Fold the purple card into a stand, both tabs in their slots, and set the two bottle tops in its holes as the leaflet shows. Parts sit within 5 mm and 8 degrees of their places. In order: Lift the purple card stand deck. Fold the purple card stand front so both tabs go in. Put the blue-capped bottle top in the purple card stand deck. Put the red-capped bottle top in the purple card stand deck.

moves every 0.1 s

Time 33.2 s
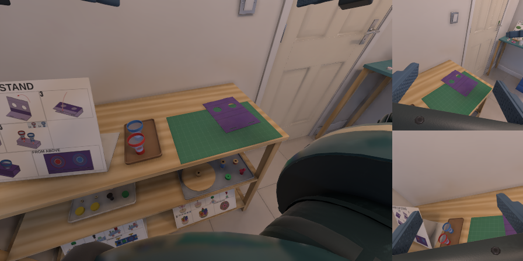C543 R539504350435528570576528559110e602558308 L463501314552523583583511445110e383541255 E468543

hold
B500499499
B501496497
B503492494
B504488492
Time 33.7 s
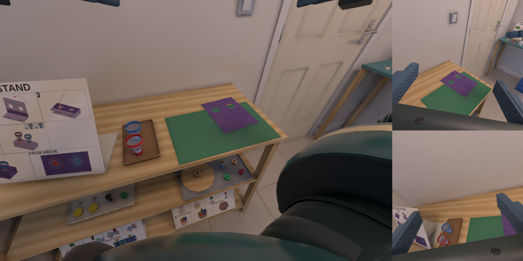C543 R539504350435528570576528559110e602558308 L463501314552523583583511445110e383541255 E468543

B505484489
B506480486
B507477483
B508474481
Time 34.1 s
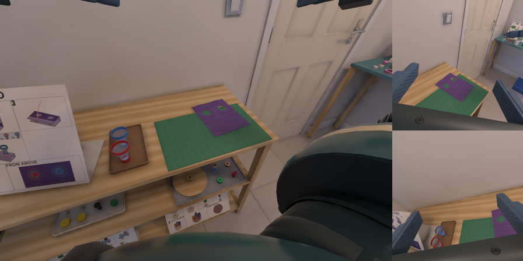C543 R539504350435528570576528559110e602558308 L463501314552523583583511445110e383541255 E468543

B509471479
B510468477
B510466476
B511464475
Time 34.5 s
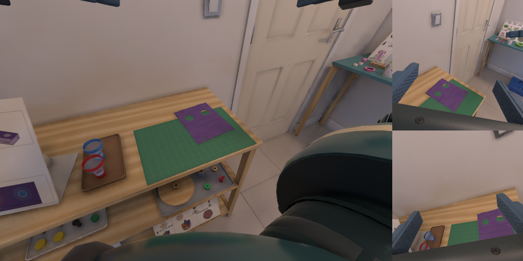C543 R539504350435529570576528559110e604558308 L463501314552523583583511445110e385541257 E468543

B511462473
B511461472
B511461472
B512461472
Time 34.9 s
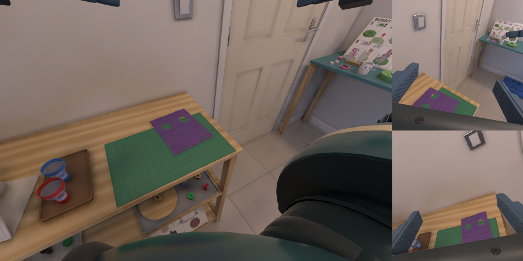C543 R539504350435528570576528559110e601558308 L463501314552523583583511445110e383541255 E468543

B512461472
B512461472
B511463474
B510464475
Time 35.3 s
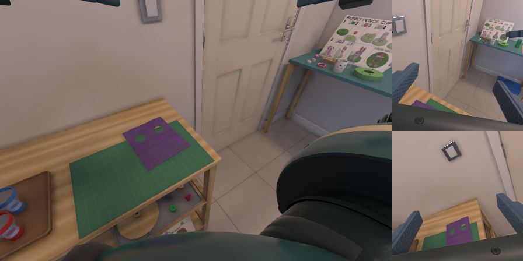C543 R539504350435528570576528559110e601558308 L463501314551523583583511445110e383541255 E468543

B510466476
B510468477
B509471479
B508474481
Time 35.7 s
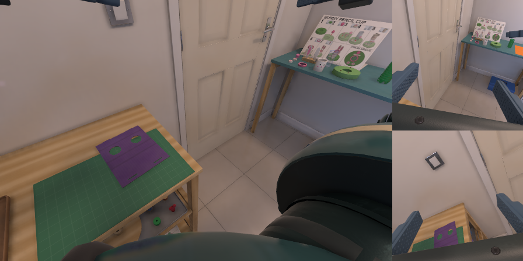C543 R539504350435529570576528559110e602558308 L463501314551523583583511445110e383541255 E468543

B507477483
B506480486
B505484489
B504488491
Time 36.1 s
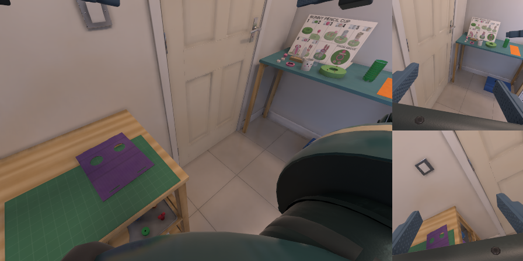C543 R539504350435528570576528559110e601558308 L463501314551523583583511445110e383541255 E468543

B502492494
hold
hold
hold
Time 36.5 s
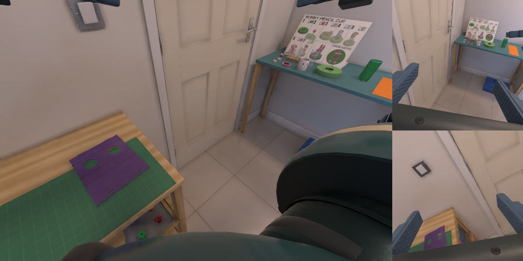C543 R539504350435528570576528559110e601558308 L463501314551523583583511445110e383541255 E468543

hold
hold
hold
hold
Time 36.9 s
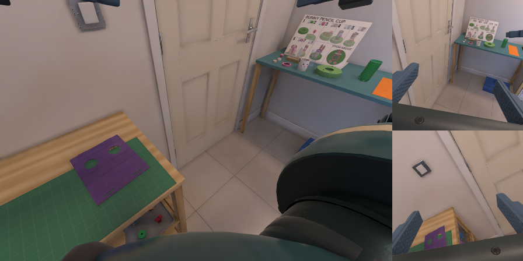C543 R539504350435528570576528559110e602558308 L463501314552523583583511445110e383541255 E468543

R492507500500496499460 L493507497496502502460
R484516499501491499460 L484515495492503504460
R474525499501486498460 L474522492485503505460
R467532498501483497460 L469526489477501505465
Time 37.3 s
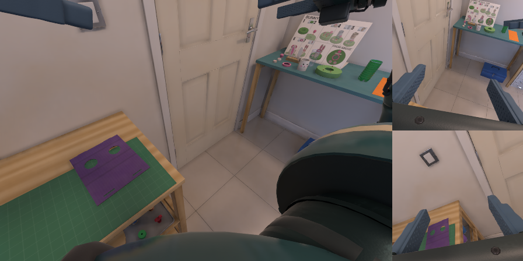C543 R530511350426530560567526570082e600563308 L455508312552539576580507441087e380542251 E468543

R461539497502479496460 L469530487469498505500
R457543496502476495463 L471533488465495504500
R456545496502475495500 L472534491464490503500
R456544496502476496500 L471533494465486501500
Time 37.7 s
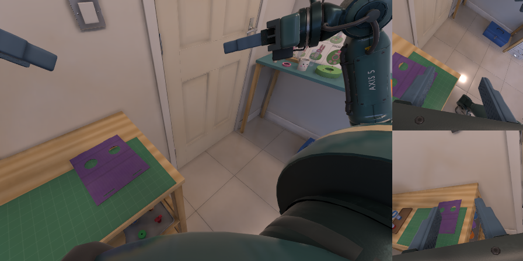C543 R512530348412534532540520589046e595573307 L442522307543575551586483452066e378536248 E468543

R458544496501476496500 L468534496467482499500e497488494
R459543496501476495500 L466536499469478498500e492486485
R461542496502477495500 L468538504473474496500e493488486
R462542496502478496500 L472540511476471496500
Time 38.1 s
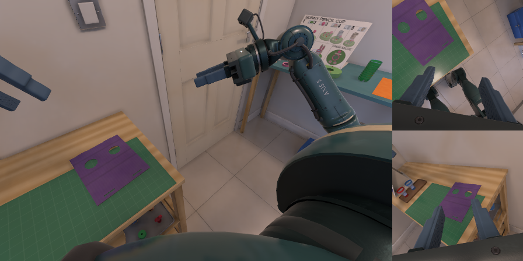C543 R495548347408539502508516598040e591575310 L429538308533590527594467495066e375531243 E468543

R463542496502478496500 L476545520479469498500
R463541497502477495500 L481549527481468502500
R462542497502477495500 L483552531484468507500
R462543497502476495500 L484553534487470511500
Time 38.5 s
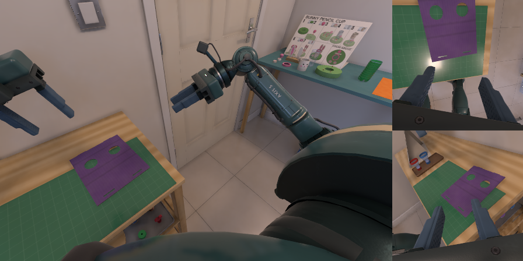C543 R478566346415545472475514596040e577579319 L420559320518597514586478547066e378534249 E468543

R462544497502476495500 L486554535492474514500
R464543497502477495500 L488553535498479516500
R466540496502478496500 L489551534504485516500
R470536497502480496500 L491547532508490515500
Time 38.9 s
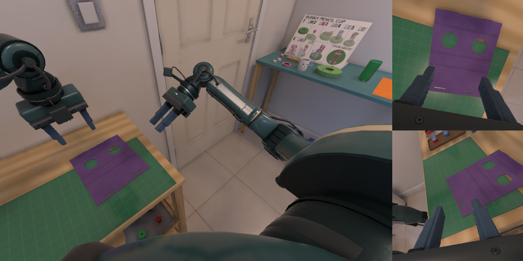C543 R463583344433551446445514582040e555582326 L415581334492599514571496570066e386538259 E468543

R477527499501486497500 L494535524508495511500
R485518500501491498500 L497523516507499507500
R494509500501496499500 L499511509505500504500
hold
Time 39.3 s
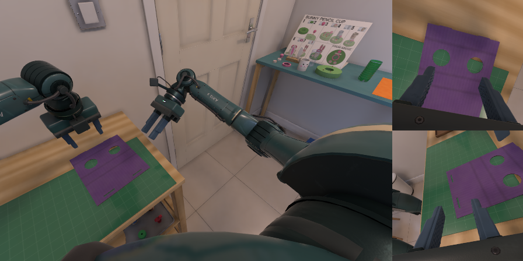C543 R457590344441553439436515575040e543581329 L414590340483596521569496572066e389542261 E468543

R500500500
R500500500500500500500
hold
hold
R493508497 L499511502497501497500
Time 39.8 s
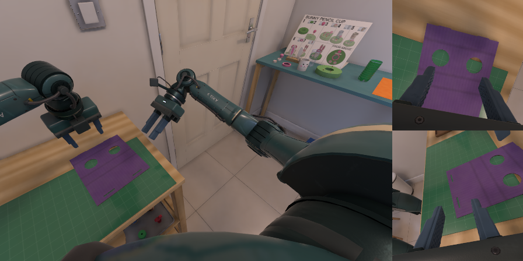C543 R457590344441553439436515575040e543581329 L414590340483596522570496572066e389542261 E468543

R484519493 L498523505493501494500
R476529488 L497535507489501492500
R473534486 L497541508488501490500
R477534488 L497541507489500491500
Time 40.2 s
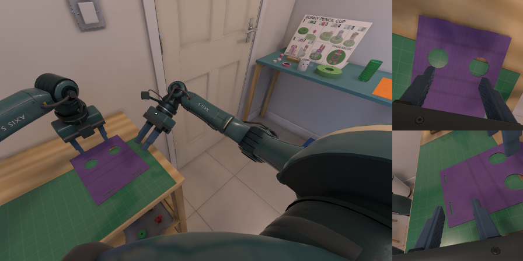C543 R448601340441553439436515575040e537584326 L413603343494600508570499571066e396548266 E468543

R483530492501500500500 L498536505492500493500
R491524496e490508493 L499528503
R497518499 L499522501499500499500
R501514500500500500500 L499516500
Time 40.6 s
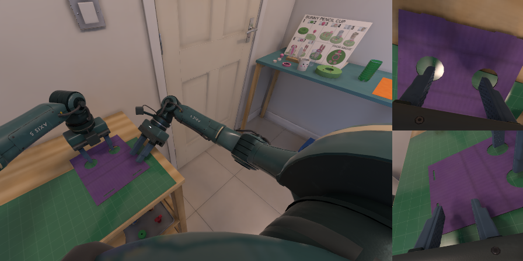C543 R443611338441553439436514575040e533588323 L412616344501600500570500571066e403554270 E468543

R501512500 L500511501
R500507499 L500506500
hold
R501506500
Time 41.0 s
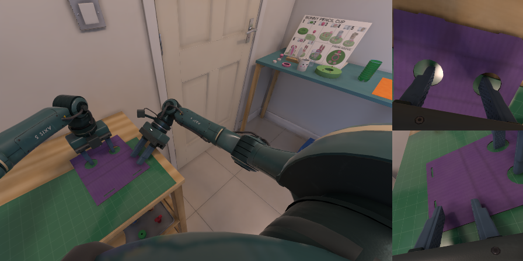C543 R443613338440552439435513575040e533588323 L412618345500600500570500571065e404555271 E468543

hold
L500503500500500500489
R501508500
R501511500 L500502500
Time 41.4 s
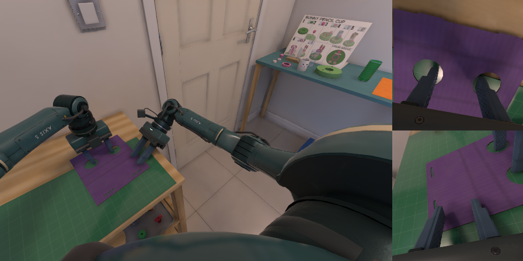C543 R443613339440552439435513575040e533588323 L412618345499600500570500571055e403555271 E468543

R501511500 L500502500500500499489
hold
hold
L499502501
L499501501500500501500
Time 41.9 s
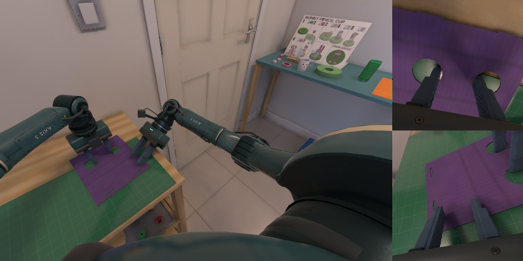C543 R443613339439552440435512575040e533588323 L413618345500600500570500571049e403555271 E468543

L499498501503500504500
L499494501507500508500
R502511499 L499491501510500511500
L499490500511500512500
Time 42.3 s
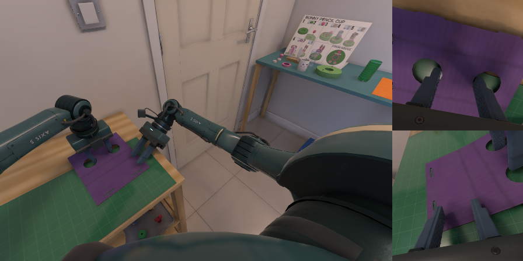C543 R443613339439551440435512575040e533588323 L413616345490599510570500571049e398554267 E468543

L500490500512500513500
L500490499512500513500
L501489499512500513500
L501489498512500513500
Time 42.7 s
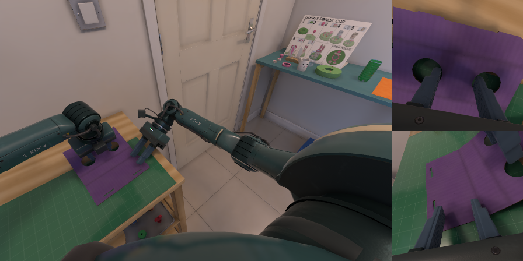C543 R443613339439551439435512575040e533588323 L413612344472592528570500571049e392552263 E468543

L502489497512500513500
L502490497512500513500
L502490497512500514500
L503490496512500514500
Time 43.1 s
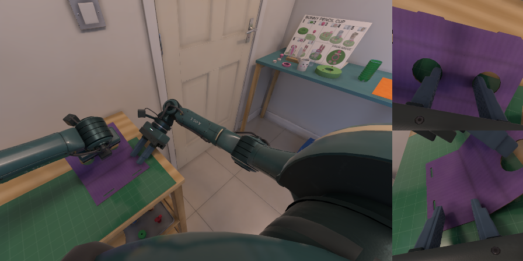C543 R443613339439551439435512575040e533588323 L415608342455577545570500571049e391551262 E468543

L504491496512500513500
L504491495512499513500
L505492495512499513500e508495508
L505493495512499513500e510488511
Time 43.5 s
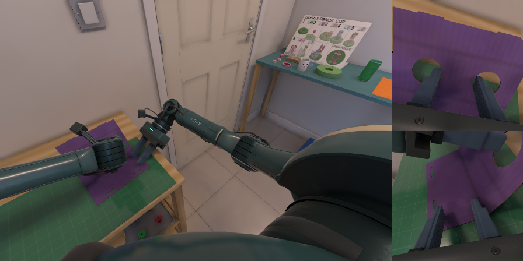C543 R443613339439551439435512575040e533588323 L417604340442558558570499571049e393550264 E468543

L505493496510500511500e512488512
L504494497508500509500e510488510
L502496498505500505500e506492506
L500499500502500502511e502497502
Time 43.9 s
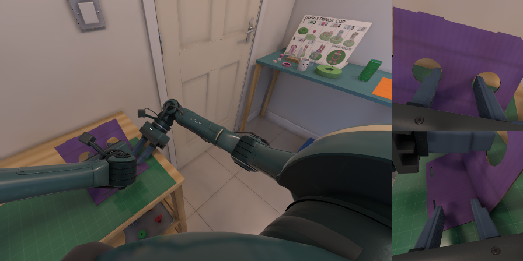C543 R443613339439551439435512575040e533588323 L419602338436543564571500571049e397546268 E468543

L500498499e502495502
L503499498e502494502
L503501498e502495502
Le501497501
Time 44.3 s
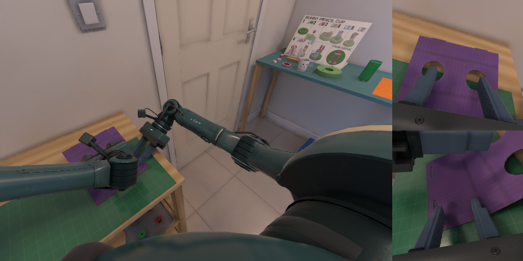C543 R443613339439551440435512575040e533588323 L420601337436542564570500571060e397544268 E468543

hold
hold
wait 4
L500502501
hold
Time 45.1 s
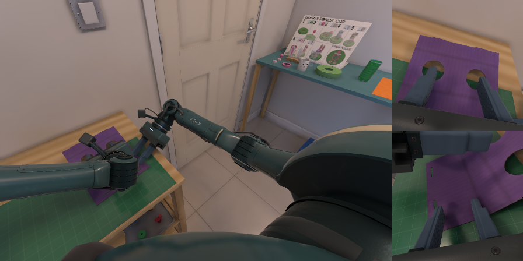C543 R443613339439551439435512575040e533588323 L420601337436542564570500571060e397543269 E468543

hold
hold
L496499504497504499460
L492497507493508497460
L488495509490511497460
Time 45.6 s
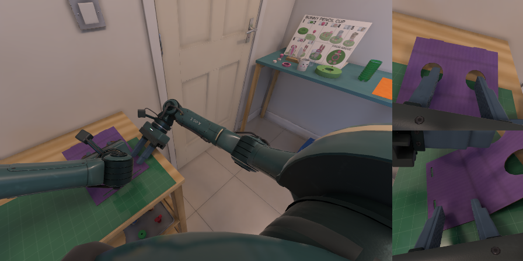C543 R443613339439551439435512575040e533588323 L419601338440546565574502567048e395541267 E468543

L487495510488513497500
L487494511488514496500
L488494511488514495500
L488494511488514496500
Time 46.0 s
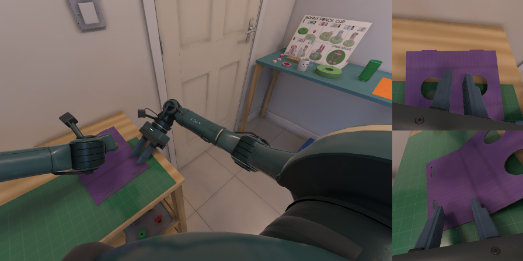C543 R443613339439551440435512575040e533588323 L413598343456560566586508550017e387534260 E468543

L488495511488514496500
L488495511488514496500
L488496510489515497500e494486490
L489497510490516498500e497488494
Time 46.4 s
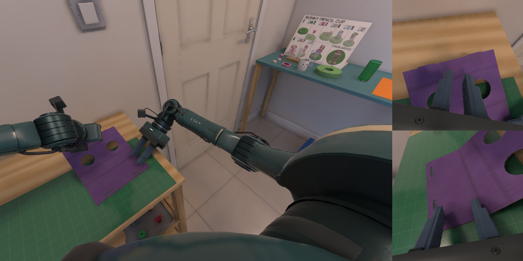C543 R443613339439551439435512575040e533588323 L409596347473573562595511529017e384528255 E468543

L489499510491516499500e498493496
L490500510492517500500e498496496
L491502509493518500500e499500499
L492503508495518501500e498504499
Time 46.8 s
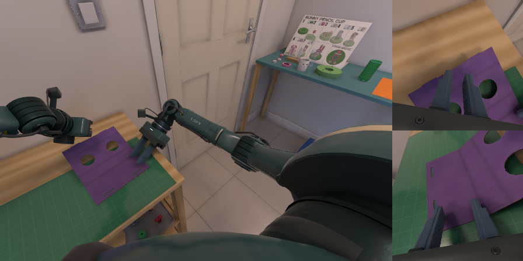C543 R443613339439551439435512575040e533588323 L404595351488581558599512503017e383526254 E468543

L492504508496518501500e498506499
L493504508495519501500
L493504508495519502500
L494505507496518502500
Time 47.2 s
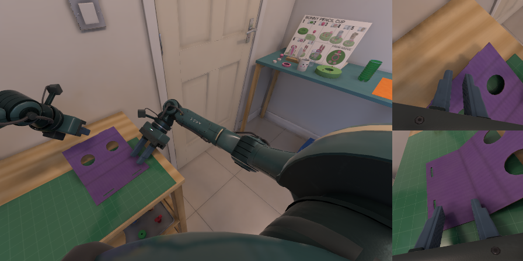C543 R443613339439551440435512575040e533588323 L401596354502584554596514476017e383529254 E468543

L494505508496518502500
L494505508496519502500
L494504508496519502500
L493504507496518501500
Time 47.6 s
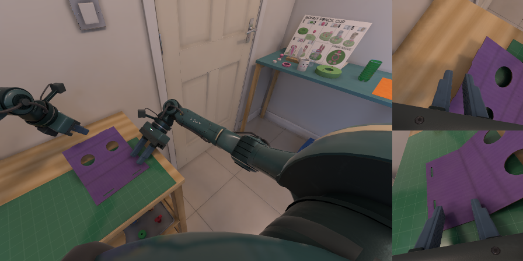C543 R443613339439551440435512575040e533588323 L399598357512587548588514454017e385536258 E468543

L494506507496518501500
L495512507496516502500
L496518506497513501500
L497523504499507501500
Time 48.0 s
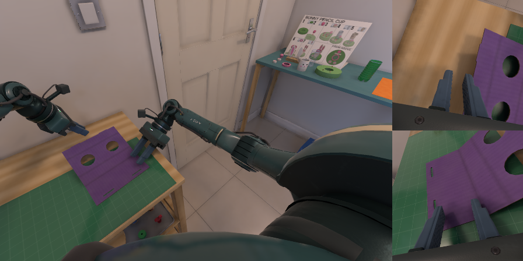C543 R443613339439551440435512575040e533588323 L397602360522590538572512432017e393542265 E468543

L499524501
L504510496500500500500
L510492491498500498500
L514477486497500497500
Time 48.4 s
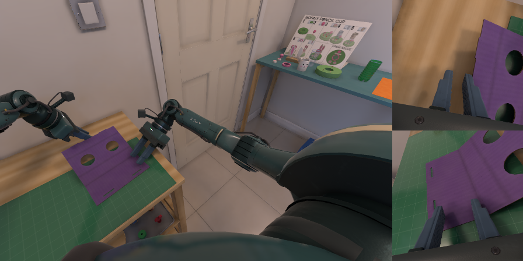C543 R443613339439551439435512575040e533588323 L399605358523590537571511431016e392544264 E468543

L518472483495501496500
L520473482495501495500
L521476483495501495515
L522479482496500496500
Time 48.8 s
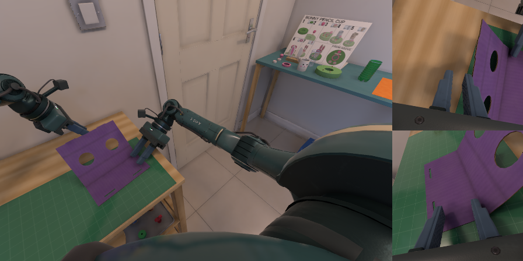C543 R443613339439551439435512575040e533588323 L406593351528590532571503430018e386536259 E468543

L523482481497500498527
L523486479
L523491478500501500523e489486484
L523496478e491487486
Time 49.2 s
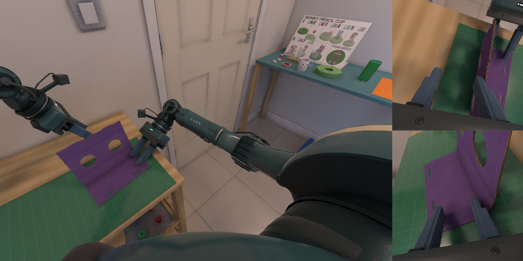C543 R443613339439551439435512575040e533588323 L415587342529591530571501430053e381530252 E468543

L523500478499500499521
L522507480499500499500
L521513481500500500521
L518521483
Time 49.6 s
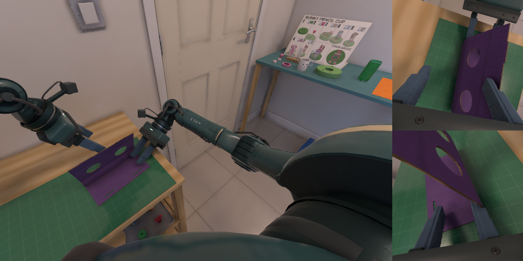C543 R443613339439551439435512575039e533588323 L424588333530590531571500430078e378528248 E468543

L515527485499500500521
L513531488
L511532490499501500509
L507530494
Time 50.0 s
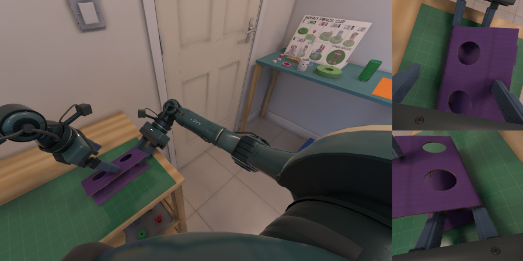C543 R443613339439551439435512575039e533588323 L431600326530591530571500430106e377532247 E468543

L503526497
L501522500500500500500
L500520500500500500492
L500520500
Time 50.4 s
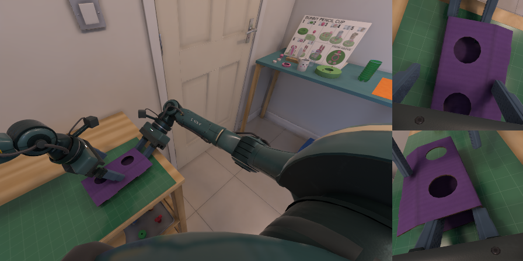C543 R443614339438551440435510575039e533589323 L432608326531590530571499430103e377536248 E468543

L499518501500500501481
L497512503
L497505503
hold
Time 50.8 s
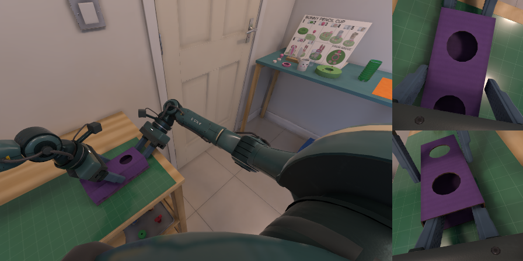C543 R443613339439551440435511575039e533589323 L432612325531590529571498429084e378538248 E468543

L497503503
hold
hold
hold
R501505499499500498500
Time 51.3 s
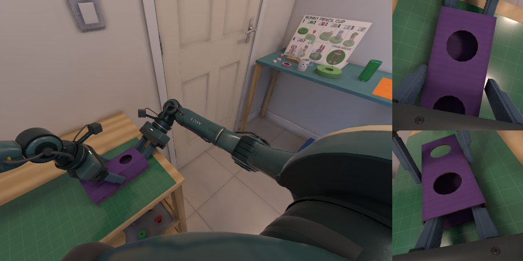C543 R443613339439551440435511575039e533588323 L432612325531590529571499429084e378538248 E468543

R501500502500500500500
R506494507
R513488513
R517481518 L500501500
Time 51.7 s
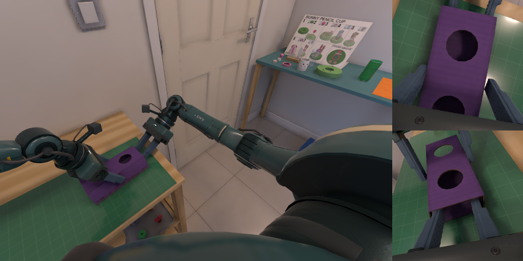C543 R447610342439551440435511575040e535587324 L432613325530591530571499430085e378538248 E468543

R517476519 L500503500
R513468517499500498500 L500505500
R509463513499500497534 L500506500e501499503
R506466509499500497500 L500506501
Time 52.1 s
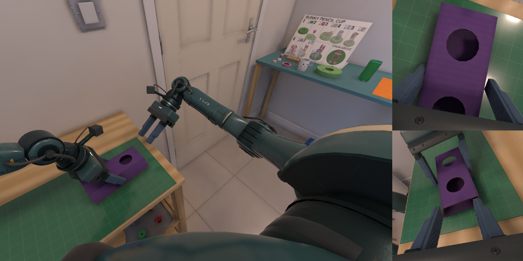C543 R452598348440552439435513575046e537581329 L432614325530591530571499430085e378538249 E468543

R504475506 L499505501500500500492
R502487503500500499500 L499505500
R500496501 L499505500500499501490
L500505500500499501492
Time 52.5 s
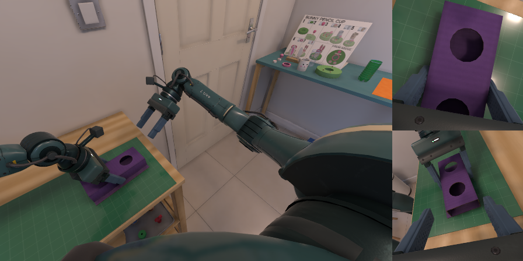C543 R453591350441553439436514575074e537578331 L432616325530591530571500430076e378539249 E468543

L501504500500500500500
L500504500
hold
hold
hold
R500500501
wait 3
E507500
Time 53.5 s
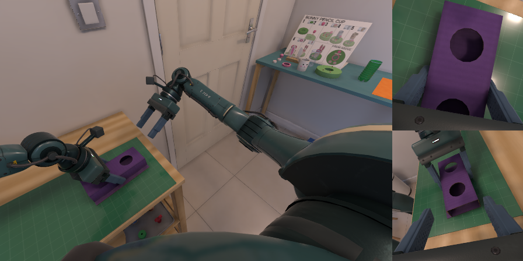C543 R453591350441553439436514575074e537578331 L432616325530591530571500430076e378539249 E468543

E529501
E561503
E595505
E622506
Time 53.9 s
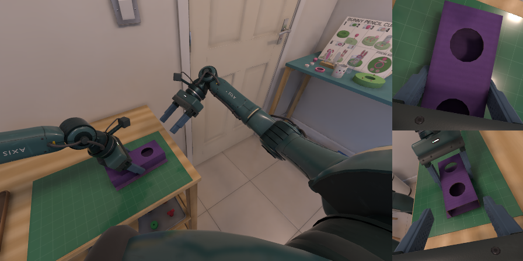C544 R478591356430553452452514587074e556577320 L452616336535591523556500417076e385539272 E480544

E638507
E639507
E626506
E601505
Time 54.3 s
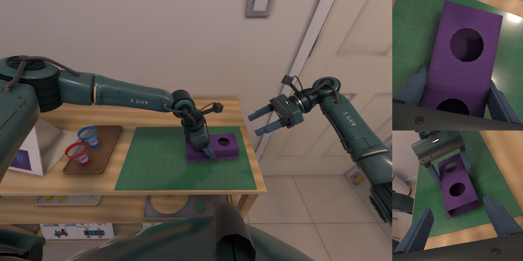C545 R550590345415553499507514599074e596577272 L517615342542591500501500400076e426538326 E513545

E567503
hold
hold
hold
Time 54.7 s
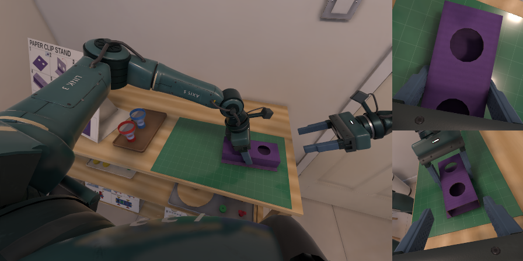C546 R574590329417553518530514594074e602577248 L542615334541591491478500402076e449538339 E526546

hold
hold
hold
L500502501501500500514
L501501503
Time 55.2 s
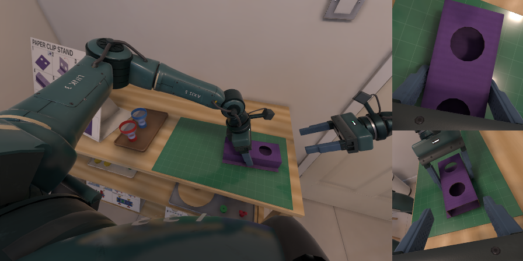C546 R575590329417553518530514594074e602577247 L542615334541591491478500402080e450538339 E527546

L501498503
L499496501500499500500
L494486501
L487475502500499500500
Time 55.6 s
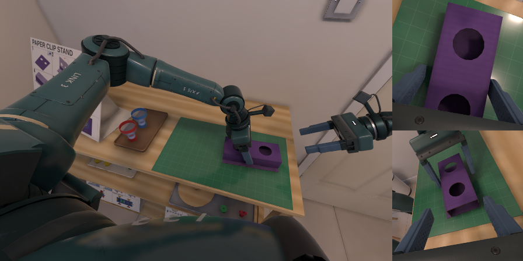C546 R575590329417553518530514594074e602577247 L541611335541591492479501402090e448536339 E526546

L477470506500494500500
L468472509500489500484
L464480511500484500500
L464488511500481500500
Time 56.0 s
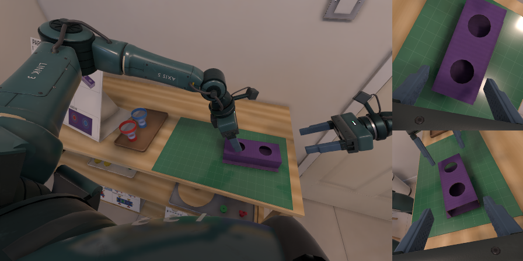C546 R575590329417553518530514594074e602577247 L528601339542591500497501400076e434530338 E527546

L464492511500481500500
L465492511500481500500e468492490
L464492511500480500500e468493488
L464492511500480500500e469497487
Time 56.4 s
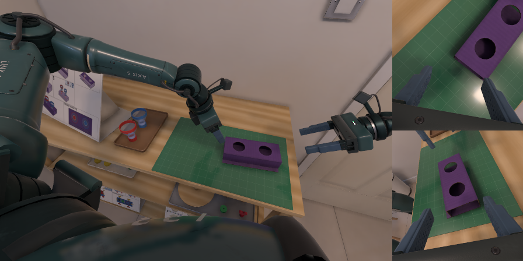C546 R575590329417553518530514594074e602576247 L512597344541590512526501403074e419526334 E526546

L464492511500481500500e467498485
L464492512500481500500
L464492511500481500500
R500500500 L463492511499481500500
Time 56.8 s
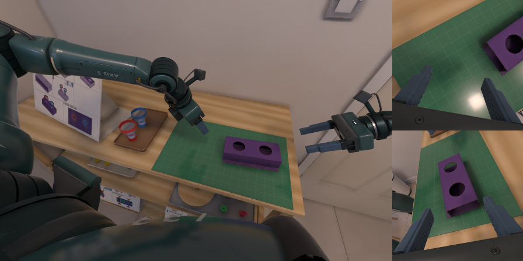C546 R575590329417553518530514594074e602576247 L497593349536590523552501415074e406526327 E526546

L463492511500481500500
L463492511500481500500
L463492510500480500500
L463492511500480500500
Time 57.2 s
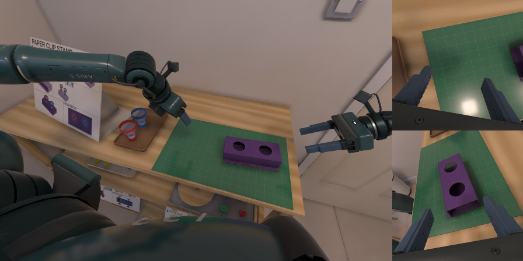C546 R575590329417553518530514594074e602576247 L481590354529590533575500434074e394529319 E526546

L464492511500481501500e481504482
L463492510500481501500e483504482
L462492510500480500500
L462492510500480500500
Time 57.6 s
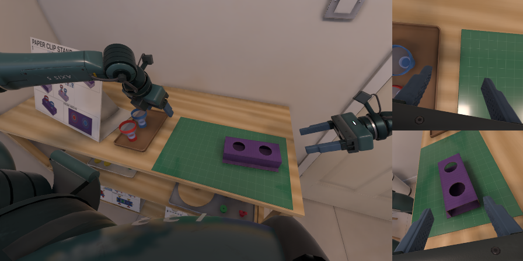C546 R575590329417553518530514594074e602577247 L465586359518590540591500458074e386532311 E526546

L463492510499481500500
L463492510500481500500
L462492509500481500500
L464492509500481500500
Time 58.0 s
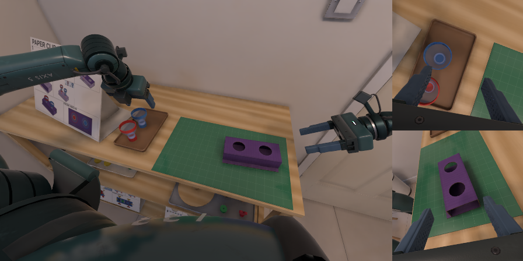C546 R575590329417553518530514594074e602577247 L449583363507590543599500485074e380536303 E526546

L471493508500484500500
L478495506500488500500
L488497503
hold
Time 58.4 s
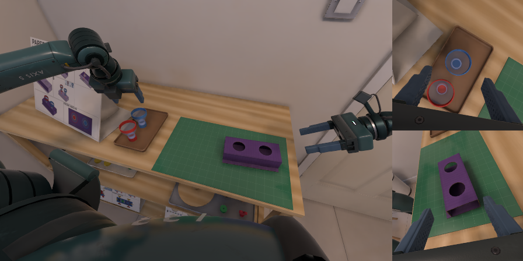C546 R575590329417553518530514594074e602577247 L441581365501590543600499499074e378538300 E526546

L500500500
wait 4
L500499499
hold
hold
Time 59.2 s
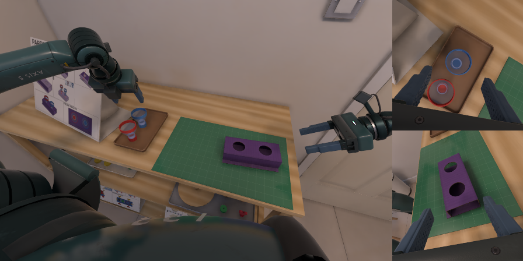C546 R575590329417553518530514594074e602577247 L441581365501590543600500499074e378538300 E526546

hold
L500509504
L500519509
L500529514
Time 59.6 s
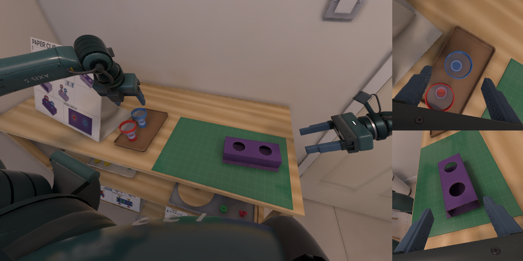C546 R575590329417553518530514594074e602577247 L441586368501590543600500499074e379538301 E526546

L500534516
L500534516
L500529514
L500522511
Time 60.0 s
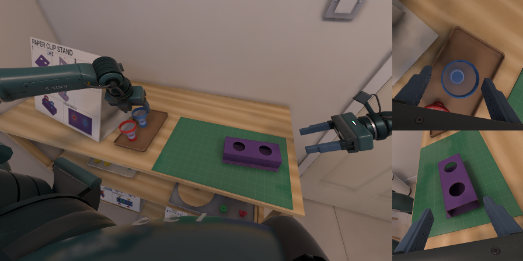C546 R575590329417553518530514594074e602577247 L442599374501590543600500499074e382537305 E527546

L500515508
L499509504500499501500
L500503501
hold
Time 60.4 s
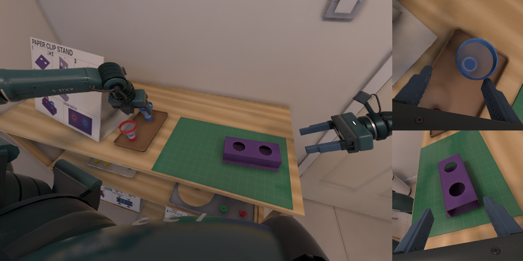C546 R575590329417553518530514594074e602577247 L442603375500590543600500499074e383537307 E526546

hold
hold
hold
L500491496
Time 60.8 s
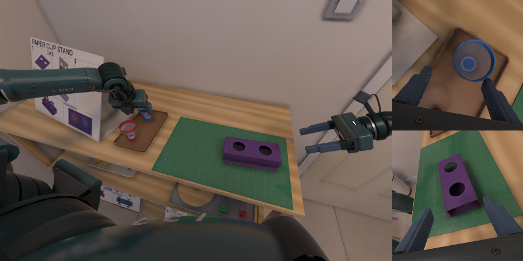C546 R575590329417553518530514594074e602577247 L442602375500590543600500499074e383537307 E526546

L500482491
L500473487
L500468485
L500473487
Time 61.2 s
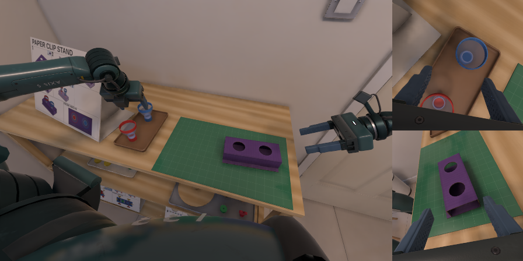C546 R575590329417553518530514594074e602577247 L442590370500590544600500499074e380537303 E526546

L501481490
L500490495
hold
hold
hold
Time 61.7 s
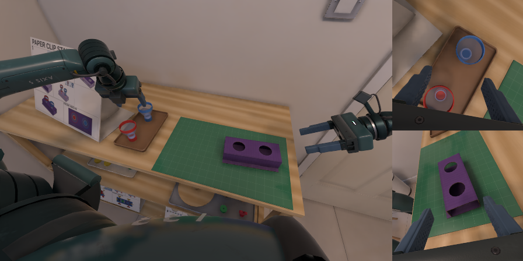C546 R575590329417553518530514594074e602577247 L441587368500590543600500499074e379537301 E527546

hold
L503504509500499500500
L507508519499497500500
L510514527499495499500
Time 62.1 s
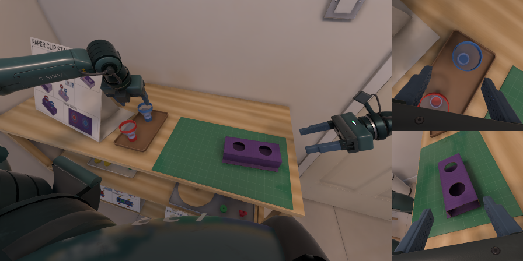C546 R575590329417553518530514594074e602577247 L444589373499591542600500502074e382536305 E527546

L511518531500495499500
L507523527500497500500
L502526519
L499523512500499500500
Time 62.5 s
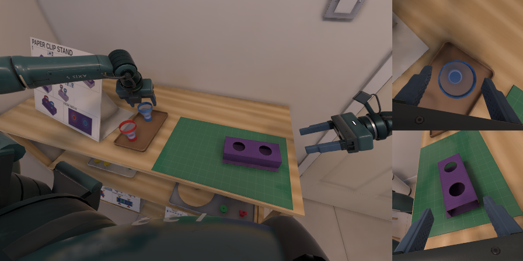C546 R575590329417553518530514594074e602577247 L446599383497591542600500506074e389535314 E526546

L499516508
L500508505
L500503501
hold
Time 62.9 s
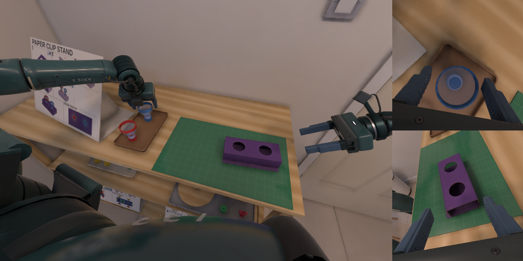C546 R575590329417553518530514594074e602577247 L446603385497591542600500507074e390535316 E526546

hold
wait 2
L500491496
L500482492
L501472487
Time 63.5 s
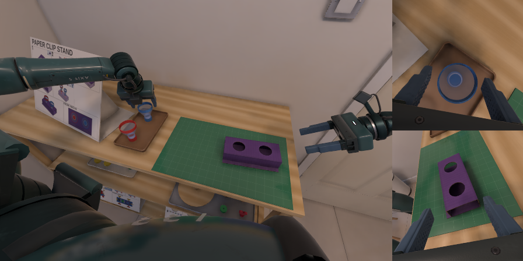C546 R575590329417553518530514594074e602577247 L446599383497591542600500507074e389535314 E526546

L502469485
L501472487
L501480491
L500490495
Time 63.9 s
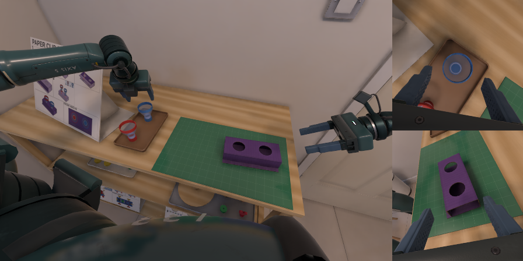C546 R575590329417553518530514594074e602577247 L446588378497591542600500507074e386534311 E526546

hold
hold
hold
L500510505
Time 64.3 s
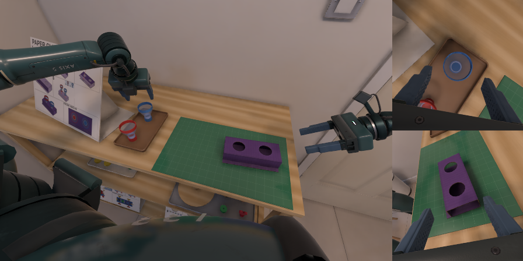C546 R575590329417553518530514594074e602577247 L446587378497591542600500507074e386534311 E526546

L499521510
L499529514e507498507
L499531515
L499525513
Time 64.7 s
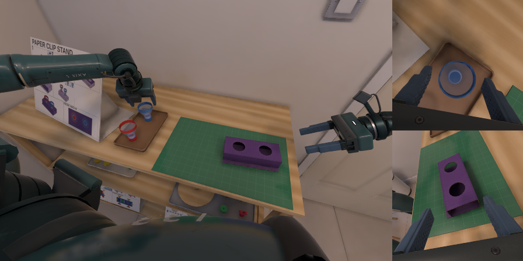C546 R575590329417553518530514594074e602577247 L446599383497591542600500507074e389534314 E527546

L499519508
L499510504
hold
hold
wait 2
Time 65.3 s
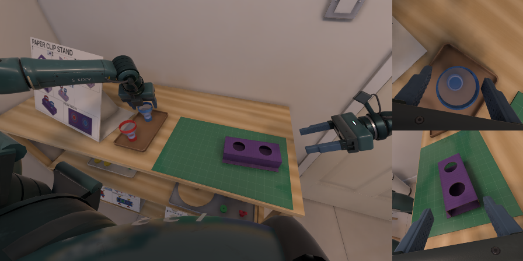C546 R575590329417553518530514594074e602577247 L446603385497591542600500507074e390535316 E526546

hold
L500499500
hold
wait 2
L500492496
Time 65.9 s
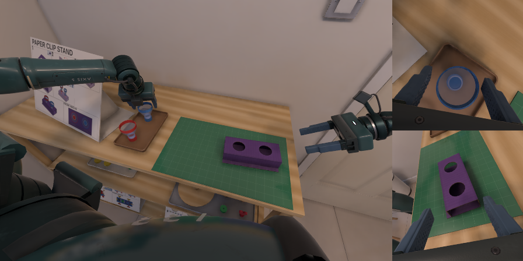C546 R575590329417553518530514594074e602577247 L446602385497591542600500507074e390534316 E526546

L500482491
L501472487
L502468486
L501473487
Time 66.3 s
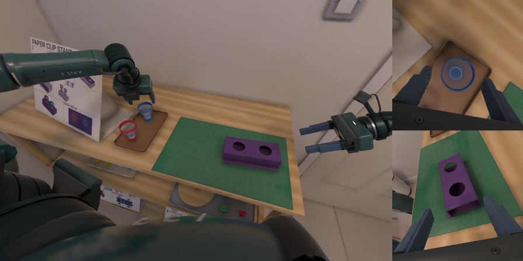C546 R575590329417553518530514594074e602577247 L446592380497591542600500507074e387534312 E526546

L501480491
L500490495
hold
hold
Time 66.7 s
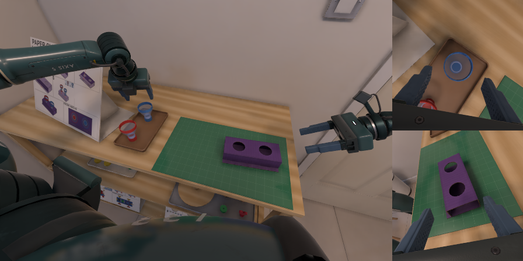C546 R575590329417553518530514594074e602577247 L446587377497591542600500507074e386534311 E527546

hold
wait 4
L501512503
L502524506
L501533511
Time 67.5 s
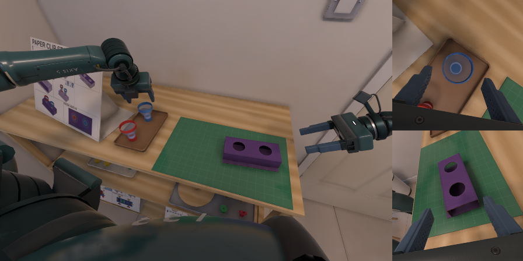C546 R575590329417553518530514594074e602577247 L446590378497591542600500507074e387534312 E526546

L500535514
L499529512
L499520509
L500510505
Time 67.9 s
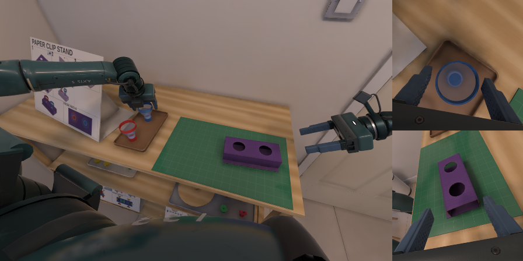C546 R575590329417553518530514594074e602577247 L446604384497591542600500507074e390536316 E526546

hold
hold
hold
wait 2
L500499500
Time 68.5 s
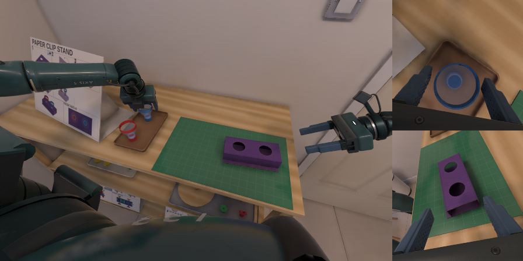C546 R575590329417553518530514594074e602577247 L446605384497591542600500507074e391536316 E526546

hold
hold
hold
L499500500500500500486
L499500500500500500477
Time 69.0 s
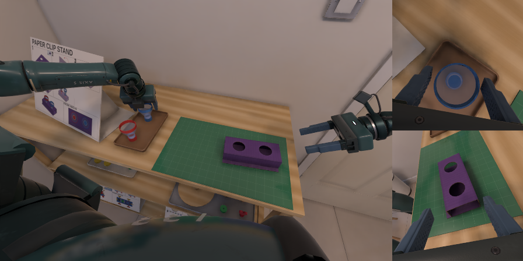C546 R575590329417553518530514594074e602577247 L446605384497591542600500507072e390536316 E527546

L499500500
hold
hold
L500498500
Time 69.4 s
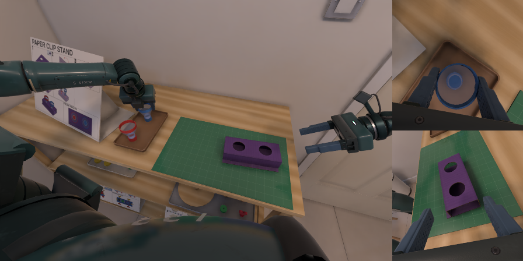C546 R575590329417553518530514594074e602577247 L446604384497591542600500507053e390536316 E526546

L500487500
L500472499e498491496
L502459498500501500500e496489495
L507452497500503500500
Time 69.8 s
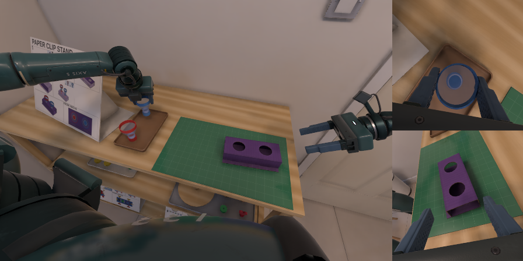C546 R575590329417553518530514594074e602577247 L446594384497591542600500506053e389533314 E527546

L522463490500507500500
L539478483500512500500
L548492479500515500500
L551500478500517500500
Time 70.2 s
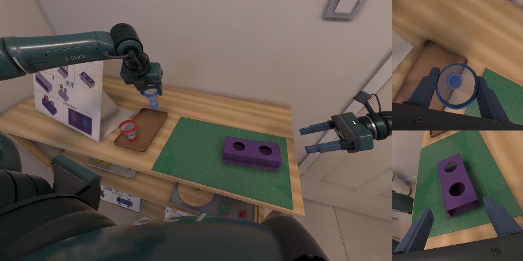C546 R575590329417553518530514594074e602577247 L460583377504591542600500491053e392530317 E526546

L552504477500517500500
L552504477500517500500e523491518
L551504477500517500500
L552503477500517500500
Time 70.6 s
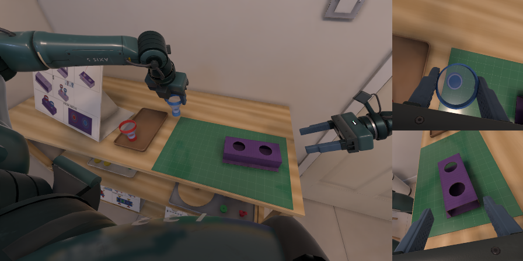C546 R575590329417553518530514594074e602576247 L482584367514591540594500466053e402527325 E527546

L551504477499516500500
L551504476500517499500
L552504476500517499500e535493516
L552504476500517500500
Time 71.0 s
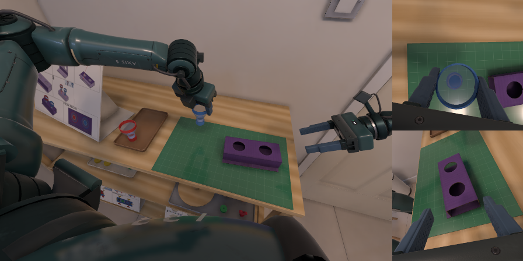C546 R575590329417553518530514594074e602576247 L501586357523591536584500446053e417525332 E526546

L551503476500517500500
L551504476500517500500
L551503476500516500500
L549503476500516499500e543498506
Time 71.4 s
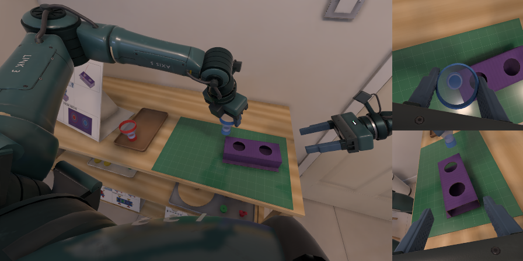C546 R575590329417553518530514594074e602576247 L523587347530591529569501427053e435524337 E527546

L541503480500514499500
L529502486500510500500
L515501493500505500500
L505500498
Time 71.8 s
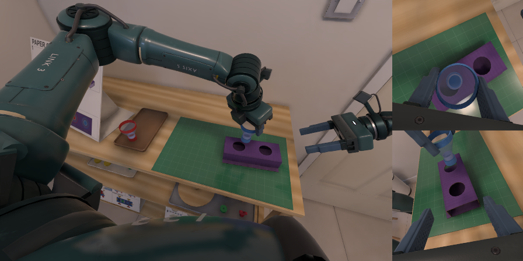C546 R575590329417553518530514594074e602577247 L539589339535591523554500416053e446524338 E527546

hold
hold
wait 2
L499500501
hold
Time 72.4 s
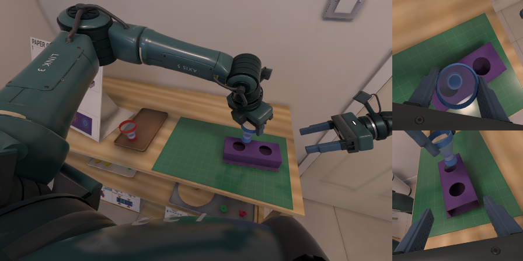C546 R575590329417553518530514594074e602577247 L539589339535591523554500416053e446524338 E526546

hold
hold
L510501496
L522501492
L533503488
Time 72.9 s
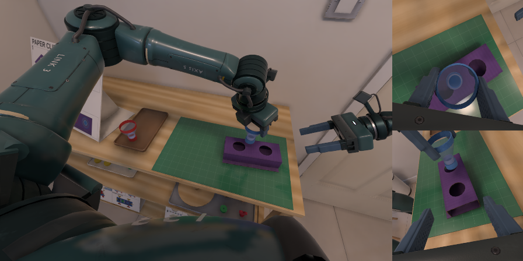C546 R575590329417553518530514594074e603577247 L542589338535591523554500416053e451525338 E527546

L537506486
L528515489
L514524495
L504529499
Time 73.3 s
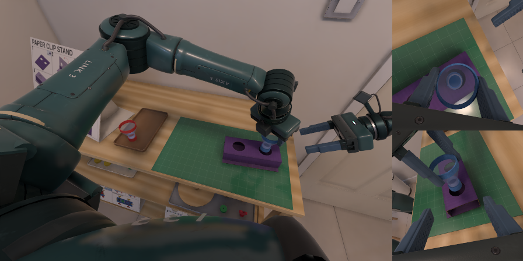C546 R575590329417553518530514594074e602577247 L554595333535591523554500416053e463529337 E526546

L501526500e505511500
L500519500
L500513500
L500507500
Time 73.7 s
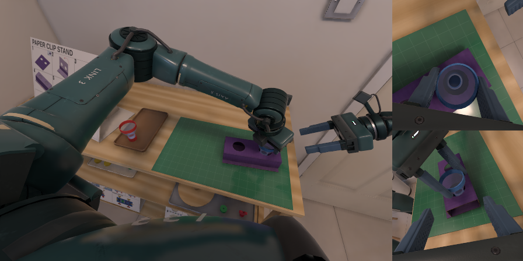C546 R575590329417553518530514594074e602577247 L555604333535591523554500416053e465533337 E526546

hold
hold
hold
L500500500500500500515
hold
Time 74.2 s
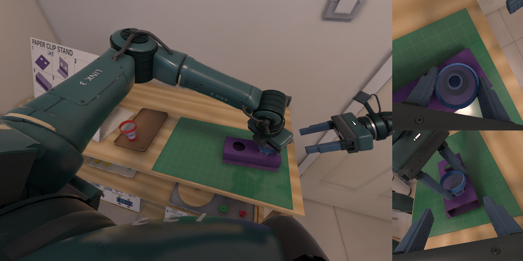C546 R575590329417553518530514594074e602577247 L555604333535591523554500416060e465533337 E526546

hold
hold
L500499500
hold
L499496500
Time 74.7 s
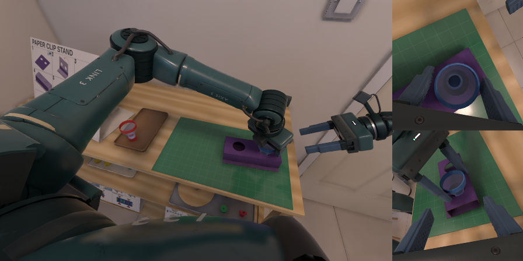C546 R575590329417553518530514594074e602577247 L555604333535591523554500416068e465533337 E526546

L497487498
L492476496500500500506
L481468497500497500500
L469467502500493500500
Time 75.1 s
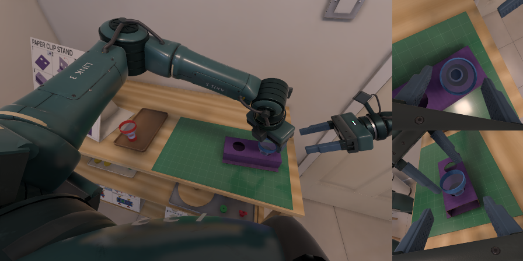C546 R575590329417553518530514594074e602577247 L551595332535591524556500417074e460528337 E526546

L459478508499489500500e462483502
L451490513499487500500
L448496515499485501500
L448496515500485501500
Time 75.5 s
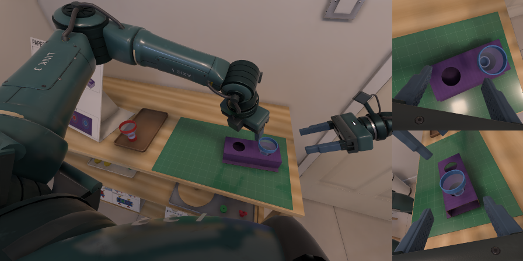C546 R575590329417553518530514594074e602577247 L534589336531591528568499427074e443523338 E526546

L448496514500485500500
L447496513500485500500e454498490
L446496511499485501500e455498487
L446496510499485501500e455501484
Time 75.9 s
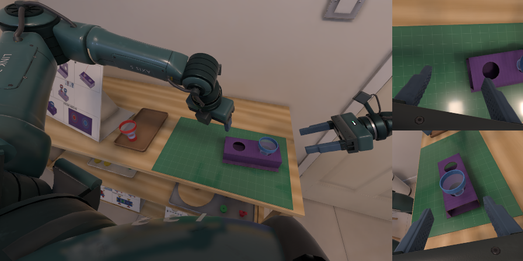C546 R575590329417553518530514594074e602577247 L508587343523591535584499446074e422523334 E527546

L446496509500485501500
L446496508500485501500
L447496506500485501500
L446496505500485500500
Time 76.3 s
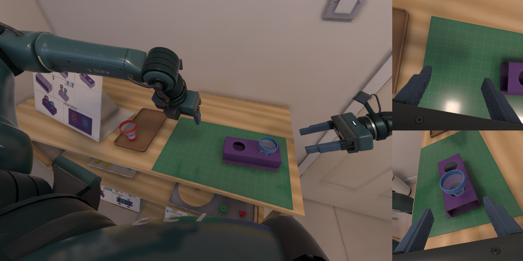C546 R575590329417553518530514594074e602577247 L485585346514591539594500466074e403526325 E527546

L445495504499485500500
L446495503499485501500
L445496501500485501500
L446497500500486501500
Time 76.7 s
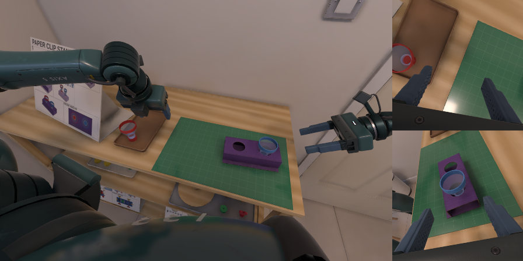C546 R575590329417553518530514594074e602577247 L462583348506591540599499488074e385533310 E527546

L446496499500486501500
L448496499499486500500
L457497498499489500500e484518465
L468498499500492501500e489515475
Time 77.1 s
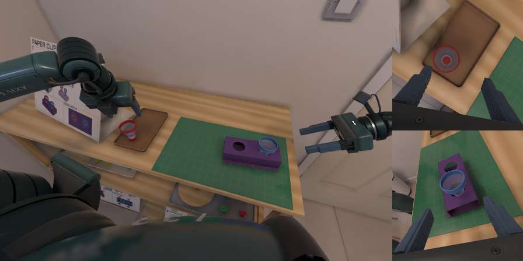C546 R575590329417553518530514594074e602577247 L441581348498592540600499507074e375541293 E526546

L484499500500495501500
L495500500
hold
hold
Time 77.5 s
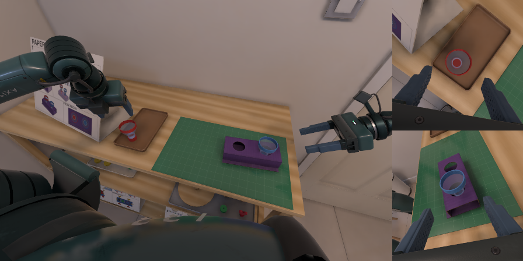C546 R575590329417553518530514594074e602577247 L436581348495592540599500511074e374543290 E527546

hold
hold
hold
L501500500
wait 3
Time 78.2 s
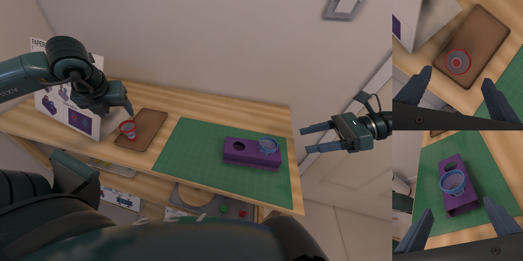C546 R575590329417553518530514594074e602576247 L437581348495592540599500511074e374542290 E526546

L500509503
L500520507
L499531510
L499536512
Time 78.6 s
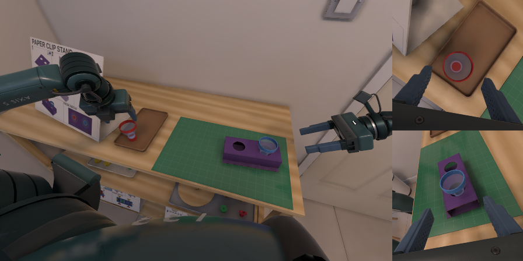C546 R575590329417553518530514594074e602577247 L437591351495592540599500511074e374542291 E526546

L499535513
L499531513
L499524511
L499517508
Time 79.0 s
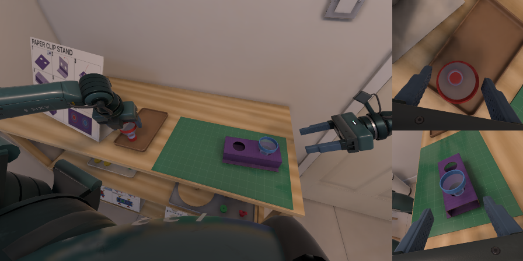C546 R575590329417553518530514594074e602577247 L436603356496592539599500511074e376540294 E527546

L499509504
hold
hold
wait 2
L500500500500500500486
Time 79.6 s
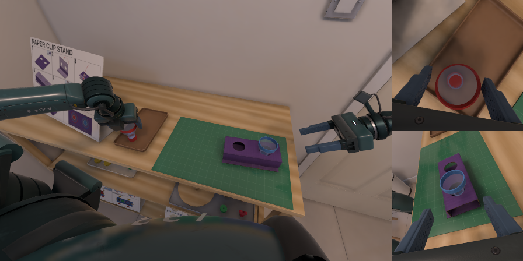C546 R575590329417553518530514594074e602577247 L436604357496592540599500511074e376540295 E526546

L501500500
hold
hold
L500500500500500500491
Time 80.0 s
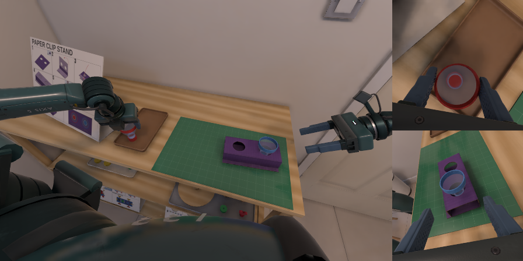C546 R575590329417553518530514594074e602577247 L436604357496592540599500511060e376540295 E526546

hold
hold
hold
L500498500
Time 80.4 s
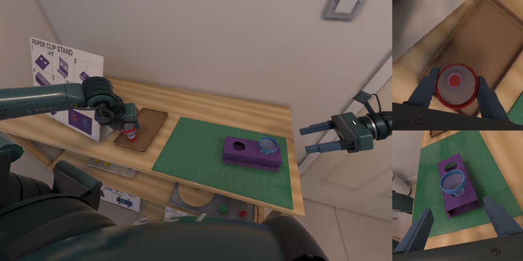C546 R575590329417553518530514594074e602577247 L436604357496592540599500511053e376540295 E526546

L500487500
L501474499
L502461499500501500500
L505455498500502500500
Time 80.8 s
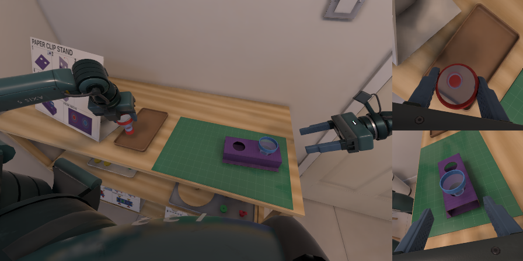C546 R575590329417553518530514594074e602577247 L437592356496592540599500510053e376540294 E526546

L520461494500507500500
L537475490500512500500
L547490487500515500500
L551500486500517500500
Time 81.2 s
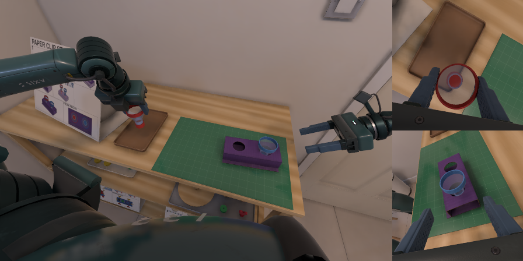C546 R575590329417553518530514594074e602577247 L453583352503592540600500492053e379537302 E526546

Re500500499 L552504485500518500500e523482533
L552505485500517500500
L552504485500517500500
L553506484500518500500
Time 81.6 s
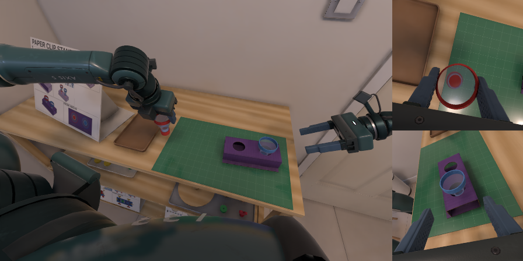C546 R575590329417553518530514594074e602577247 L475585345513592538594501467053e391529316 E526546

L553505485500518500500
L552505484500518499500e541486528
L552504484500517499500
L552504484500517500500
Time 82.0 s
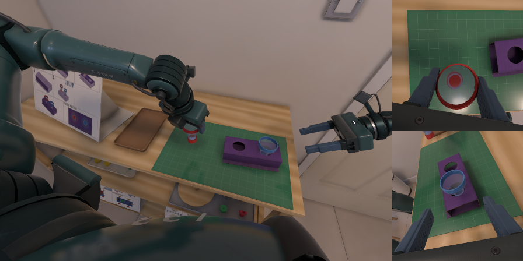C546 R575590329417553518530514594074e602577247 L497587337522592534583501444053e409523328 E527546

L552504484500518500500
L549504485500517499500
L540504487500514499500e536497511
L529503491500510500500
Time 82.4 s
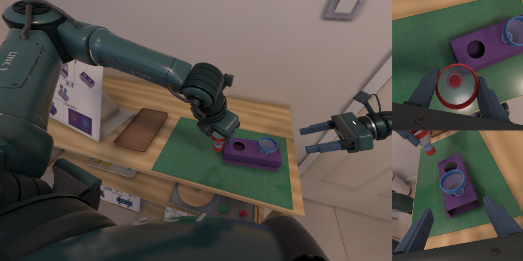C546 R575590329417553518530514594074e602577247 L516589331529592528568501426053e428522335 E526546

L515501495500505500500
hold
hold
hold
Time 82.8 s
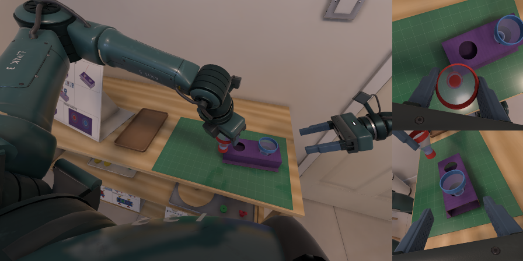C546 R575590329417553518530514594074e602577247 L518589330530592527566501425053e432522336 E527546

hold
hold
L510500506
L521501511
L532502516
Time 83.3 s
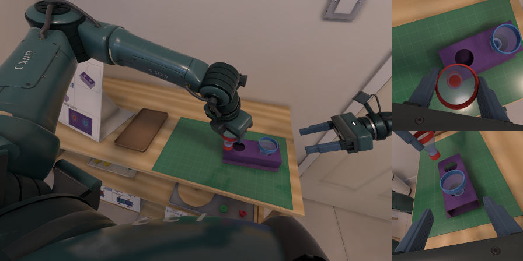C546 R575590329417553518530514594074e602577247 L524589333530592527566501425053e435522337 E526546

L535505518
L526515514
L513525507e515510502
L504529503
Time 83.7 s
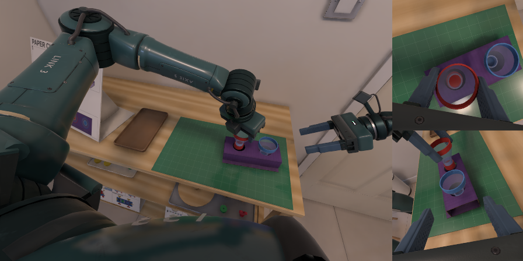C546 R575590329417553518530514594074e602576247 L534596338530592527566501425053e446525338 E527546

L501525501
L499519500
L499513500
L500507500
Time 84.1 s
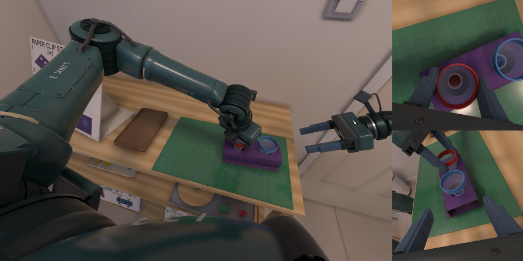C546 R575590329417553518530514594074e602576247 L534604338530592527566501425053e447530339 E527546

hold
hold
L500500500500500500515
hold
hold
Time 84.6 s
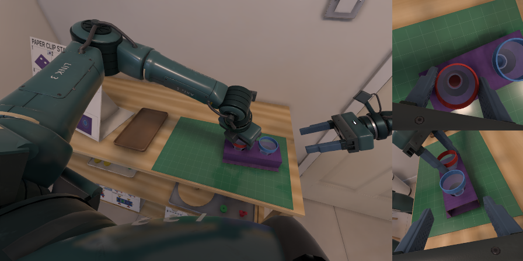C546 R575590329417553518530514594074e602576247 L534604338530592527566501425062e447530339 E526546

hold
hold
L500499500
L499496500
L497487498
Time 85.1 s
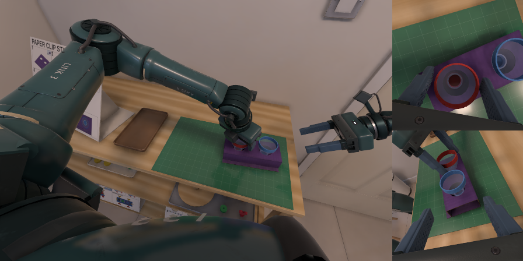C546 R575590329417553518530514594074e602576247 L534603338530592527566501425068e447530339 E526546

L495477495
L493465492
L492456492e486475496
L492451492e487472494
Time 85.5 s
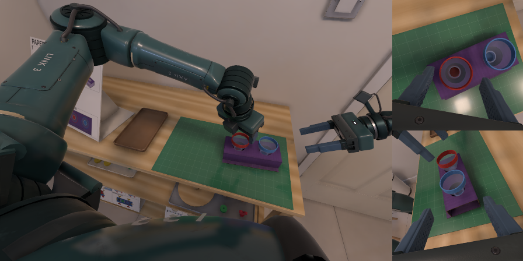C546 R575590329417553518530514594074e602576247 L531590335530591527566501425068e443523338 E526546

L493453493e488476494
L494463495e492481494
L496473497499500500500
L498486498
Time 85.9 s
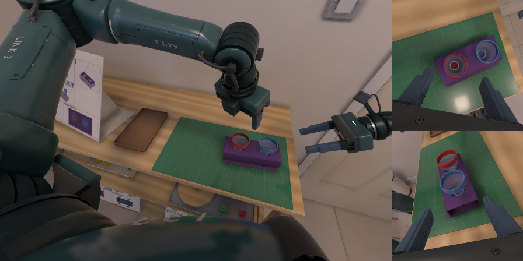C546 R575590329417553518530514594074e602577247 L528574333530592527566500425068e439514335 E527546

hold
hold
hold
hold
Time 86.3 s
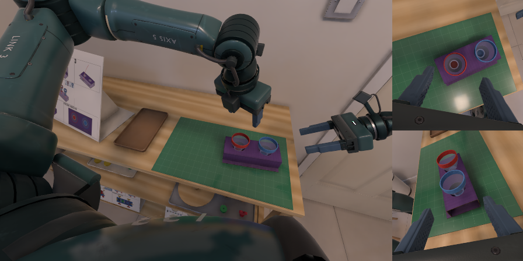C546 R575590329417553518530514594074e602577247 L528572333530592526566500425068e438514335 E526546

hold
hold
hold
hold
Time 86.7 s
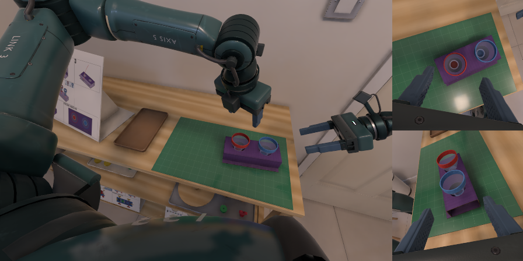C546 R575590329417553518530514594074e602577247 L528572333530592526566500425068e438514335 E526546

done
